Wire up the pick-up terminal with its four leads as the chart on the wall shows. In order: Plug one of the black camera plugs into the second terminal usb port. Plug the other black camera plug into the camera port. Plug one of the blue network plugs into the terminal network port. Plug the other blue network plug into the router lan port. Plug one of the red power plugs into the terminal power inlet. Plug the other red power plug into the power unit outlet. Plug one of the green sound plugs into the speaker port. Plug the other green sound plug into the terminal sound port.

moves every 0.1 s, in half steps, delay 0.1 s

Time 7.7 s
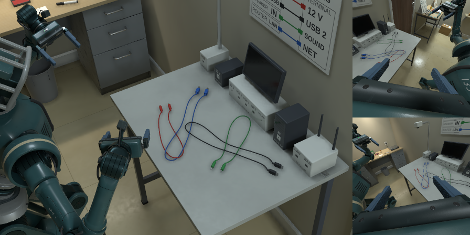C543 R443752501504538592600495497110e408797436 L377750607567552447434508425110e322784673

hold
R500496500 L500496500
R500484500e500484500 L500484500e500484500
R500468500e500468500 L500468500e500468500
R500454500e499454498 L500454500e503456501
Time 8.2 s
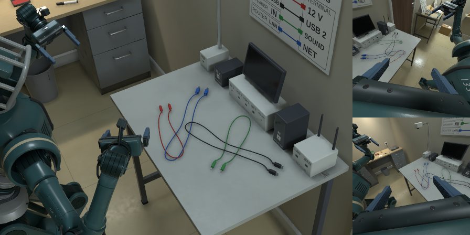C543 R443749501504538592600495497110e408795436 L377747607567552447434508425110e322782673

R500448500e501448497 L500448500e504450500
R500452500e501452497 L500452500e503452501
R500466500e500466500 L500466500e500466500
R500468500e498470501 L500470500e500470500
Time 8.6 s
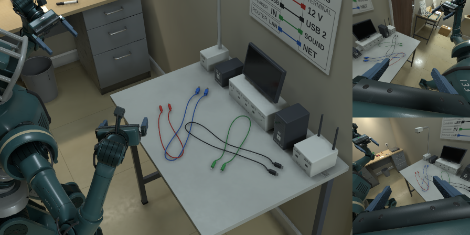C543 R443738501504538592600495497110e408785435 L377737607567552447434508425110e323772673

R500462500e500462500 L500462500e500462500
R500462500e500462500 L500462500e500462500
R500466500e501466502 L500464500e498464501
R500472500e499472503 L500470500e496468500
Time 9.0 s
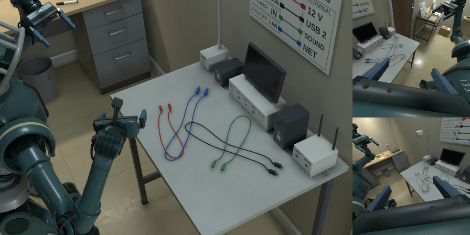C543 R443731501504538592600495497110e408777435 L377729607567552447434508425110e323764673

R500482500e500484504 L500482500e493480500
hold
hold
hold
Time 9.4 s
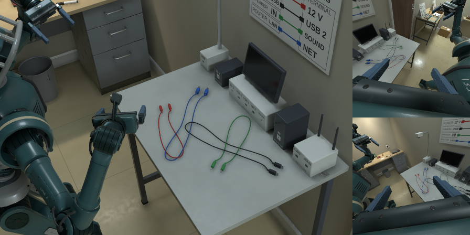C543 R443728501504538592600495497110e408773436 L377726607567552447434509425110e322760673

hold
hold
L500500500 B503499500
B510495499
B520490499
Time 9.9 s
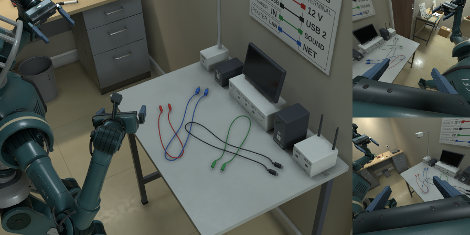C543 R443727502504538592600495497110e408773436 L378726607567552447434509425110e322760673

B531485499
B540480498
B546476497
B552474497
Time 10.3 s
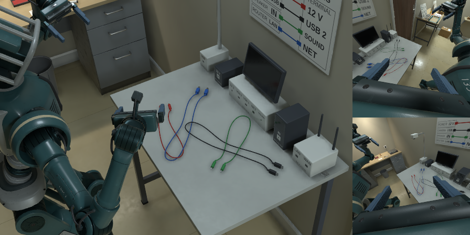C543 R459727502505538592600495497110e421773436 L394726607567552446434509426110e336760674

B556472497
B559471497
B559470497
B557471497
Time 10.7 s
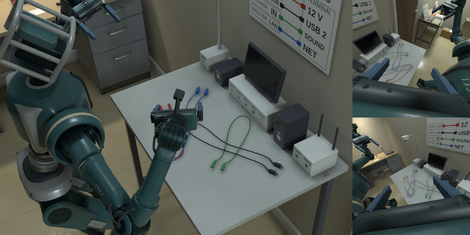C543 R487728501506538592600495496110e447773436 L423726608566552446433508426110e365760675

B554473498
B549476498
B543479498
B535482498
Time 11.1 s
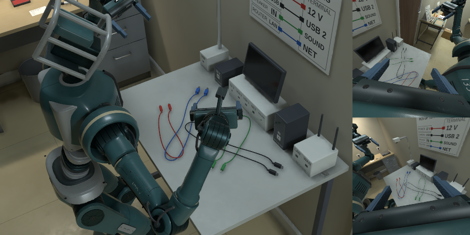C543 R513728501506538592600495495110e473773436 L450726608566552445432508427110e392760675

B526487498
B516492499
hold
hold
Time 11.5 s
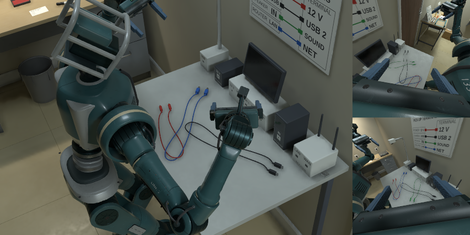C543 R524728501507538592600496495110e487773436 L461726608565552445432508427110e407760675

hold
hold
hold
hold
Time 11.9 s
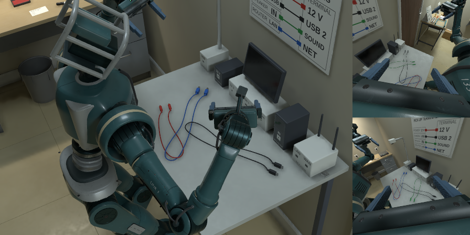C543 R523728501507538592600495495110e486773436 L460726607566552445432508427110e407760675

hold
R513530511490498492460 L521502511500500500460
R528560523483494482460 L544506523501498502460
R541584534475492478460 L561516531501496506460
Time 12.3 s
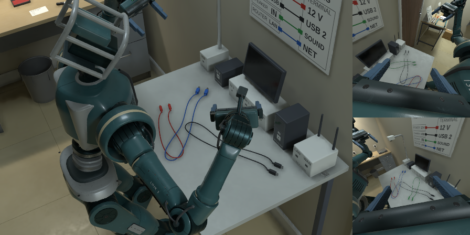C543 R525732502507542590599491496105e487773436 L463726609566552445432509427102e407760675

R546598538470490473460 L565526536501494509460
R547604540469488472460 L566540537502490511460
R549608539467486473460 L566554537502486515460
R549608539467484473460 L562566533502482520460
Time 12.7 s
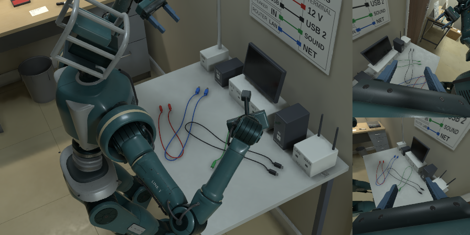C543 R535753510510559580596472509069e487775436 L478733617564557450436504423066e411763674

R549608539467484473460 L553576531503478521500
R548608537467484476468e525486515 L543582530506474522500
R548606537466482478500e540516536 L537586527506474522500
R549606539466480478500 L532590523504472523500
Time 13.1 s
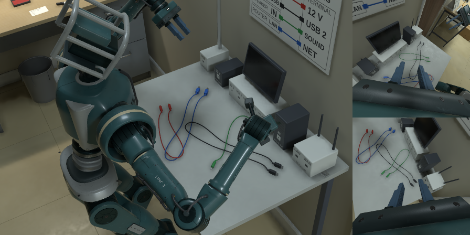C543 R547780520513577562585459533028e492773440 L490752624561571464452497412031e413767673

R549606539467480480500 L527592519505470525500
R548606537468478482500 L521594515507468524500
R548606537469478483500 L515594514508468521500
R546606538468480486500 L513594513507468519500
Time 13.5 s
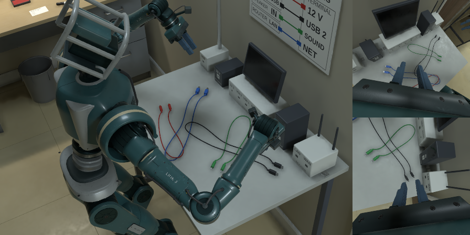C543 R558804528515588544572459556023e500782453 L495773628554582481475494403031e414771672

R544606534470480488500 L509590511509468518500
R539602530473480490500 L505582509509470515500
R534594526479484492500 L503570505508474514500
R527576521484490493500 L500558504506480510500
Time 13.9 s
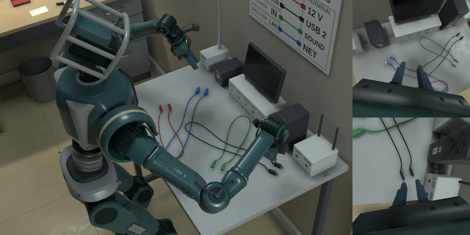C543 R565823534516594529561467572023e505787463 L497789629547588495495497400031e416775670

R518558515491494496500 L499544503504484507500
R509530507495496499500 L500524500502490503500
hold
hold
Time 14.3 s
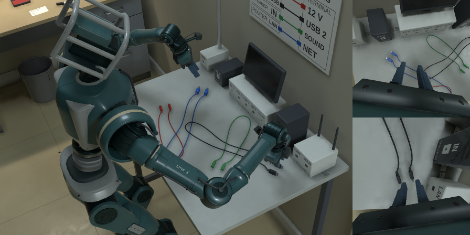C543 R569834536517596524557471577023e507790470 L497797630542590502506500400031e418778668

R500500500
R501504502
R505518504502502499500
R510530508
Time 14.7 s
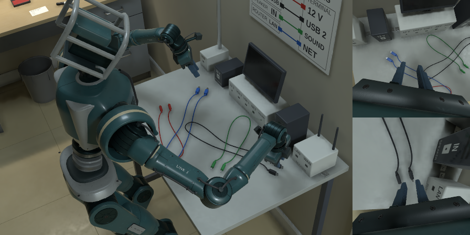C543 R569834537517596524557471577023e507790471 L497797630542590502505500400031e418778668

R508536509
R508532509
R506526506
R503518505
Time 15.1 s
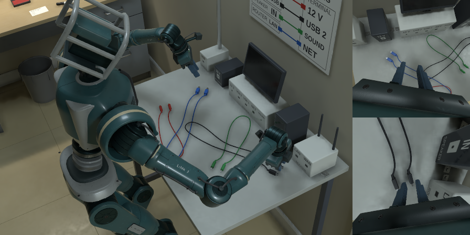C543 R571842539518595524557470576023e506792473 L497797630543590502505500400031e418778668

R501512502
R501504502
hold
R500500500500500500477
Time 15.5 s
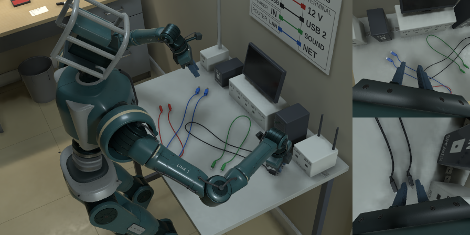C543 R571844539518595524557470576023e506793474 L497797630543590502505500400031e418778668

hold
hold
hold
hold
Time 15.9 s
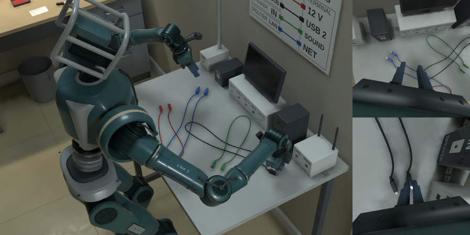C543 R571843539518595524557470576009e506793474 L497797630543590502505500400031e418778668

R500500500
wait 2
R495472503502498499500e501498497 L506504483491498505504
R486442511505496501500e503492493 L514508461485494509500
R463430531517488509500 L520510448479492512500
R437436551528478516500 L522512440473492514500
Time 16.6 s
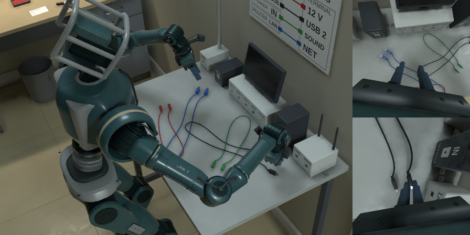C543 R567833542515594531555467577009e507792473 L500799623537593494509490401035e424779665

R417448568536472518500 L525516432471490517500
R408458576541470518500 L526518426470488520500
R404466578542468517500 L528518425470488520500
R403472579545468517500e475540508 L526520426472490519500
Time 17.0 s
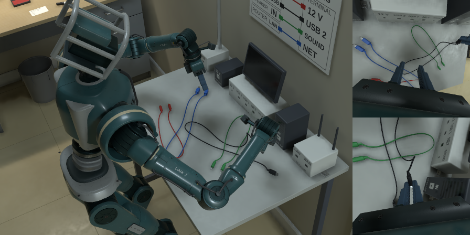C543 R550825556497584554544453577009e505794471 L505802610526594478519473406035e432782659

R402480582547470516500e468548517 L525520429475490520500
R405484580545474513500e467550522 L523520433477490521500
R411490574541478510500 L519520442480492517500
R423494567538480510500 L515522451485494514500
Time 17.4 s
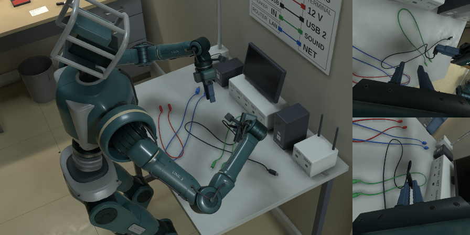C543 R530820573475561575534433566009e498803474 L510806594514591462531459414035e441786650

R440500556527486507500 L512522462489496509500
R460504542516492504500 L508520474494498506500
R479504524508496502500 L504512488
R492502507
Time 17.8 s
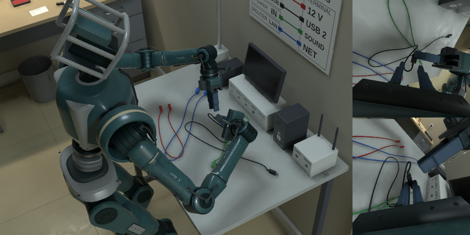C543 R518820584465545582532423555009e493811480 L512811587508589456536456418035e445788644

hold
hold
hold
hold
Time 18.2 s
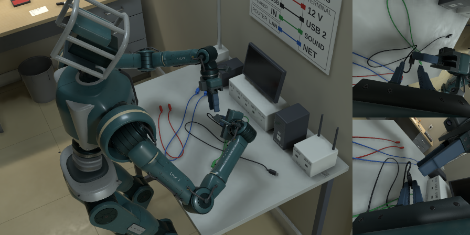C543 R518821585465544582532423555009e493811480 L512811587509589456536456418035e445788643

L502514492
L502528485499502498500
L502532485499504498500
L503526486
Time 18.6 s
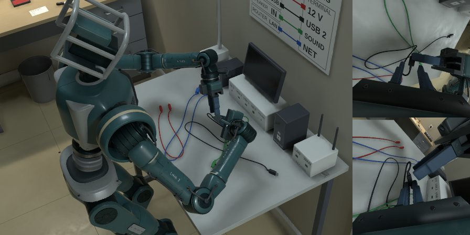C543 R518821585465545582532423555009e493811480 L513815585509589455535455418035e445790643

L502520487
L501516490
hold
L500504500
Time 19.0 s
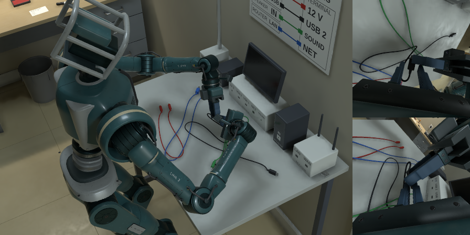C543 R518821585465545582532423555009e493811480 L513819583509589455534455417035e445792641

L500502500500500500465
L500500500
hold
hold
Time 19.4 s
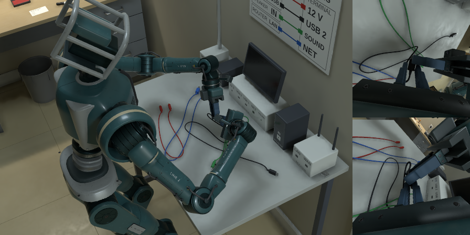C543 R518821585465545582532423555009e493811480 L513819583509589455534455417017e445792641

hold
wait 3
R500500500500500500522
hold
hold
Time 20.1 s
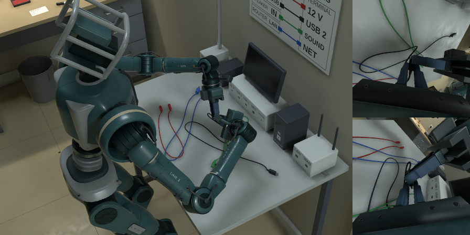C543 R518820585465545582532423555017e493811480 L513819583509589455534455417016e445792641

hold
hold
hold
R506494487499500498500
R515482463496502498500
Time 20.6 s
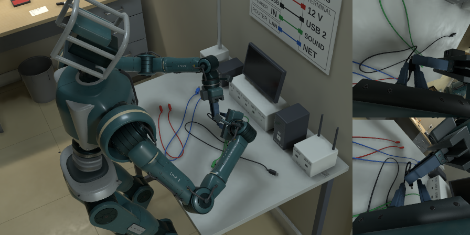C543 R518820585465545582532423555031e493811480 L513819583509589455534455417016e445792641

R522478443485508490500
R524486435468516477500
R523496433457522467500 L500504516508498498500
R520500432453526465500e516454453 L505514544521494492500
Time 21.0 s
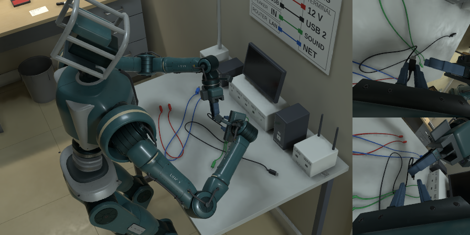C543 R522817574475557578529428563031e495805471 L513819583509589455534455417016e445792641

R518502433451526464500e517460469 L510524571535488484500e484496524
R519500435449526465500e521464485 L515534591544486481500
R519500438452524466500e521470497 L522540603548484479500
R517500443456522468500 L530542608549484478500
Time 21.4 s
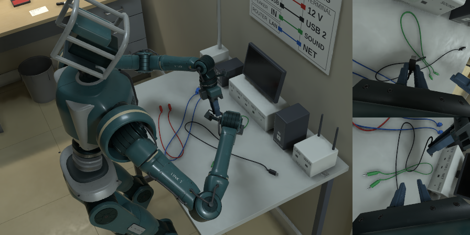C543 R526817557511587549526450582031e500795463 L516825600523596483538475411016e440790647

R514498452463520473500 L535538602546486480500
R510496462471516478500 L540534590536488483500
R505498474480510486500 L541526569525492487500
R503500489491504493500 L539518546515496494500
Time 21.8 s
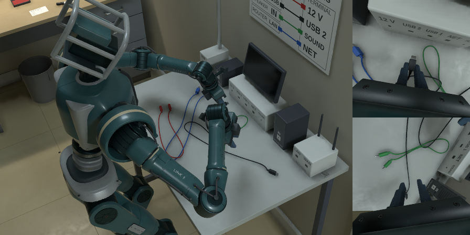C543 R529817548532592525530466589031e502792465 L523833618535593512544495410016e439789649

L530510524
L515504510
hold
hold
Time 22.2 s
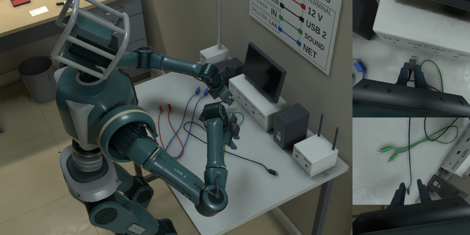C543 R529817547535591520531468590031e503792465 L529836625537591519546500411016e441789648

hold
hold
L509502504502498499500
L518502508
L520500507502498499500
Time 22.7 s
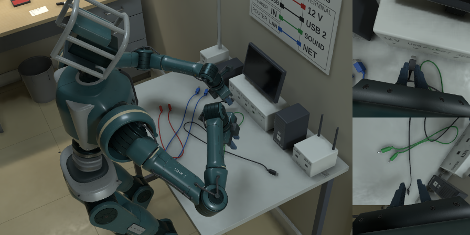C543 R529817547535591521531468590031e503792465 L530836626538591520546500411016e442789647

L517500509501498497500
L514500508
L514500508
L516498507
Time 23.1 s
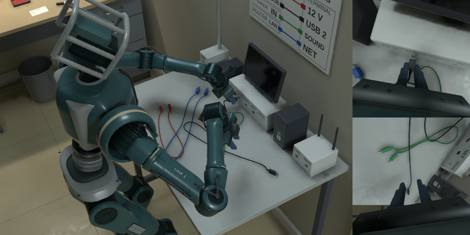C543 R529817547535591521531468590031e503792465 L534836627538590521547500412016e444788646

L517500509
L521498511
L522498513
L518498510
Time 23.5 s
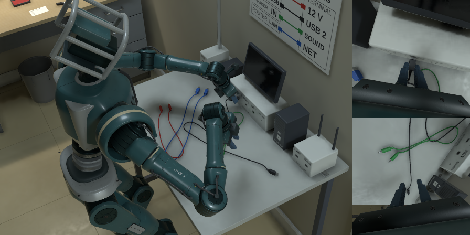C543 R529817547535591521531468590031e503792465 L536836628537591520547500412016e446787644

L517498509502500496500
hold
hold
L507500503
L497500499
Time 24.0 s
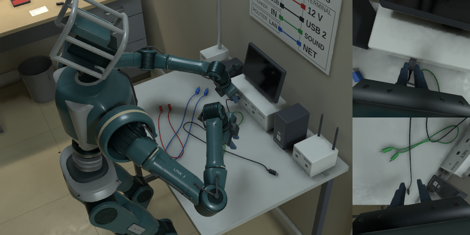C543 R529816547535591521530468590031e503792465 L536836629537591520547501412016e446787644

L496500498
L496500498
hold
hold
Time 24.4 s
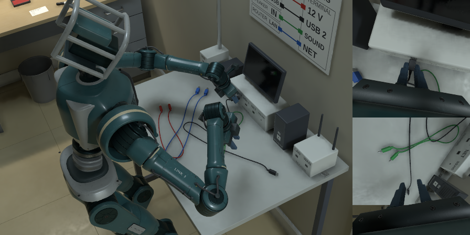C543 R529817547535591521531468590031e503792465 L536836629539590521547500412016e445787645

L500500500
hold
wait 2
L497500499500500500515
hold
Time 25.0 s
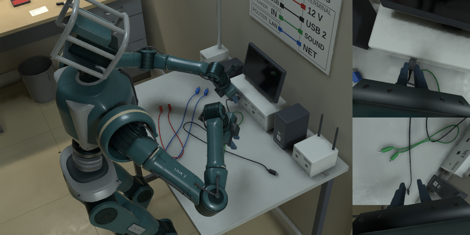C543 R529817547535591521531468590031e503792465 L536836629539590521547500412016e445787644

hold
L501500502
R510500497499502503500 L497494499
R531500486497506511500 L486476492
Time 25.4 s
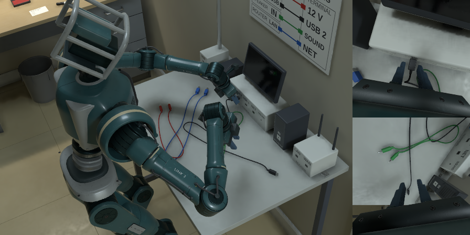C543 R529817547535592521531468590031e503792465 L536836629539590521547500412031e445787645

R555504474492512518500 L477458488
R576514467491516524500 L473448486
R585526463490518527500 L468450482
R589536458489518528500 L462462479
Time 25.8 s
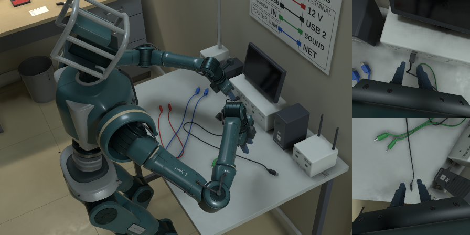C543 R543819541522597513543478587031e505790467 L530826626539590521547500412031e443785648

R586542460488518526500 L459474478
R577546466487516522500 L461486481
R561548473489514516500 L470494485
R540548481493510509500
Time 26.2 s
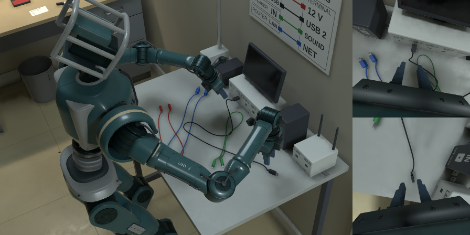C543 R560828533504600503557495582031e509788474 L522821621539590521547500412031e440785651

R522540489496504505500 L498500497
R509522495
L500500500
hold
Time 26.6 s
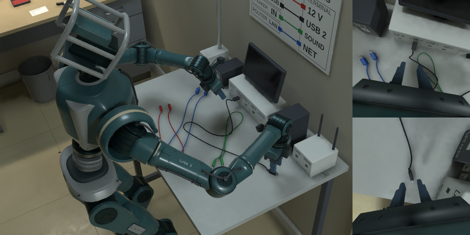C543 R564835531500600500559500580031e511788479 L521821621539590521547500412031e439785652

hold
R503518501
R504534502500498500500
R503540501500496500500e493518509
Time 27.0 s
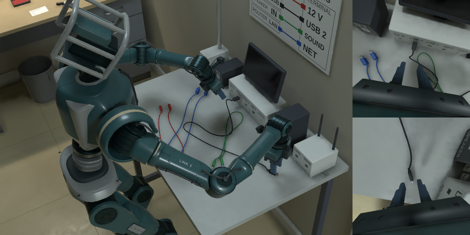C543 R565837531500600500559500581031e511788479 L521821621539590521547500412031e439785652

R503534501
R501528502
R500520500
R500510500
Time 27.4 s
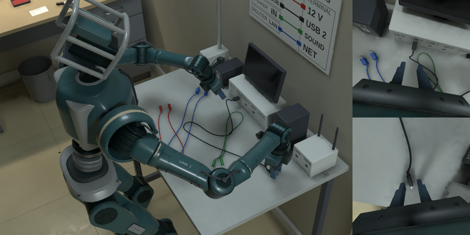C543 R565844531500600500558500581031e509791480 L521821621539590521547500412031e439785652

hold
hold
R500500500500500500469
hold
hold
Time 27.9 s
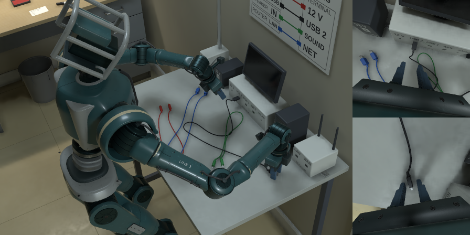C543 R565845531500600500558500581020e509792481 L521821621539590521547500412031e439785652

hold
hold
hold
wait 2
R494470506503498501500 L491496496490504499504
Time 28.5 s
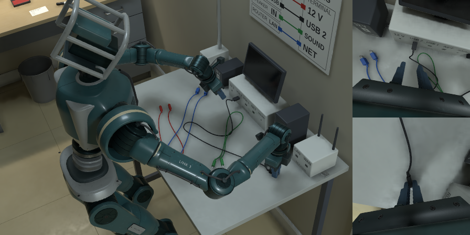C543 R565845531500600500558500581009e509792481 L521821621539590521547500412031e439785652

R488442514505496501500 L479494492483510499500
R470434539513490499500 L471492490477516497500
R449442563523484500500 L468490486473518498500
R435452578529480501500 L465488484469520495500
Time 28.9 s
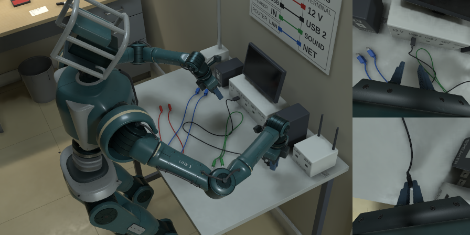C543 R562835535501600505555495584010e510790479 L517820619541591508541490409035e434786656

R428462587532480499500e486524499 L460486484466520494500
R425470593533478497500e481532504 L458488483465522495500
R425476593535478496500e482530509 L460488480465522495500
R425480593536478495500e481532511 L462490479466520494500
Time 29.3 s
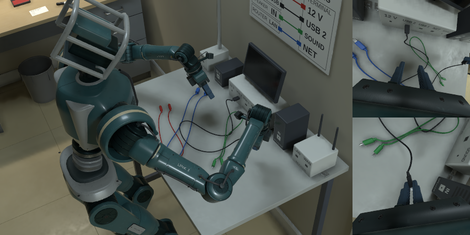C543 R547827554500596528541475588009e507794478 L509817616543588480526466409035e422789662

R425484593535478493500 L465492481470520492500
R424488594534480491500 L471494482473518493500
R424490594534480491500 L478496483476514495500
R425492593533480489500 L486504480482510497500
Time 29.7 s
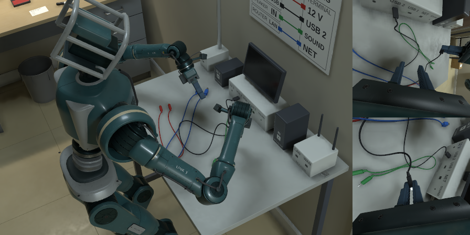C543 R530823574498586552525450583009e503801481 L501815612543578454510445417035e411791665

R430492593535482488500e469540535 L493510481487508498500
R434498588531486489500e466540537 L498508489
R442502579526488489500e469534535
R456504563520490490500 L500500500
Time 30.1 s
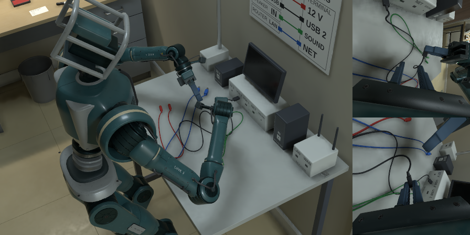C543 R515822595497571571509430571009e497809488 L499816608541572444505437422035e408793664

R470508548515494494500
R485508525
R495504508
hold
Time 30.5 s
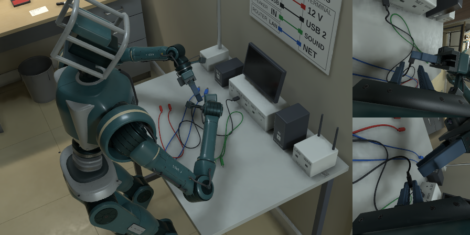C543 R508823605497563578502422563009e493813494 L499816608541572444505437422035e408793664

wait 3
R502500499
hold
R503500501
hold
R500498500
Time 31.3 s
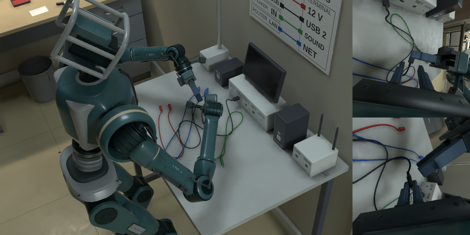C543 R508823605497563578502422563009e493813494 L499816608541572444505437422035e408793664

L501502497499502498500
L505512492499508494500
L512520488498514489500
L516524484499516487500
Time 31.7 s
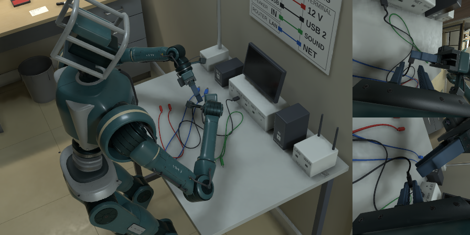C543 R508823605496563578502422563009e493813494 L500817608541571443501437422035e408794663

L515524482498512489500
L511520484500506496500
L509514488
hold
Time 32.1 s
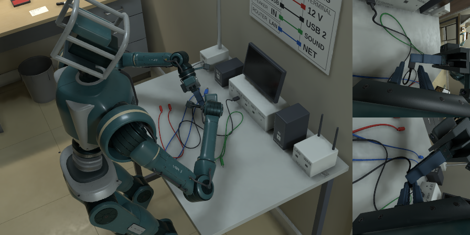C543 R508823605497563578502422563009e493813494 L503822604541568439490437423035e410797661

L502502499
hold
L499500498500500500465
hold
hold
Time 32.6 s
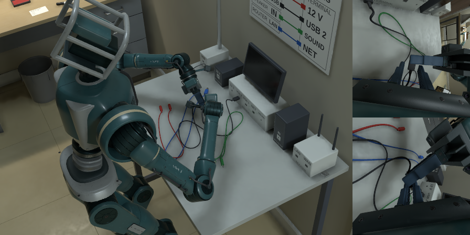C543 R508823605496563578502422563009e493813494 L503823603541568439490437423034e411798660

hold
L500500500
hold
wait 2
R500500500500500500522
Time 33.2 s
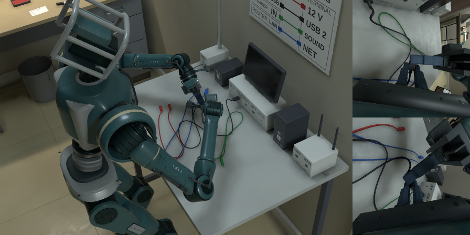C543 R508823605496563578502422563009e493813494 L503823603541568439490437423016e411798660

hold
hold
hold
hold
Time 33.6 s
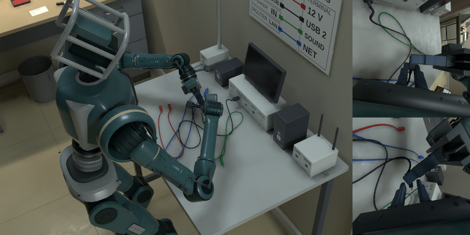C543 R508823605496563578502422563031e493813494 L503823603541568439490437423016e411798660

hold
R500494493
R501484478
R506478464497502499500
R515478454491504496500
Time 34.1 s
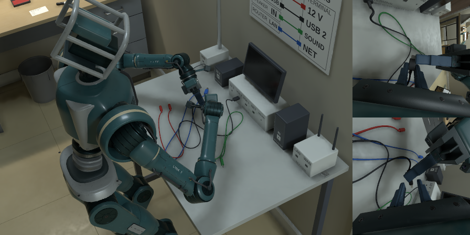C543 R508821602497563578502422563031e494813492 L503823603541568439490437423016e411798660

R528484446482508492500 L496500516503498501500
R539494437472512489500e522476478 L488498547511492503500
R545500431467516484500 L482500578518486508500
R546502428465518484500 L476506600524482509500
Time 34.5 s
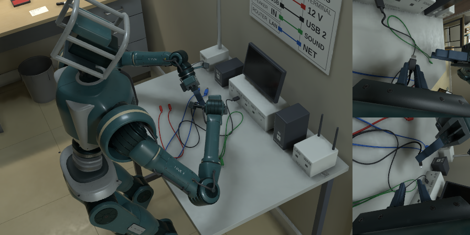C543 R516818588509576564503436576031e499807485 L501823613542573447496442418016e407795663

R547504430465516484500 L473512614527480510500
R544506434466516485500 L471516620527478510500
R540508441468514486500 L473516623528478509500
R535506449472512489500 L476516624528478509500
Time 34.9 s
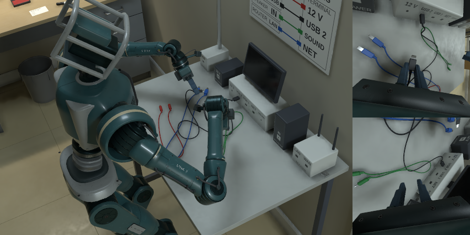C543 R525819574523587544506454588031e503801482 L496825635543584466512458410016e400789668

R530504457476512491500e510488501 L476516624528476509500
R523504465482510492500e505494504 L478518623527476507500
R514502477487506494500 L480518623529478506500
L485518623529478506500
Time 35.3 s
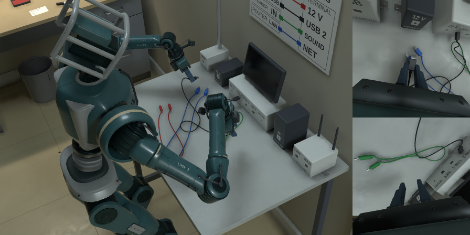C543 R530820566532591527511468594031e505798482 L491829662542590492529478407016e393783671

L492520619526480505500
L501522607523482503500
L512520586517486501500
L524516560511492503500
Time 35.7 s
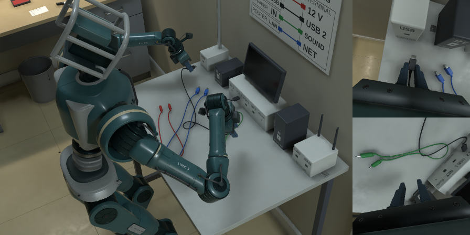C543 R531820565533591526511469595031e505798482 L491834689538591516544497410016e395783671

L523512535505496501500
L513506513
R500500500 L502500503502500499500
hold
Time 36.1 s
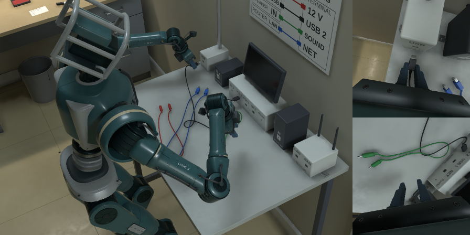C543 R531820565533591526511469595031e505798482 L494836693538591519546500411016e399784671

hold
L509502504
L517502509
L520502509
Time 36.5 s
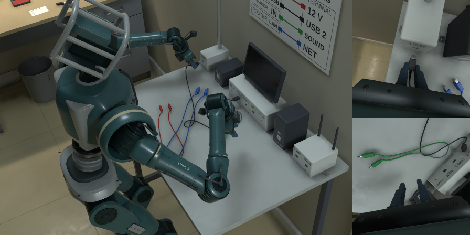C543 R531820565533591526511469595031e505798482 L495836694538591519546500411016e401784670

L520500509
L517498509500498500500
L514500508
L514500508
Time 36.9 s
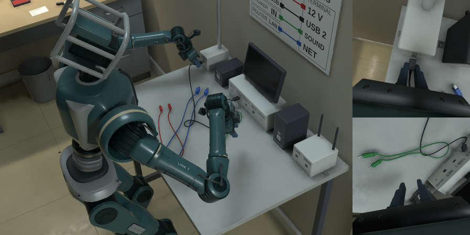C543 R531820565533591526511469595031e505798482 L499836696537591519546500411016e405784669

L517500509
L521500511
L523500512
hold
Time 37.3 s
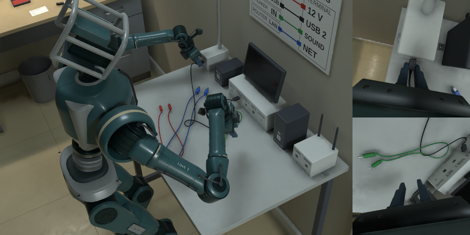C543 R531820565533591526511469595031e505798482 L500836697536591519546500411016e408784669

hold
L517500509
hold
L514500508502500496500
L507500503
L497502499
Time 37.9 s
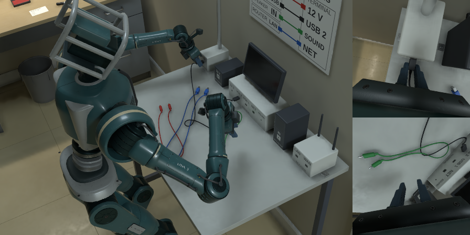C543 R531820565533591526511469595031e505798482 L500836697536591519546500411016e408784669

L496502498
hold
hold
L498500497498500501511
hold
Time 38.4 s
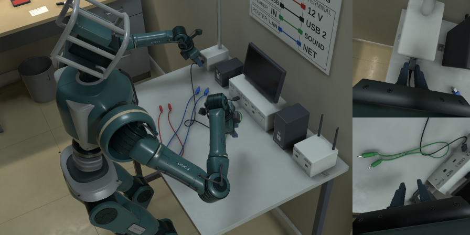C543 R531820565533591526511469595031e505798482 L500836697538590520546500411016e407784669

L496500498
hold
L499496498
L494472490498498501500
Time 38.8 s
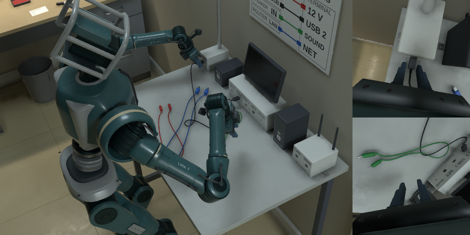C543 R531820565533591526511469595031e505798482 L500836697537591519547500412027e406784669

L488446477494492501500
L498448445481474504500
L511466412469454507500
L520486393463444508500
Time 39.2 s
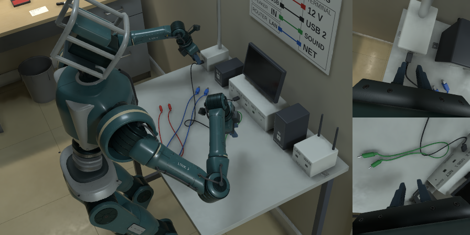C543 R531820565533591526511469595031e505798482 L498827691534592516554495416027e406782670

L519502391462442511500
L517516396466444513500
L519524407471450515500
L515536431479464512500
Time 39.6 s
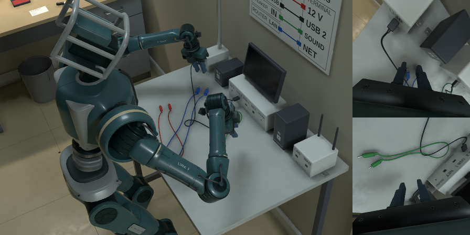C543 R531820565533591526511469595031e505798482 L502827668523597502584482449027e416786666

L509540457486476508500
L504528479493488504500
hold
hold
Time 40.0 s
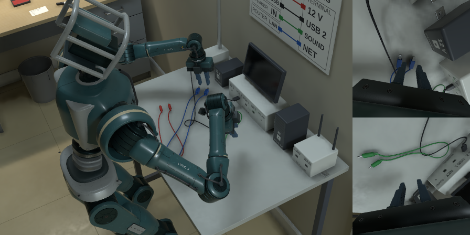C543 R531820565533591526511469595031e505798482 L505834657516599495594483469027e422790661

hold
hold
hold
L501500502
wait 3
L507516500500506500500
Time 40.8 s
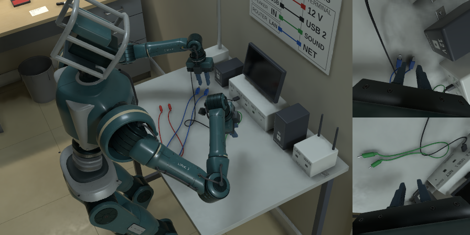C543 R531820565533591526511469595031e505798482 L505834657516599495594483469027e422790661

L513532499500510500500
L512538500500508500500
L509532499500506500500
L506526499
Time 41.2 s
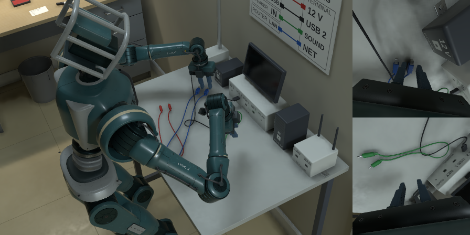C543 R531820565533591526511469595031e505798482 L507840657516599494592483464027e423791659

L503520498
L500512500
hold
hold
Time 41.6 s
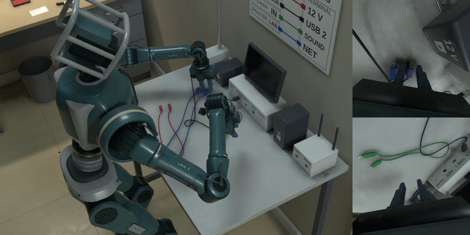C543 R531820565533591526511469595031e505798482 L508844657516599494591483463027e424792658

L500500500500500500473
hold
hold
hold
hold
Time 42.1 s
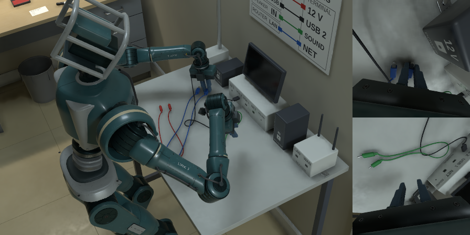C543 R531820565533591526511469595031e505798482 L508844657516599494591483463013e424792658

hold
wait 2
R499496494510510508504 L500470493
R497490488521522520500 L503440482501500497500
R495484484529532529500 L506426455500500493500
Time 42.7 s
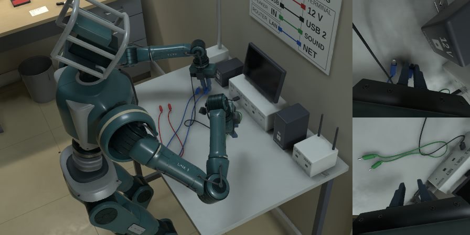C543 R531819564530591529517465592035e505798481 L508840656516599494591483463013e424792658

R494482482532538534500 L508426428501502490500
R493480481532540539500 L509432409500504488500
R494480478530542543500 L510440399501504486500
R493480481528540546500e473520479 L510446396501504486500
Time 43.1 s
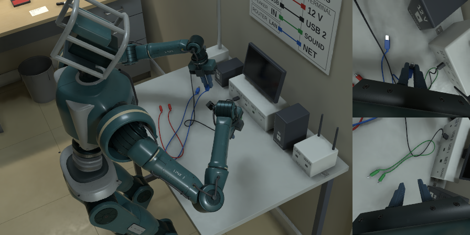C543 R529815560516588544552455572035e500801474 L509824639524597494589476461013e425790659

R493480481527540549500 L511450393501504486500
R492478479525538550500 L512454391501504486500
R492478479522536552500 L512458388501504486500
R493478481518534554500 L512460388501504486500
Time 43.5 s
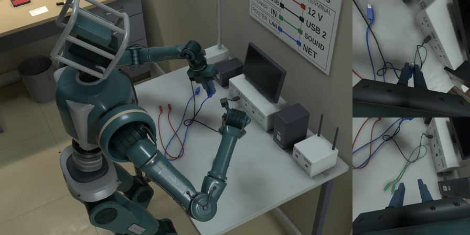C543 R528810556499581559585469544035e495804469 L511814616534594494585467458013e431791655

R493478481515534556500 L513462390502504485500
R490478480513532557500e484514500 L513462390502504485500
R490478480511530558500 L514464387502506485500e556484450
R491480482508526560500 L513468385502506485500e556472450
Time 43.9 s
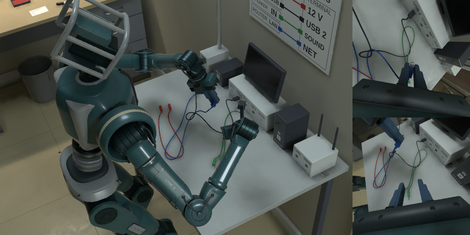C543 R526805551483569570598506518035e491807467 L514805591544589495579458455013e443790645

R491478482506524561500 L515470389502504485500e556462450
R490478483505522562500 L516476395501504486500e553460448
R490478483501520564500 L515482405502504487500e543472444
R490480487499516561500 L516492425500502488500e529486448
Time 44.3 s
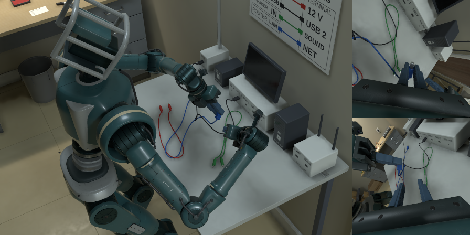C543 R524800547467554578587550503035e489809467 L517800567554584495573451452013e455783633

R489484490498514555500 L516502444499502491500
R487490498498510543500 L510504471
R488494503499506533500
R493498504500502519500 L500498500500500500500
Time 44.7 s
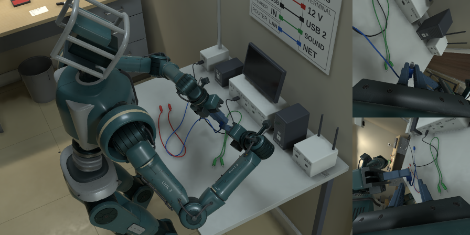C543 R521797546456539581562579495035e488810467 L520799557558581495570448451013e460781624

hold
L500500500
hold
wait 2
R492504514501500497500
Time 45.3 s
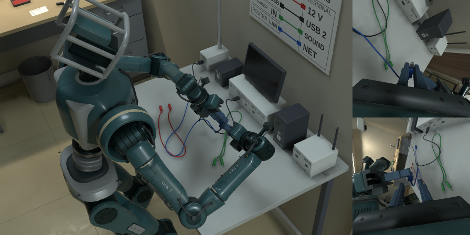C543 R521797546455537581557582495035e487810468 L520799557558581495570448451013e460781624

R486508527
R483510531501502497500
R486510527
R488508519502500499500
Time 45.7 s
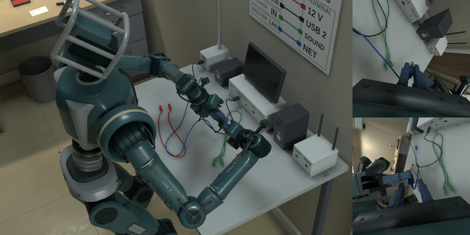C543 R518799552456538581559581494035e486812470 L520799557558582495570448451013e460781624

R492508514
R495504508
hold
hold
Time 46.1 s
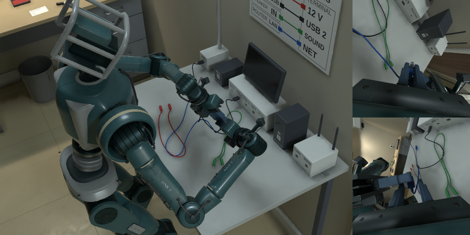C543 R516800554456537582559581495035e485813470 L520799557558582495570448451013e460781624

R500500500500500500465
hold
hold
hold
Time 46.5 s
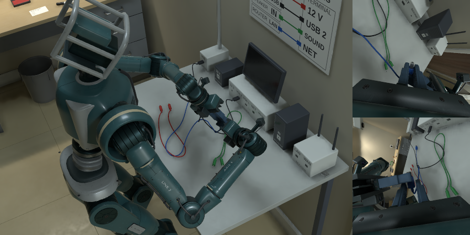C543 R516800554456537582559581495020e485813470 L520799557558581495570448451013e460781624

hold
hold
hold
hold
L500500500500500500518
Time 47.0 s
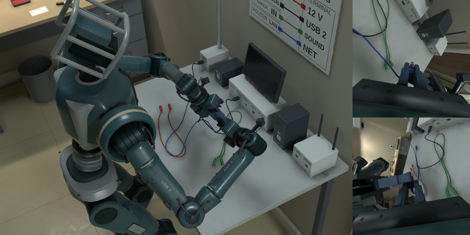C543 R516800554456537582559580495016e485813470 L520799557558581495570448451013e460781624

hold
hold
hold
L492490502e502488508
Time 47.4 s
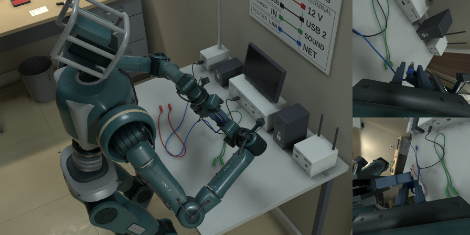C543 R516800554456537582559580495016e485813470 L520799557558581495570448451031e460781624

L477470509e507464519
L467464531501498502500e498466536
L465478567504496507500
R495494503493504497500 L469492593505496509500
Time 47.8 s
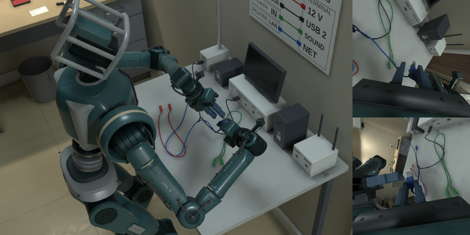C543 R516800554456537582559580495016e485813470 L514794562557582496570449451031e460776629

R482484509486508492500 L471500603505498509500
R481490523476516487500 L470504606506496510500
R491512543465524481500e523484507 L470506606506496510500
R503532559458528476500e535484528 L473508607506496510500
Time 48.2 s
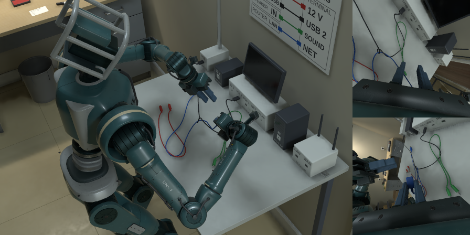C543 R513799558467552579564574478016e487811469 L508794585551586501575456451031e451776644

R512544567454532474500e543484549 L474508609508496509500
R522552568456534473500e544488567 L476508608508496509500
R530558570458534472500e540490583 L475508606505496509500
R537562574458534472500e532490597 L476508600505496509500
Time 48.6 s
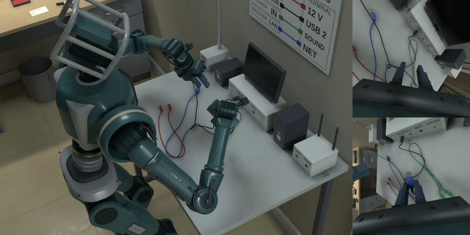C543 R517809572496579561566548442016e496808479 L502796608546589507579463451031e437775658

R541562573459534471500 L476506593505496509500
R546564570465532472500e524478595 L482506578504496507500
R552566567470528476500e531460584 L486506562503498505500
R556562560476522479500e525458573 L491504540
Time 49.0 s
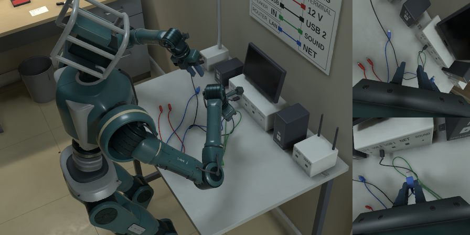C543 R526823588526591534555515418016e502805500 L498797627541591511582469452031e424773667

R558556551482516485500e517462564 L497502518501500502500
R553546538490510492500e513468548
R546534526495506496500e506480534
R531522517
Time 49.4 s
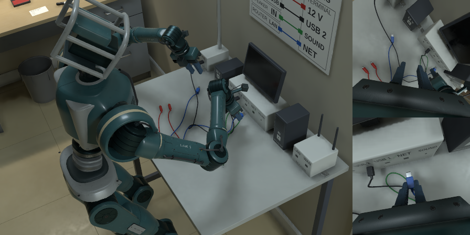C543 R538833599538591520546500411016e507796514 L497797631540591511582470452031e420773669

R514510508
hold
hold
hold
R509502504498500501500
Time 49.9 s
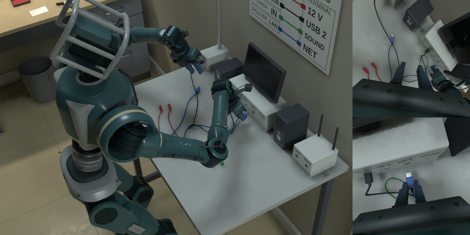C543 R541835600538591519546500411016e507795517 L497797631540591511582470452031e420773669

R517502509
R518500510
R517500509
R520500509
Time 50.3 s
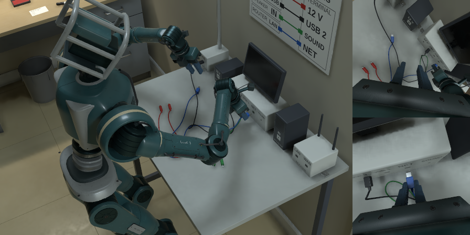C543 R544836602537591518546499411016e507793519 L497797631540591511582470452031e420773669

R520498509500500500500
R520498509
R521500511
R522498510
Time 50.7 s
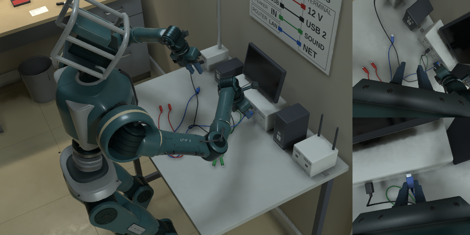C543 R548835604537591518546499411016e507791523 L497797631540591511582470452031e421773669

R523498512
R520498509
R520498509502500496500
hold
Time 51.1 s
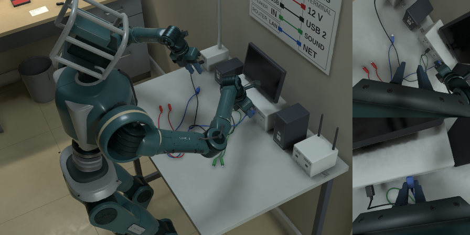C543 R549835604535592517546499411016e507791524 L497797631540591511582470452031e420773669

hold
R508500502
R499500498
R496500498
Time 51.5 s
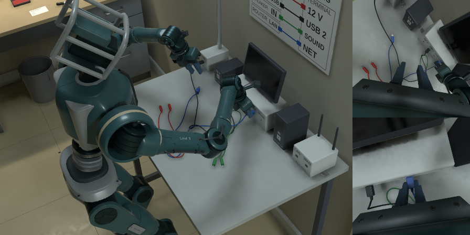C543 R549835604536592518546499411016e507791523 L497797631540591511582470452031e420773669

R496500498
hold
hold
R500500500500500500500
hold
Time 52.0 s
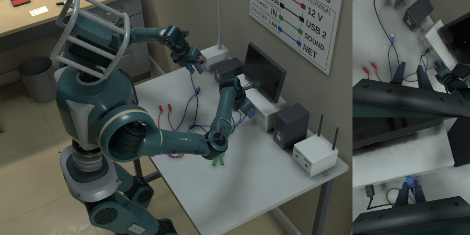C543 R549835604537591518546499411016e507791522 L497797631540591511582470452031e421773669

hold
hold
R499500498500500500515
hold
hold
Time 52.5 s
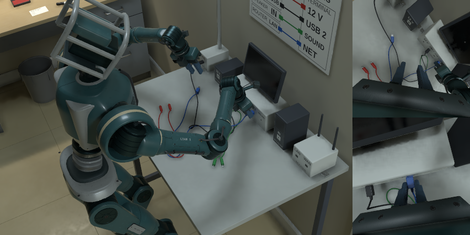C543 R549835604537591518546499411023e507791522 L497797631540591511582470452031e420773669

hold
R497492499 L500508507499498503503
R489476493 L500526528496496512500
R479458489 L499548549491492520500
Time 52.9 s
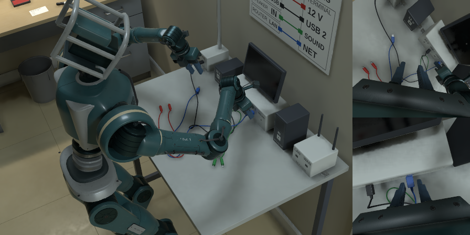C543 R548834604537591518546499411031e507791522 L497799632538592511583471453034e420773669

R473450486 L499564566489490525500
R467450484 L499574573489488528500
R461462481 L497582574490488529500
R459476478e510494478 L497584569491488528500
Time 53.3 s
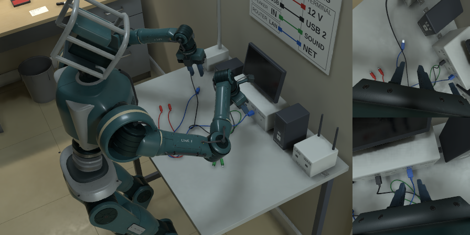C543 R540823600538591519546499411031e509790517 L497815649515599504592487463034e419776668

R462490479e511490479 L498582559493490523500
R472496484e508494486 L499574545494492517500
L499562529497496511500
R497500499 L499546514499498505500
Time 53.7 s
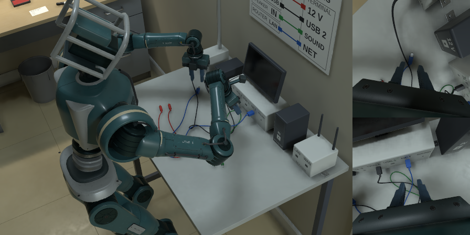C543 R534821597537591518546499411031e511789514 L497830658502600500595498468034e421779666

L499522505
L501504502
R500498500
hold
R500500500
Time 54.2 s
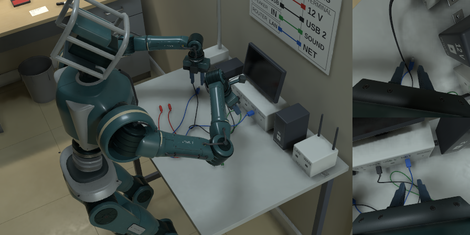C543 R534821597537591518546499411031e511789514 L497835660500600500595500469034e422781665

hold
hold
R498500501
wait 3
L503520505501500502500
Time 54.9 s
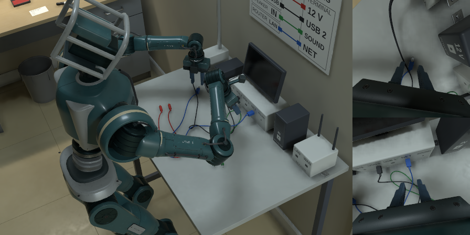C543 R534821597537591518546499411031e511789514 L497835659500600500595500469034e422781665

L506540510
L505546509
L502540503
R500500500 L499526494
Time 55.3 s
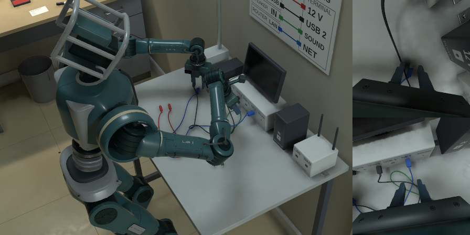C543 R534821597537591518546499411031e511789514 L498842661499600500595501469034e423783664

L497514488
L497506490
hold
hold
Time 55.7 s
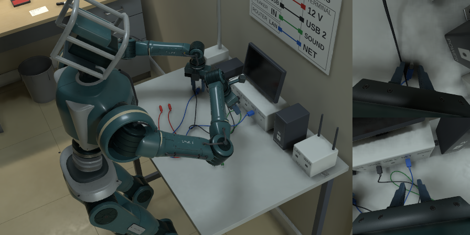C543 R534821597537591518546499411031e511789514 L498845660500600501595500469034e423785663

L498504497500500500466
hold
hold
hold
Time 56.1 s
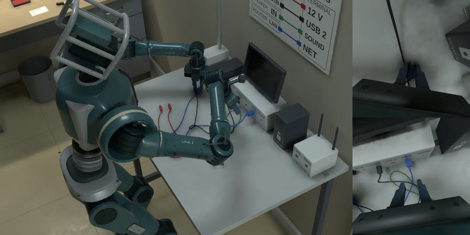C543 R534821597537591518546499411031e511789514 L497844660500600501595501469016e423785663

hold
hold
hold
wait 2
R497492488507502508504 L504474491496502498500
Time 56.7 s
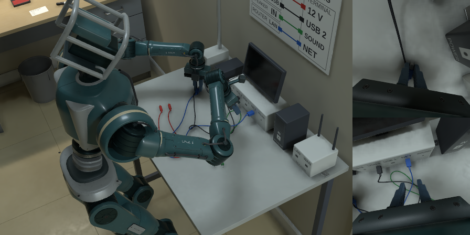C543 R534821597537591518546499411031e511789514 L497844660500600501595501469013e423785663

R494484474513502513500 L511444479491504496500
R489478462516500519500 L522430452482510492500
R486474457518500522500 L534432419472518489500
R485470451522502524500 L541444397465522484500
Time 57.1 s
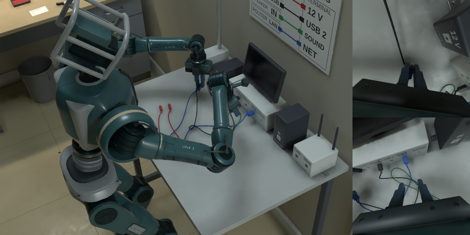C543 R532817591528592527545513411035e512790506 L501833652504600491593493464013e424782664

R484470446524502528500 L546454386463524480500
R483470447524500528500 L549464383461524477500
R483472452522500529500 L550470381461524474500
R484478458518500526500 L550474381462524471500
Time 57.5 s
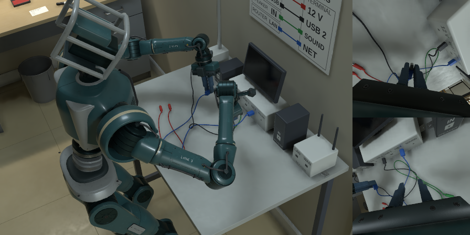C543 R528811579510590543539536415035e510793491 L511823627515591462582468453013e429784660

R487486466516500523500 L549476380462522471500
R489496478511500519500 L548482381464520470500
R492506491508500514500 L549484383464518468500
R496506498 L546488389468516470500
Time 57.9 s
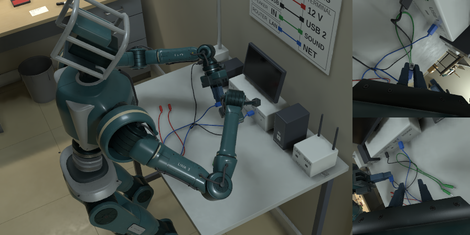C543 R526808573496585553532551420035e507795480 L521818601524573436564438454013e435791652

L540492399472512472500
R500500500 L532500421481508479500
L524506442487504487500
L512504470493502492500
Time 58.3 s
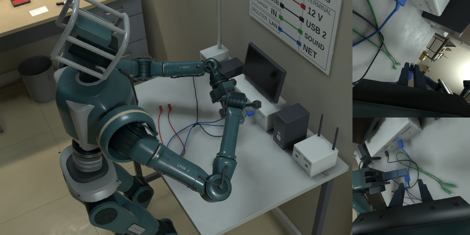C543 R525809573494584554531553421035e507795479 L529817581530555422547420462013e440798641

L504500491
hold
hold
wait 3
R500516507501502502500
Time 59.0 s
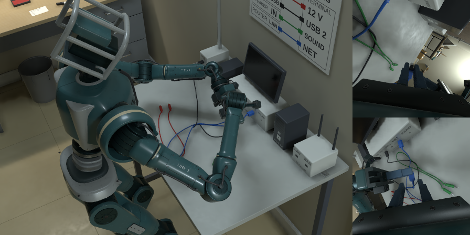C543 R525809573494584554531552421035e507795479 L530818579531553421545419463013e441799638

R499530514502502503500
R498534515
R499528514
R498522513
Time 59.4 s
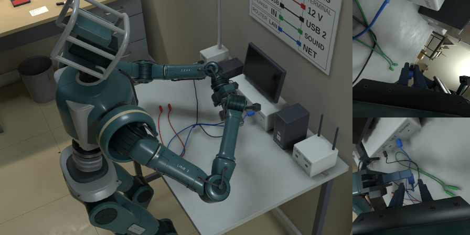C543 R525814575493584554529554421035e505797480 L530818579531553421545419463013e441799638

R499516510
R499510505
hold
hold
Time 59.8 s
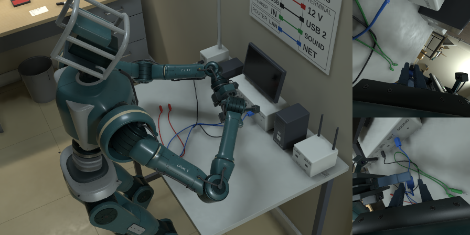C543 R525818577494584554530554421035e505799482 L530818579531553421545419463013e441799638

R502498499500500500465
hold
hold
R500500500
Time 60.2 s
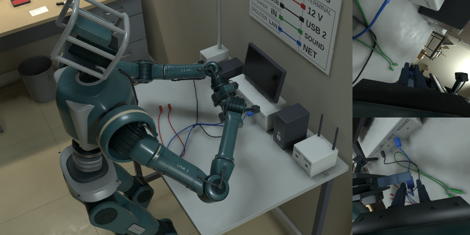C543 R525817577494584554530554421023e505799482 L530818579531553421545419463013e441799638

hold
hold
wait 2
L500500500500500500518
hold
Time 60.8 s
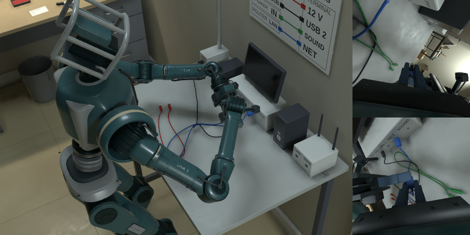C543 R525817577494584554530554421016e505799482 L530818579531553421545419463013e441799638

hold
hold
hold
hold
L496494512
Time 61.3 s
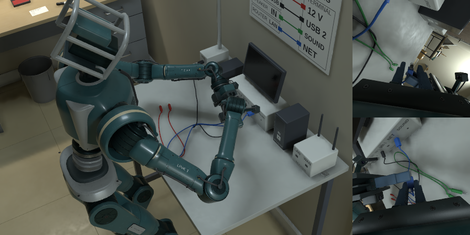C543 R525818577494584554530554421016e505799482 L530818579531553421545419463031e441799638

L486480532503500501500
L478476548514494501500
L469482558532484502500e470480551
R511502487497500495500 L463490559546478503500
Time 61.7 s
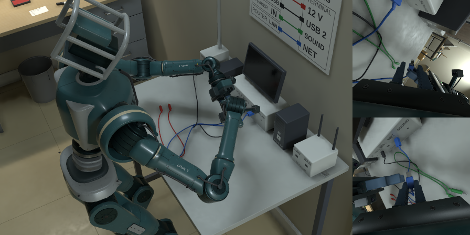C543 R525817577494584554530554421016e505799482 L527814586533559426547422459031e436796646

R530508461493500488500 L462494558553476503500
R553514436486500480500 L464496556554474505500
R569524420482500474500 L463496555554474505500
R578530412480500470500 L465496551551476504500
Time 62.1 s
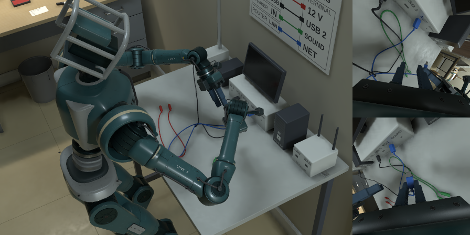C543 R531819570501587550534546418016e505796476 L519813597541580457557440443031e433790654

R583534409477498469500 L467496546547478505500
R588534410475498470500 L473496537538482505500
R590536413475498470500 L478496529530486503500
R590538425477498474500 L485496518520490502500
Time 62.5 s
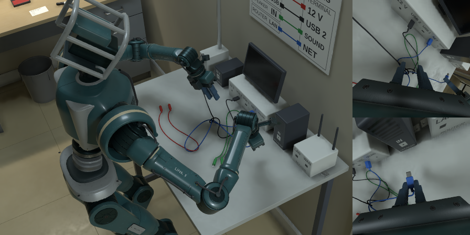C543 R549826550520592535543524413016e504791466 L512812607543590494568463437031e434783657

R590536440479500477500 L493498509510496501500
R580530462484500481500
R565522487491500489500
R543514502495500496500
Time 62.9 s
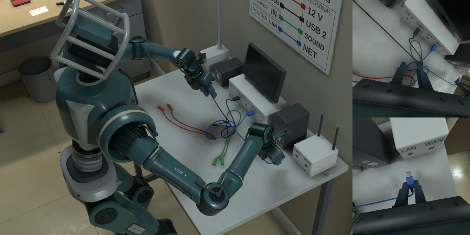C543 R568834537535591521546503411016e504790465 L510812610542591504571470437031e435782657

R518506503
R503500501499500498500
hold
hold
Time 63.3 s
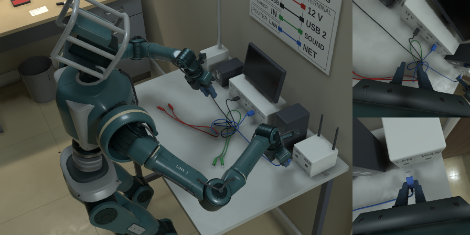C543 R574836537537591519546500411016e506790468 L510812610542591504571470437031e435782657

hold
R500500500
hold
hold
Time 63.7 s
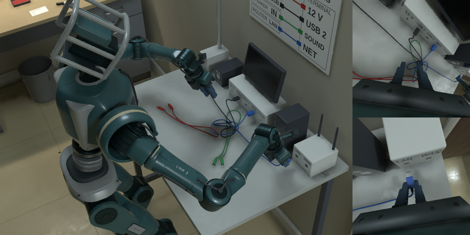C543 R574836537537591519546500411016e506790468 L510812610542591504571470437031e435782657

hold
R510500506
R518500510
R519500512
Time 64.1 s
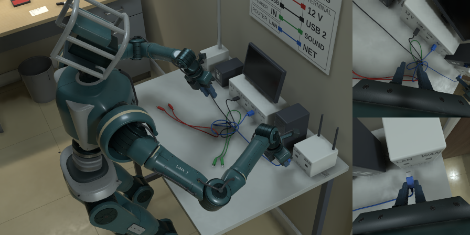C543 R575836538537591519546500411016e507790470 L510812610542591504571470437031e435782657

R520498509502498499500
R520498509
R518500508
R518500510
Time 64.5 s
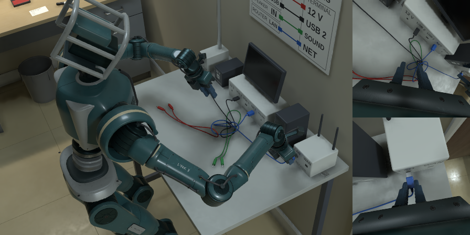C543 R579835540537591520546501411016e508790473 L510812610542591504571470437031e435782657

R521498511499500498500
R523498512
R523498512
R520498509
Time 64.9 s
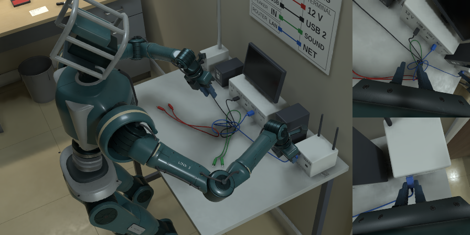C543 R581835541536591519546500411016e509790477 L510811610542591504571470436031e435782657

R520498509
hold
hold
R509500504
R499500498
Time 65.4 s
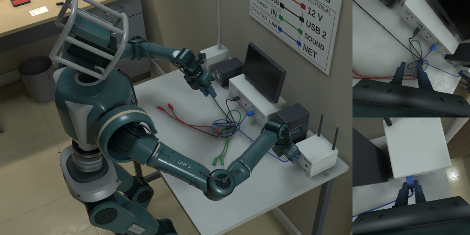C543 R581835541536591519546500411016e510790478 L510811610542591504571470437031e435782657

R497500499
hold
hold
R497500499500500500515
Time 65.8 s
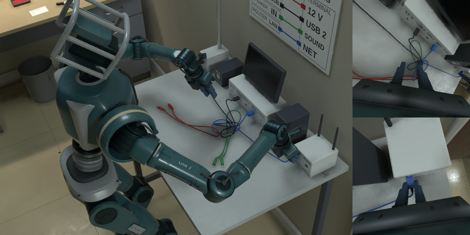C543 R581836541538591519546500411016e509790476 L510812610542591504571470437031e435782657

hold
hold
hold
R493486497
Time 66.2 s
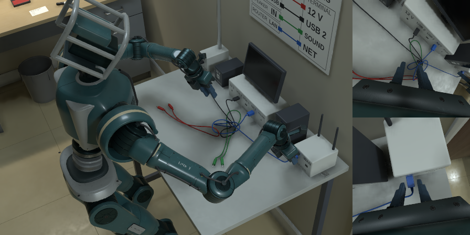C543 R581836541538591519546500411031e509790476 L510812610542591504571470437031e435782657

R484458493
R472442484
R455440476
R446454472
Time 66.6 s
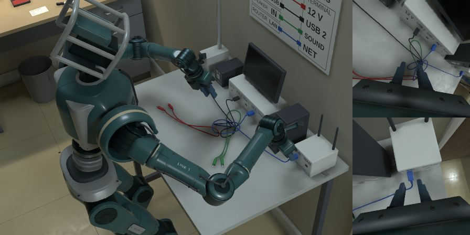C543 R576826538538590519546500411031e508788471 L510812610542591504571470437031e435782657

R450474474
R464490482
R483498491
hold
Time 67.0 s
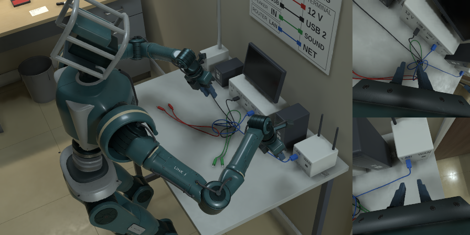C543 R567821534538590519546500411031e505785462 L510812610542591504571470437031e435782657

hold
hold
B500499500
B499495500
B498489500
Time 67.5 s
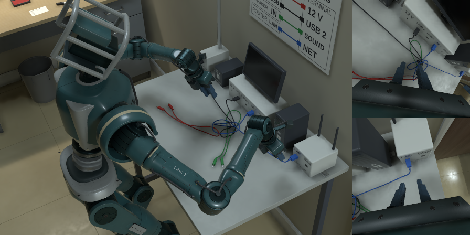C543 R567821533538591519546500411031e505785461 L511812609542591504571470437031e435782657

B496483500
B494478500
B493473501
B493469501
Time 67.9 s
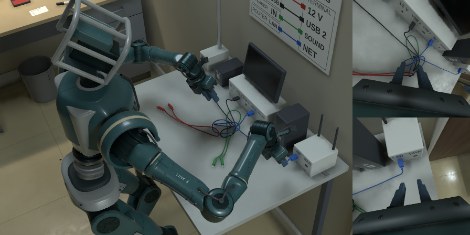C543 R569821524538591519546500411031e507785452 L513812600542591504571470437031e437782647

R502500499 B492467500
B492466500
B491465500
B491465500
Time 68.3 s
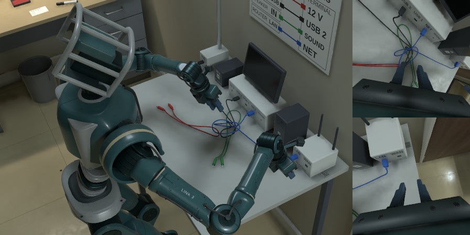C543 R572821511538591519546500411031e510785441 L516812587542591504571470437031e440782636

B492466500
B493468501
B493471501
B494474500
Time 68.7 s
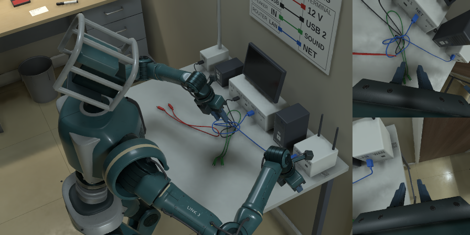C543 R576821495538591520546500411031e515785423 L520812571542591504571470437031e444782618

B495479500
B496485500
B497491500
B499496500
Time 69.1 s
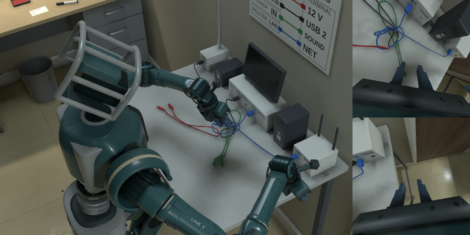C543 R578821488538591520546500411031e516785416 L521812564542591504571470437031e446782612

hold
hold
hold
hold
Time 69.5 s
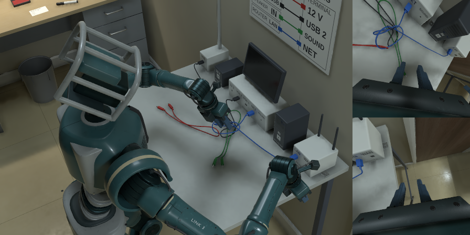C543 R578821488538591519546500411031e517785415 L521812564542591504571470437031e446782611

L479504524500490504500
L457510549502480511500
L439514569503472512500
L429516580504466514500
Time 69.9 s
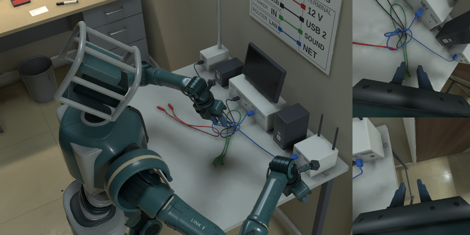C543 R578821488538591520546500411031e517785415 L515813571537592509579474444031e443782613

L421518587505462516500
L420520589505462516500
L420522589506462515500
L420524589508462514500
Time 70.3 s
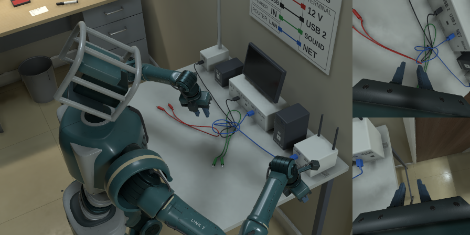C543 R578821488538591520546500411031e517785415 L499817590522595520593485468031e429781621

L420524589510462513500
L422526588512462512500
L422530588513464511500
L426532586512466509500
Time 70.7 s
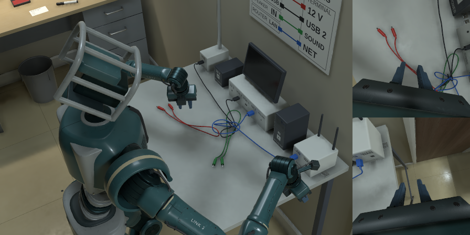C543 R578821488538591520546500411031e517785415 L481823609506595532600495495031e414779625

L432536578511468507500
L440540568513472506500
L458540551510482506500e472490503
L476538533507490503500e484496500
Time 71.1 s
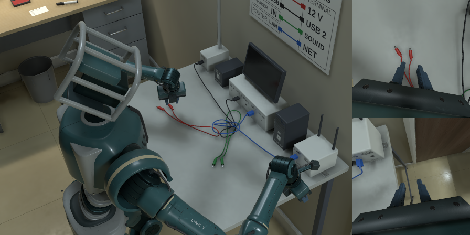C543 R578821488538591520546500411031e517785415 L467831626493591540598500517031e401777627

L489522516503494501500
hold
hold
hold
hold
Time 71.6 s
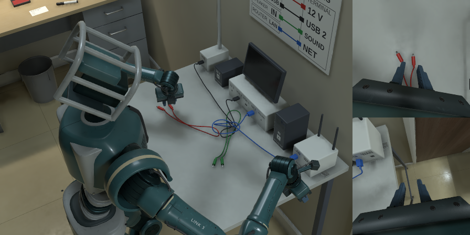C543 R578821488538591520546500411031e517785415 L465835629491591541598500521031e399777627

L501508509500490500500
L501516518500478500500
L501518521500470500500
L500516516500470500500
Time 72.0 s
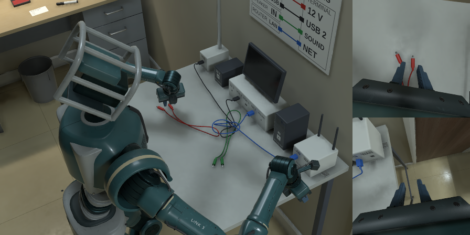C543 R578821488538591519546500411031e517785415 L466837631487591540595500531031e400778627

L503522512500476500500
L503528510500484500500
L503528505500492500500
L502522499
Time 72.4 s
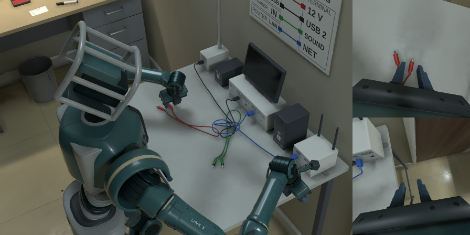C543 R578821488538591520546500411031e517785415 L466842634480591537589500546031e404781625

L499512498
hold
L500502500
L500502500500500500469
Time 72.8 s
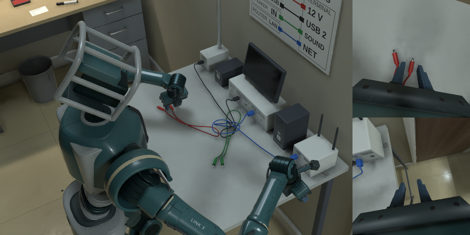C543 R578821488538591520546500411031e517785415 L466844634480591537588500547031e404782625

hold
hold
hold
hold
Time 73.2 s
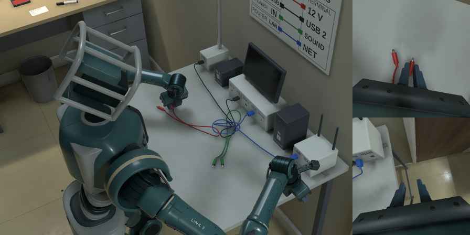C543 R578821488538591520546500411031e517785415 L466844634481591537588500547011e404782625

hold
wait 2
L504472500498504501500
L512440500496512500500
L535430500492532498500
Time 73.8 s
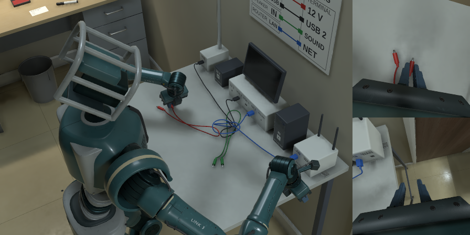C543 R578821488538591519546500411031e517785415 L467840633481591537590501544011e404782625

L556440499488554500500
L569456498488564500500
L572474499489568497500
L574486500491570496500
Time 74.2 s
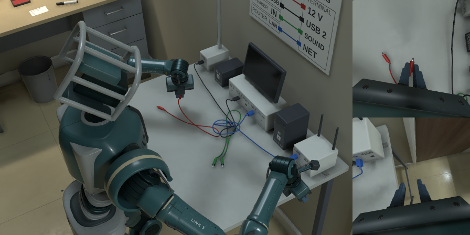C543 R578821488538591519546500411031e517785415 L481828633499594533600502499011e408777627

L577492501495570496500
L578500502500570496500
L579504504501570495500
L582510505505570492500
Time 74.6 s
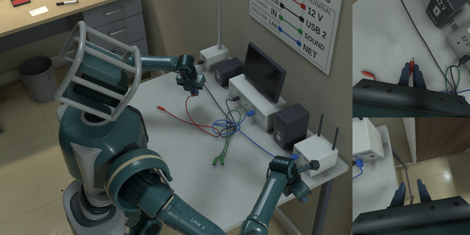C543 R578821488538591519546500411031e517785415 L496828633516595528589499454011e412776626

L586514507508568493500
L588520511509562492500
L587526513511554491500
L572526515510538494500
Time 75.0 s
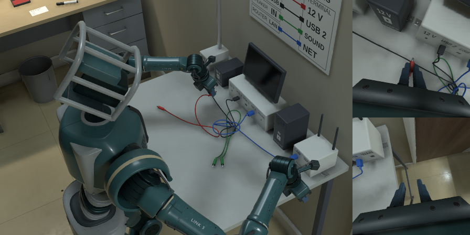C543 R578821488538591519546500411031e517785415 L515831635534592521557498418011e420778624

L551520516505520497500
L528512511502508499500
L509506504
hold
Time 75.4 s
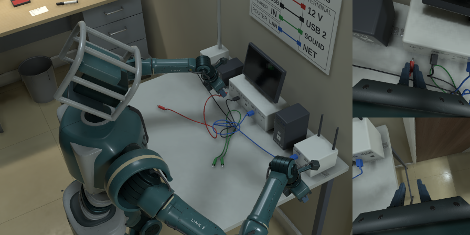C543 R578821488538591519546500411031e517785415 L525835638538590520545500411011e429780621

hold
hold
hold
L498500501
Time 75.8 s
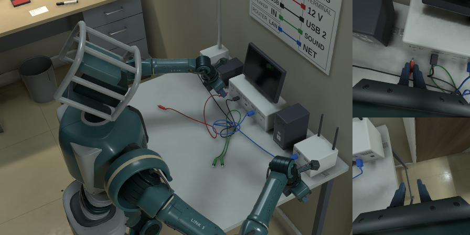C543 R578821488538591520546500411031e517785415 L524835638538590520545500411011e429780621

hold
hold
hold
L507500503
L514498508
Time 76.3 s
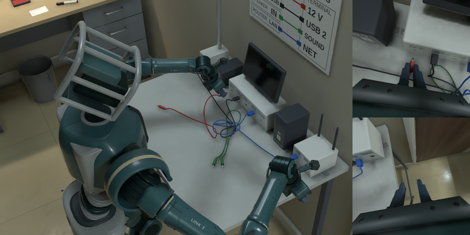C543 R578821488538591520546500411031e517785415 L524835638538590520546500411011e429780621

L520496509499498498500
L517496509
L514498508502500499500
L516498507
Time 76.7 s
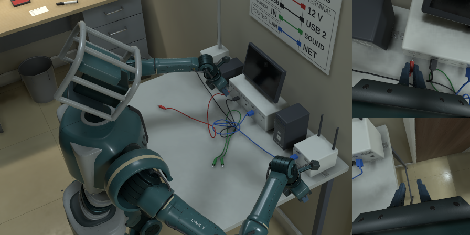C543 R578821488538591519546500411031e517785415 L528834640539590520546499411011e432780620

L516500507
L517498509
L518498510
L521498511
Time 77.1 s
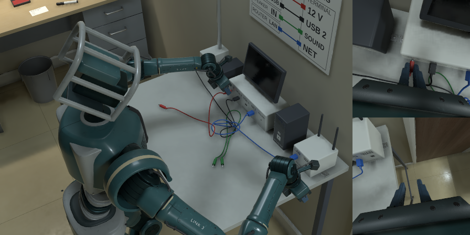C543 R578821488538590520546500411031e517785415 L530834641538590520546500411011e435779618

hold
hold
L514498508
hold
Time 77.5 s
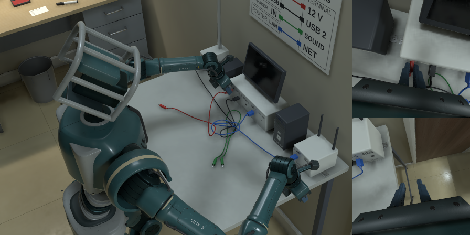C543 R578821488538590520546500411031e517785415 L531834641537591519546500411010e437779618

hold
hold
L504500502
L496500498
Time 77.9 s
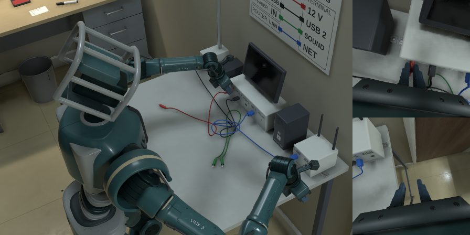C543 R578821488538590520546500411031e517785415 L531834641537591519546500411010e437779617

L493500497
hold
hold
L499498498500500500500
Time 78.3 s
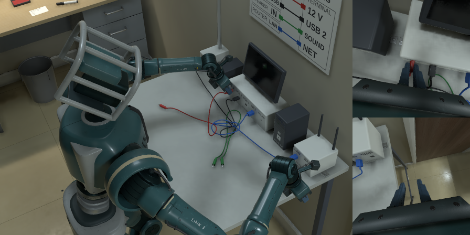C543 R578821488538591519546500411031e517785415 L531834641539590521546500411010e435780619

hold
hold
L497498499
L500500500
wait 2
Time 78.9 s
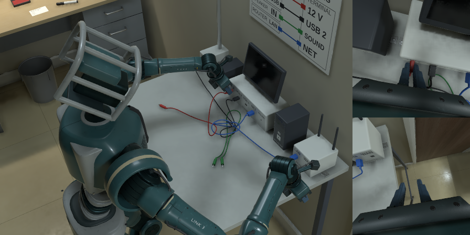C543 R578821488538591520546500411031e517785415 L531834641540589521546500411010e435780618

hold
L500500500500500500520
hold
hold
hold
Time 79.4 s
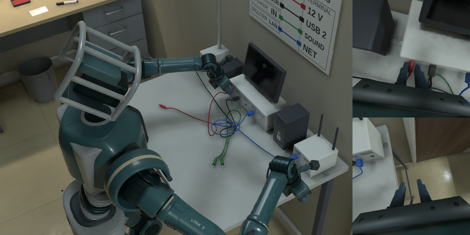C543 R578821488538591520546500411031e517785415 L531834641540590521546500411022e435780618

hold
L491482496498498501500
L479456492
L461444489492482502500
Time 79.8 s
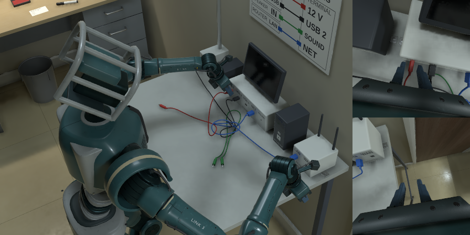C543 R578821488538591519546500411031e517785415 L530833641539590520547500412030e435779619

L442450488485458506500
L430466488482444509500
L425480487484438507500
L422490486484436507500
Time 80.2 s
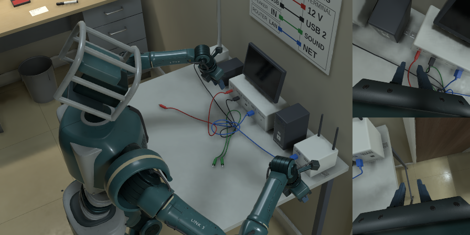C543 R578821488538591520546500411031e517785415 L519822639530593521568495426030e427776623

L422496486486434508500
L422502486489432509500
L419504485491432508500
L419506485495434508500
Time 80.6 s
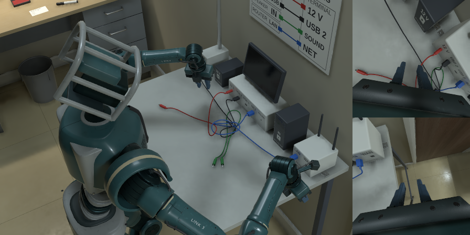C543 R578821488538591520546500411031e517785415 L502821636514596522594494468030e419775625

L420510487498434508500
L422512486500432507500
L420514487501432509500
L420518487505434509500
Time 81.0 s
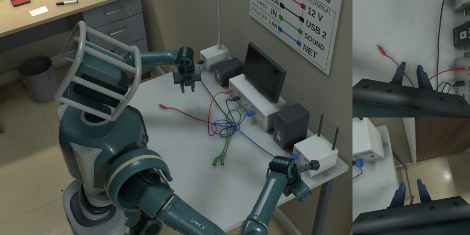C543 R578821488538591520546500411031e517785415 L484823633498597523598498517030e411776627

L420522487507434508500
L424524489510438508500
L429528491511444507500
L442536493510454506500
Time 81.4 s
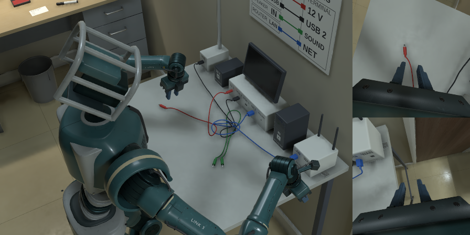C543 R578821488538591520546500411031e517785415 L467827630481596522579502562030e403777627

L459540497508468505500
L476530498504482502500
L490514499
hold
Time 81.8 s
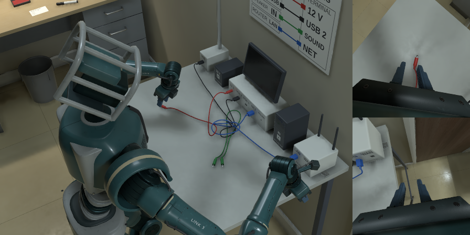C543 R578821488538591520546500411031e517785415 L457835629472594521560500580030e398779626

hold
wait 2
L503498501
hold
L502500499
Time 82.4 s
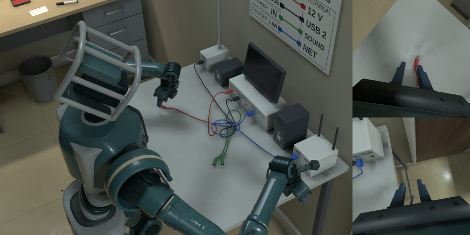C543 R578821488538591520546500411031e517785415 L457835629472594521560500580030e398779626

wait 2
L499502503
L498514515500502500500
L495526526500504500500
L496532525500504500500
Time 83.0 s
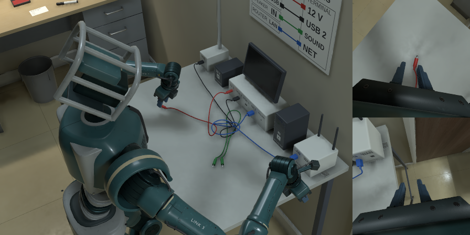C543 R578821488538591520546500411031e517785415 L457837631472594521561500579030e398779626

L500534519
L501530506500502500500
L503522501
L502512499
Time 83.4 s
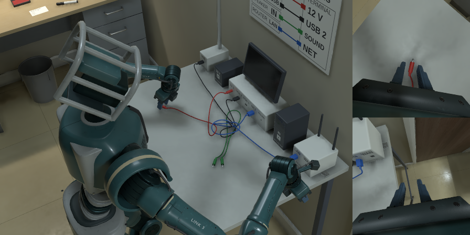C543 R578821488538591520546500411031e517785415 L457843634472594522562500578030e398781625

hold
hold
L500502500500500500469
hold
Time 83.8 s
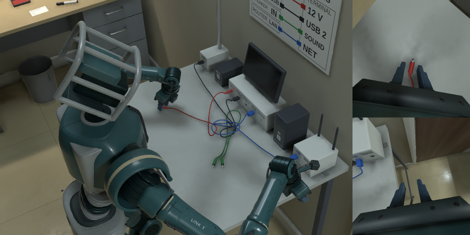C543 R578821488538591520546500411031e517785415 L457845634472594522562500578030e398781625

hold
hold
hold
hold
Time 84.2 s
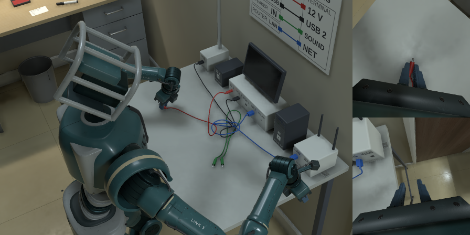C543 R578821488538591520546500411031e517785415 L457845634472593522562500578011e399781625

hold
hold
L503472501498504501500
L509444504497512499500
L523432514492530498500
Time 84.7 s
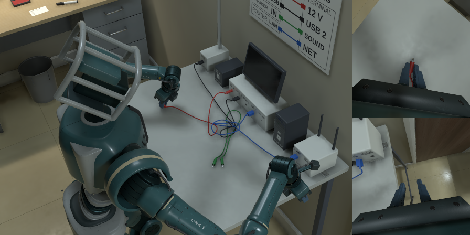C543 R578821488538591519546500411031e517785415 L458841635473594522564500577010e399781625

L537440522486548497500
L546456526485558495500e508472509
L547472528487564494500e509480507
L548482530490566494500
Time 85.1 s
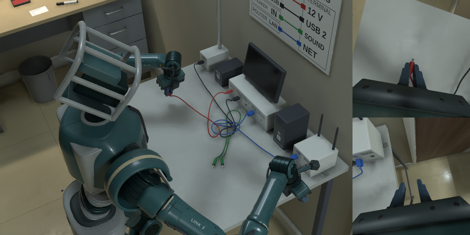C543 R578821488538591519546500411031e517785415 L466829639484596522588504548010e399775627

L550488529492566495500
L552492529494566494500
L552496529496566493500
L552500529499566494500
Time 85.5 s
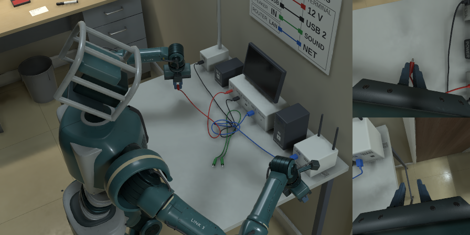C543 R578821488538591520546500411031e517785415 L478827646501598520600500494010e403774628

L553504531501566495500
L556506532503566493500
L556508532505566492500
L561512531509566492500
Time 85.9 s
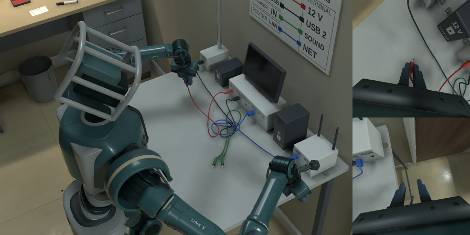C543 R578821488538591519546500411031e517785415 L489827652514597518588497453010e407774628

L563516535511566491500
L565520536512560493500
L565524536512552493500
L558524531510536497500
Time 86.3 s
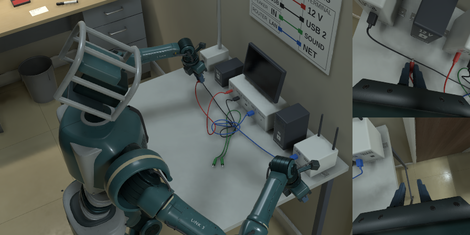C543 R578821488538591519546500411031e517785415 L503831660528595517557498418010e416776626

L545520524506518499500
L524512513502508499500
hold
L500500500
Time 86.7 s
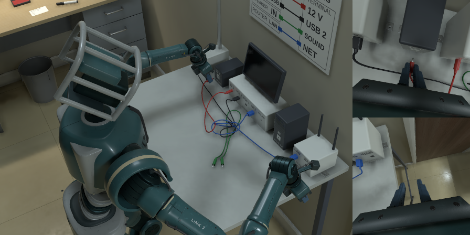C543 R578821488538591519546500411031e517785415 L511835664531594516546500411010e426778623

hold
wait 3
L497500499
hold
hold
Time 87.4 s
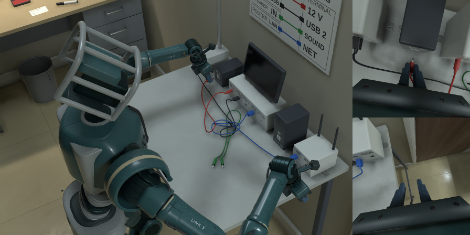C543 R578821488538591520546500411031e517785415 L511835664531594516546500411010e426778623

hold
L510498506502500499500
L518496510
L521496511
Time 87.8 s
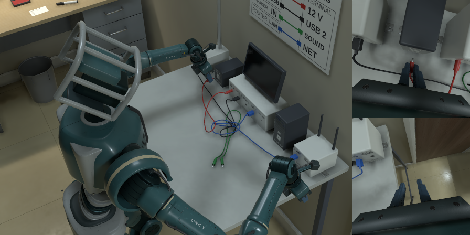C543 R578821488538591520546500411031e517785415 L512835665532593516546500411010e427778623

L518498508
L517500509
L515500510
L515500510
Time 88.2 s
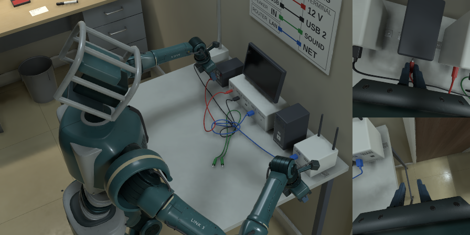C543 R578821488538591519546500411031e517785415 L516834667532593516546500411010e433777620

L517498509
L517498509
L518498510
hold
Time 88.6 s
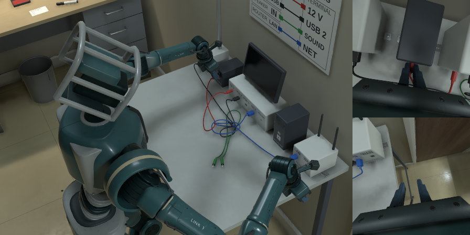C543 R578821488538591520546500411031e517785415 L518834668531594516546500411010e439775618

hold
hold
L505498504
L498500501
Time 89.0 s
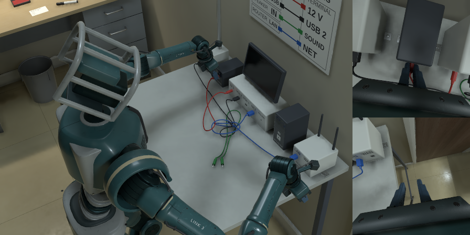C543 R578821488538590520546500411031e517785415 L518834668530594515546500411010e440775618

L497500499
hold
hold
L497500499500500500521
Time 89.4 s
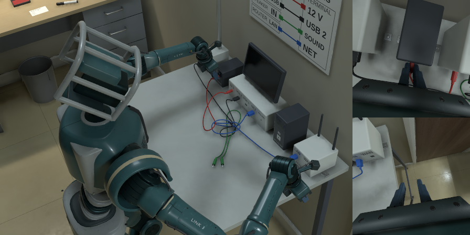C543 R578821488538591519546500411031e517785415 L518834668532593517546500411010e437776619

hold
hold
hold
L499496498
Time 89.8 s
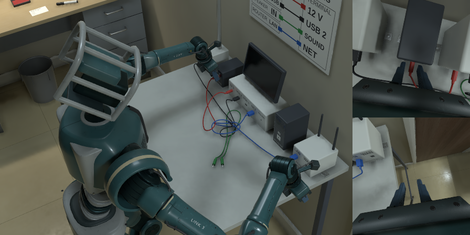C543 R578821488538591520546500411031e517785415 L517834668532593517546500411031e436776619

L490470494
L479444485501504502500
L469430460501516506500
L466428434499528510500
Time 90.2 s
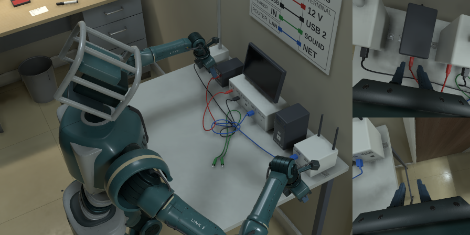C543 R578821488538591520546500411031e517785415 L514826665531594516543501410031e431774622

L469438409498544515500
L474450394497556518500
L479466387496564516500
L483476385495568515500
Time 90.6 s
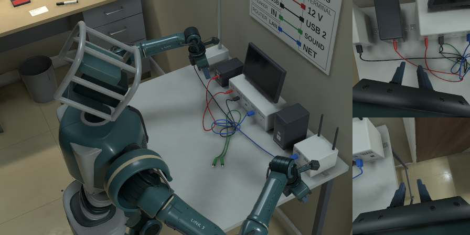C543 R578821488538591520546500411031e517785415 L507813642524597504503504400031e420770627

L488486382492568514500
L490492382491568512500
L494496385490570511500
L495500386488570507500
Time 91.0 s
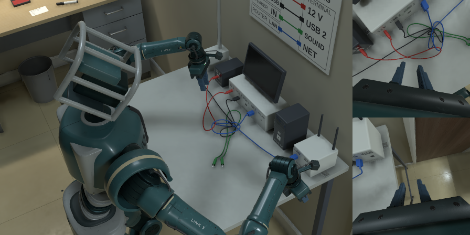C543 R578821488538591519546500411031e517785415 L504811620515598492459499409031e422770626

L496504388486568504500
L497510390485568502500
L500514391484568500500
L501518392483566499500
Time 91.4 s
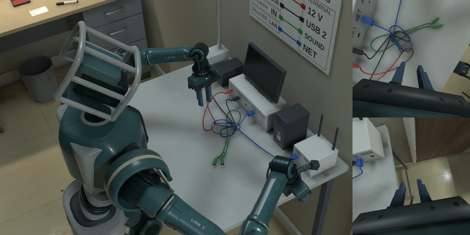C543 R578821488538591519546500411031e517785415 L503812596505597477419490442031e428772624

L504522393481566495500
L506528394479566492500
L510536396476564491500
L513546401475562489500
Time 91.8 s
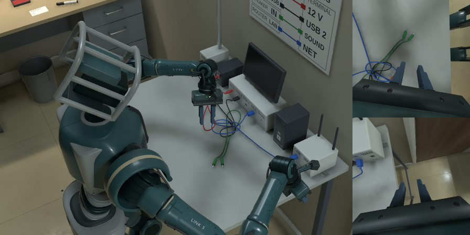C543 R578821488538591519546500411031e517785415 L504817572494593464401490490031e437778618

L519558414477554488500
L523564433482542490500
L523562461489528493500
L520550483492514495500
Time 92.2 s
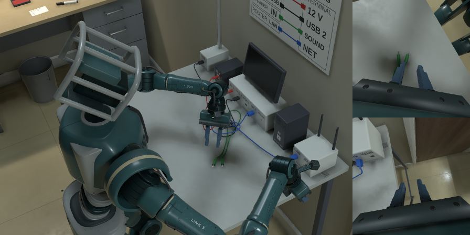C543 R578821488538591519546500411031e517785415 L509830555485587454404498527031e446786609

L512528497
L504510500
L500502500502500499500
hold
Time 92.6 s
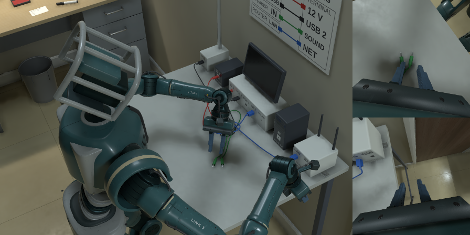C543 R578821488538591520546500411031e517785415 L511835554485587452405500531031e448789605

L499500498
L496510486
L493522472
L494530471500502500500
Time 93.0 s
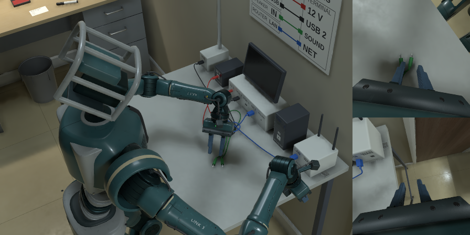C543 R578821488538591520546500411031e517785415 L510837552485587453405500531031e448789605

L497530483
L499528494
L501522502
L498524501501500502469
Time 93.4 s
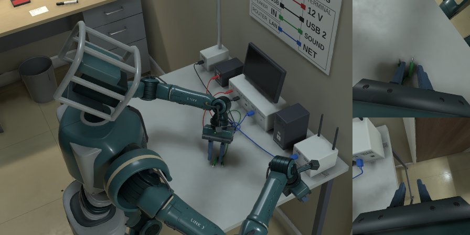C543 R578821488538590520546500411031e517784415 L510841549486587452405502532031e448792603

L497524502
hold
hold
hold
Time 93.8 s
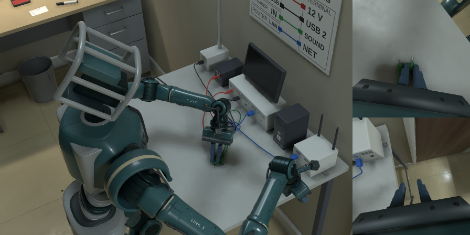C543 R578821488538591519546500411031e517785415 L510844549485587452405501532011e448792602

hold
hold
hold
L505476501505492501500
L511448503509482504500
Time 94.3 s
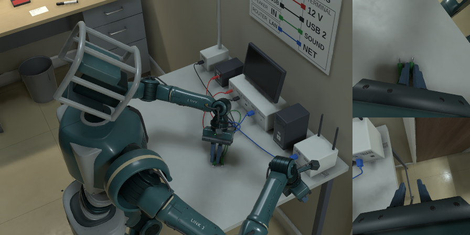C543 R578821488538591520546500411031e517785415 L510843549485587453405500531011e448792602

L524438505515466505500
L535452507521448508500
L540466509524438509500
L542478508524436505500
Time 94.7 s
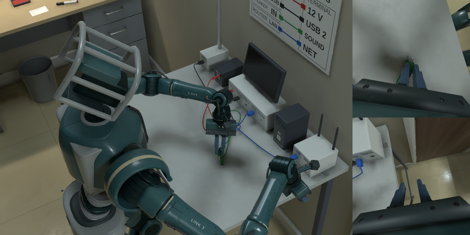C543 R578821488538591520546500411031e517785415 L515832550493592461400493501011e451787604

L542484508522434501500
L542488508519432500500
L543492509516432500500
L543494509514432496500
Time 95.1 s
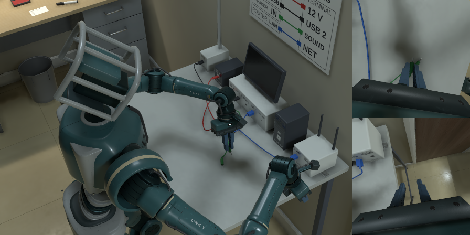C543 R578821488538591519546500411031e517785415 L525829552507597476413494452011e455783602

L544496511512432493500
L546498510511432491500
L547500512509432488500
L548500511505432485500
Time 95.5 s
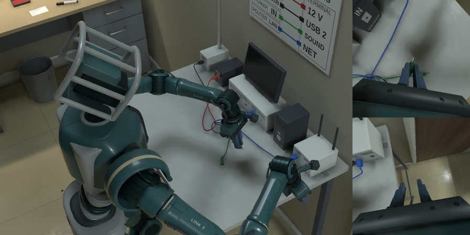C543 R578821488538591519546500411031e517785415 L534828554520598491448503415011e459781598

L547502512504432484500
L548504511502432480500
L552506513500434477500
L554510517497436476500
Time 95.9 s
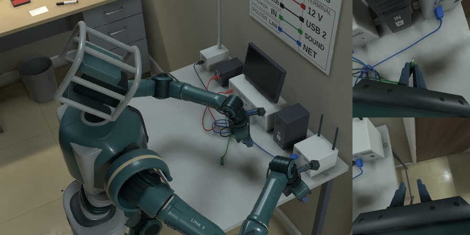C543 R578821488538591519546500411031e517785415 L545829557533594507497508400011e463782593

L555512518497440476500
L558514519496446477500
L555516518496462481500
L546516519497478488500
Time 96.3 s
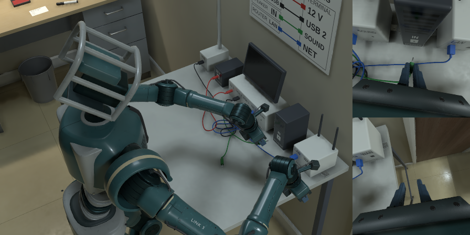C543 R578821488538591519546500411031e517785415 L557832561542589520540502408011e467784584

L527510514499490494500
hold
hold
hold
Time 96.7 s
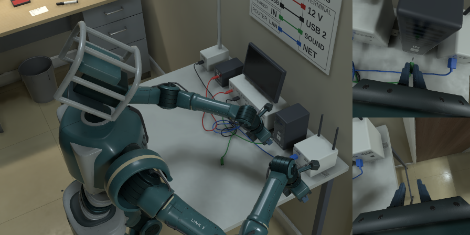C543 R578821488538591519546500411031e517785415 L562834563544587522546500411011e469783580

L509500504502498499500
L517500509502496499500
L518500508
L517500509502498499500e512482488
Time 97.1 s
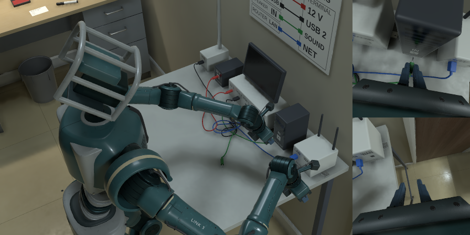C543 R578821488538591520546500411031e517785415 L565834564544587524547500412011e470783578

L517500509
L519500512
L520500509
L523496512
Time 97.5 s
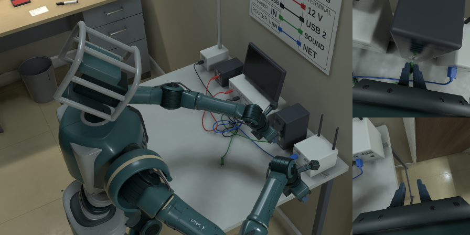C543 R578821488538591519546500411031e517785415 L568834566543587524548500412011e472780574

L519494512
L519494512
hold
hold
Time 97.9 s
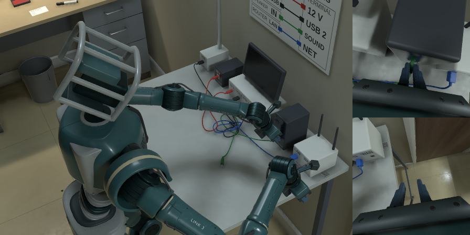C543 R578821488538591520546500411031e517785415 L570834567542588524548501412011e474777570

L505496504
L497496499
hold
L497496499
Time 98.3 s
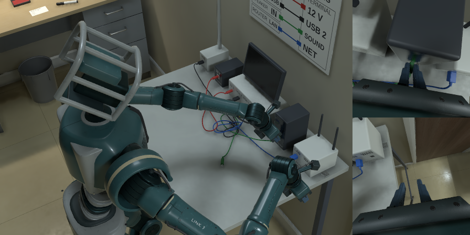C543 R578821488538591519546500411031e517785415 L570834567544587524548500412011e474778572

hold
hold
L500498500
hold
hold
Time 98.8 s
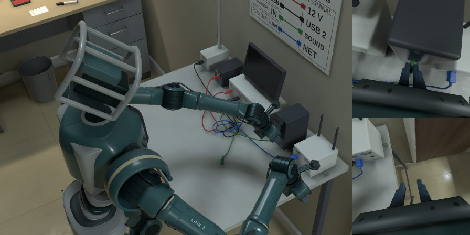C543 R578821488538591520546500411031e517785415 L570834567544586524548500412011e474778572

hold
L500500500
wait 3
L500500500500500500520
hold
hold
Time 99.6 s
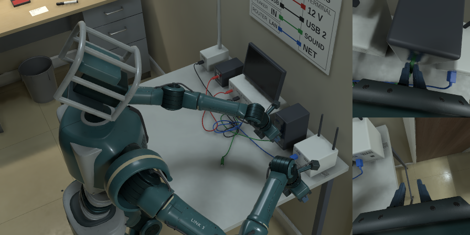C543 R578821488538591520546500411031e517785415 L570834567544586525548501412013e474778572

hold
hold
hold
L496494498
L482468490
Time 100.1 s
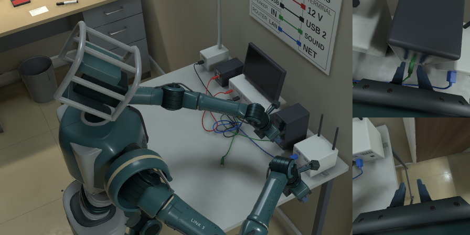C543 R578821488538591520546500411031e517785415 L570834567544586525548500412031e474778572

L463442485499504503500
L442428476501520509500
L425428472503536517500
L416442473503552521500
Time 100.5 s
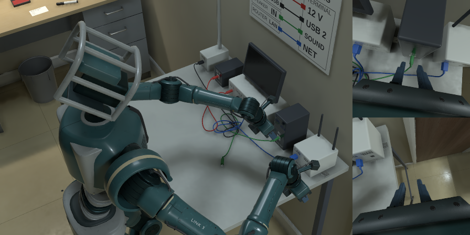C543 R578821488538591520546500411031e517785415 L563823563543587522542502409031e471777582

L416460476503562524500
L420476480501568525500
L426486481499570522500
L429494482497570518500
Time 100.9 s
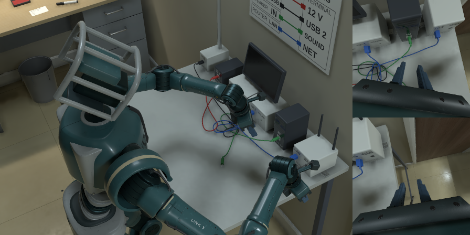C543 R578821488538591520546500411031e517785415 L545814558536593507499508400031e464774596

L432500484495570515500
L437506484494572510500
L438512486493572509500
L442518488490572506500
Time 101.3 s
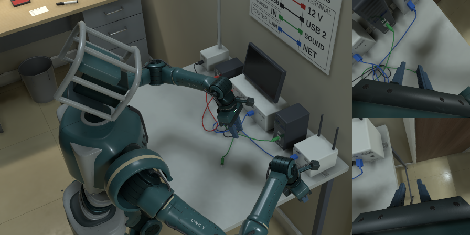C543 R578821488538591520546500411031e517785415 L530813555526596489448504415031e457774604

L445524491488570503500
L450532490487570498500
L456542493486568497500
L470558497485564495500
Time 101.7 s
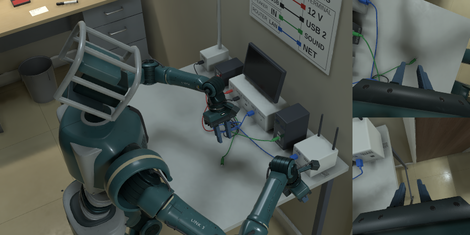C543 R578821488538591520546500411031e517785415 L517819552512594469409498459031e448780610

L484568500487554494500
L500566504491534496500
L510554506495518499500
L509530504
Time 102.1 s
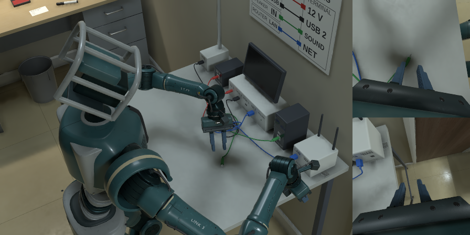C543 R578821488538591519546500411031e517785415 L515832553504591459401500490031e446785609

hold
hold
hold
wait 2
L500498500
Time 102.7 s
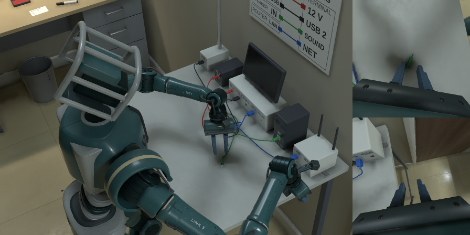C543 R578821488538591520546500411031e517785415 L516835553503591458400500493031e446786608

hold
hold
L502502499500502500500
L504510491500512500500
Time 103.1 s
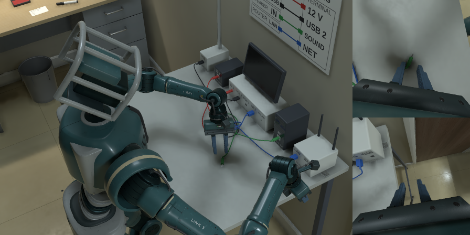C543 R578821488538591520546500411031e517785415 L516835553503591458400500493031e446786608

L505520481500524500500
L505528481500526500500
L505530485500522500500
L503530493500514500500
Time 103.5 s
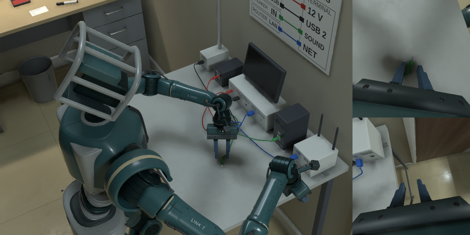C543 R578821488538591519546500411031e517785415 L517840550496591458400500509031e450787604

L501526502
L499514503
hold
L500500500502500499469
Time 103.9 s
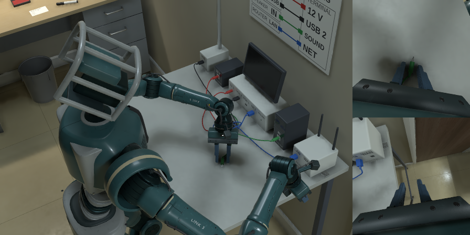C543 R578821488538591520546500411031e517785415 L517844549495591458401500513031e451789602

hold
hold
hold
hold
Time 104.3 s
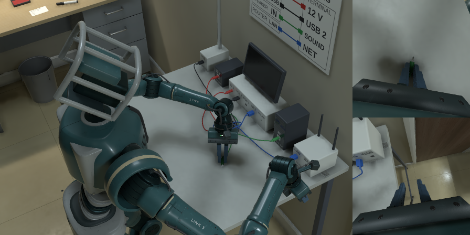C543 R578821488538591520546500411031e517785415 L517844549495591459401500513010e451789602

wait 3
L503470505501492502500
L507442512507480503500
L514442520512462504500
L519456528516446507500e500480512
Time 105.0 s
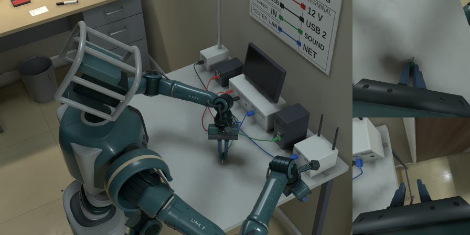C543 R578821488538591520546500411031e517785415 L518838551497592460400499506010e451786604

L521470536517436509500
L523480538517432506500
L523486538516432504500
L524490537513430502500
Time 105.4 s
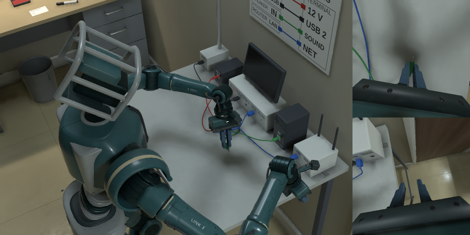C543 R578821488538591520546500411031e517784415 L522831558507596472408495461010e451782606

L525494538511430498500
L526496540511430496500
L526498540509430492500
L528500539507430491500
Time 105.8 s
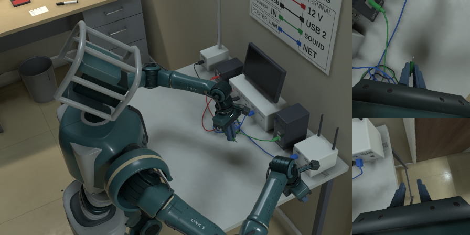C543 R578821488538591519546500411031e517784415 L528829566518598487440500420010e452780607

L529502541503432489500
L531504540503432486500
L533506543501432483500
L537508543500432481500
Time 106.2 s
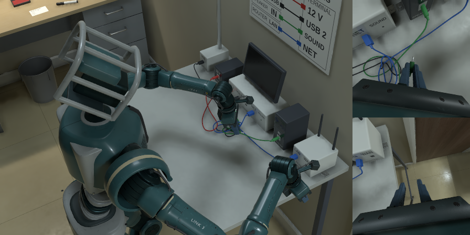C543 R578821488538591520546500411031e517784415 L535830576529596505495506400010e452781606

L540512544498436480500
L543514542498444480500
L544518539500460484500
L541518529499478491500
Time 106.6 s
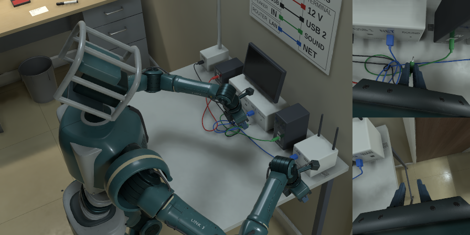C543 R578821488538591519546500411031e517784415 L544832586536591518539502408010e455784602

L525510518500490496500
hold
hold
hold
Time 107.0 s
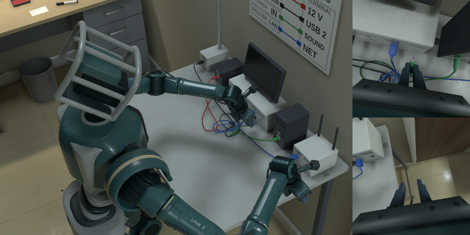C543 R578821488538591519546500411031e517784415 L549834589538590520546501411010e456784600

hold
hold
L508502502
L517502506498498501500
L520500507
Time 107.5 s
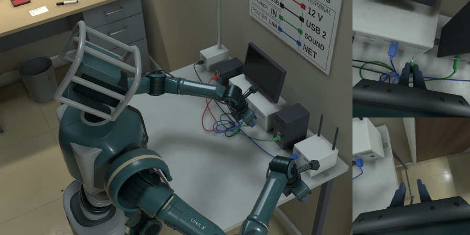C543 R578821488538591520546500411031e517784415 L550835589538590520546501411010e457784600

L517500509
L518500510
L519498512
L520498509
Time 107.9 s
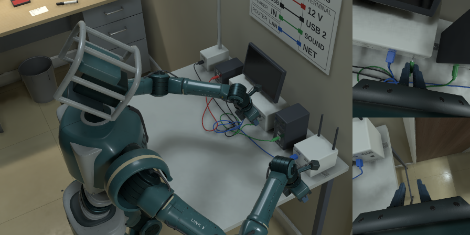C543 R578821488538591519546500411031e517784415 L554835591537591520547500412010e460782597

L521498511
L521498511
L521498511
hold
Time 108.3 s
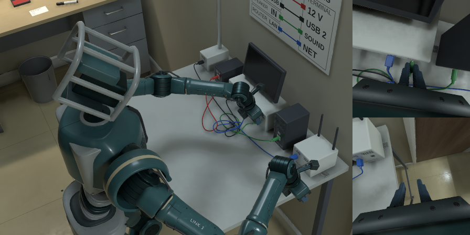C543 R578821488538590520546500411031e517784415 L556835592535592519547500412010e463781594

L514498508
hold
hold
L504498502
L497498499
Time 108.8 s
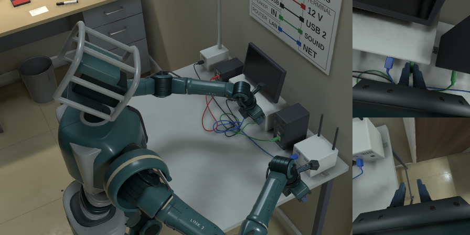C543 R578821488538590520546500411031e517784415 L556835593535592519547500412010e463780593

L496498498
L496498498501500497500
hold
hold
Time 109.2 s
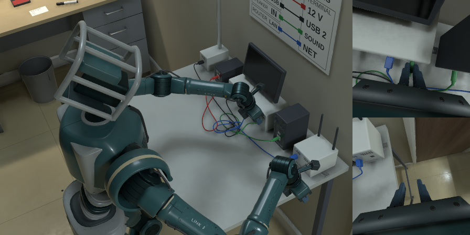C543 R578821488538591519546500411031e517785415 L556835593537591520547500412010e462781595

L500498500
hold
hold
hold
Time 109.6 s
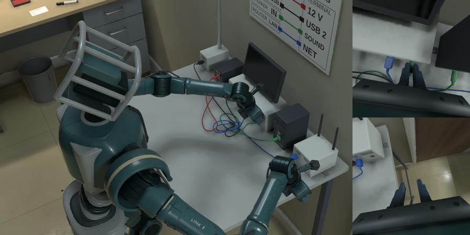C543 R578821488538591519546500411031e517784415 L556835593538591520547500412010e462781595

L497498499500500500530
hold
hold
L500500500
hold
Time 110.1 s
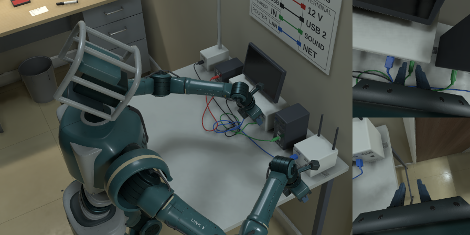C543 R578821488538591520546500411031e517784415 L556834592538591520547500412032e462781595

hold
hold
L491480496
L479454489
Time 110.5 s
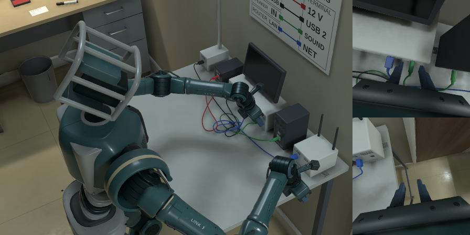C543 R578821488538591520546500411031e517784415 L556834592538591520547500412040e462781595

L463438480
L445434470
L429442463
L419452458
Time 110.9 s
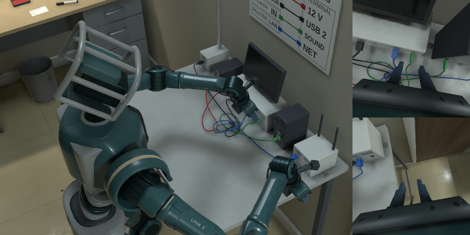C543 R578821488538591520546500411031e517784415 L548822588538590520546500411040e457779602

L416462457
L423470460
L436480466
L450486474
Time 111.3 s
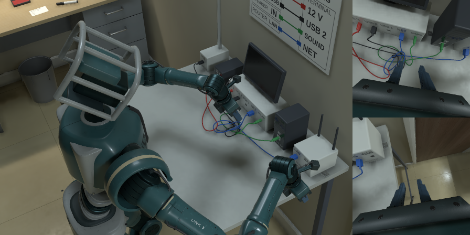C543 R578821488538591520546500411031e517785415 L531813579538590520546500411040e449779610

L470492485
L490498494
hold
hold
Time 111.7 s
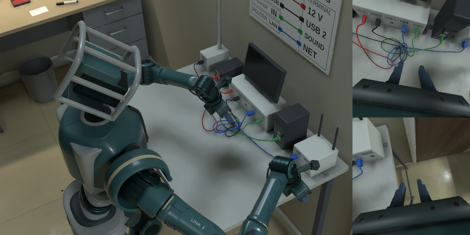C543 R578821488538591520546500411031e517784415 L524811576538591520546500411040e447779611

hold
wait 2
L502502499
hold
hold
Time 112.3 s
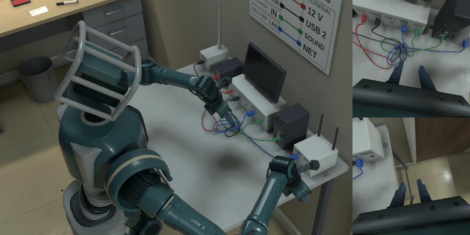C543 R578821488538591520546500411031e517784415 L524811576537591520546500411040e447779611

hold
hold
hold
hold
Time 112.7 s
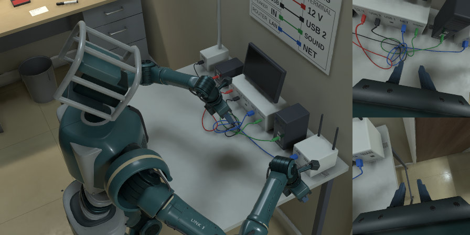C543 R578821488538591520546500411031e517784415 L524811576537591520546500411040e447779611

hold
hold
hold
hold
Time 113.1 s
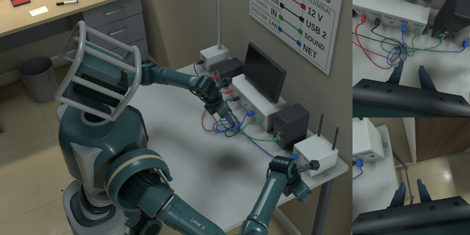C543 R578821488538591520546500411031e517784415 L524811576537591520546500411040e447779611

done
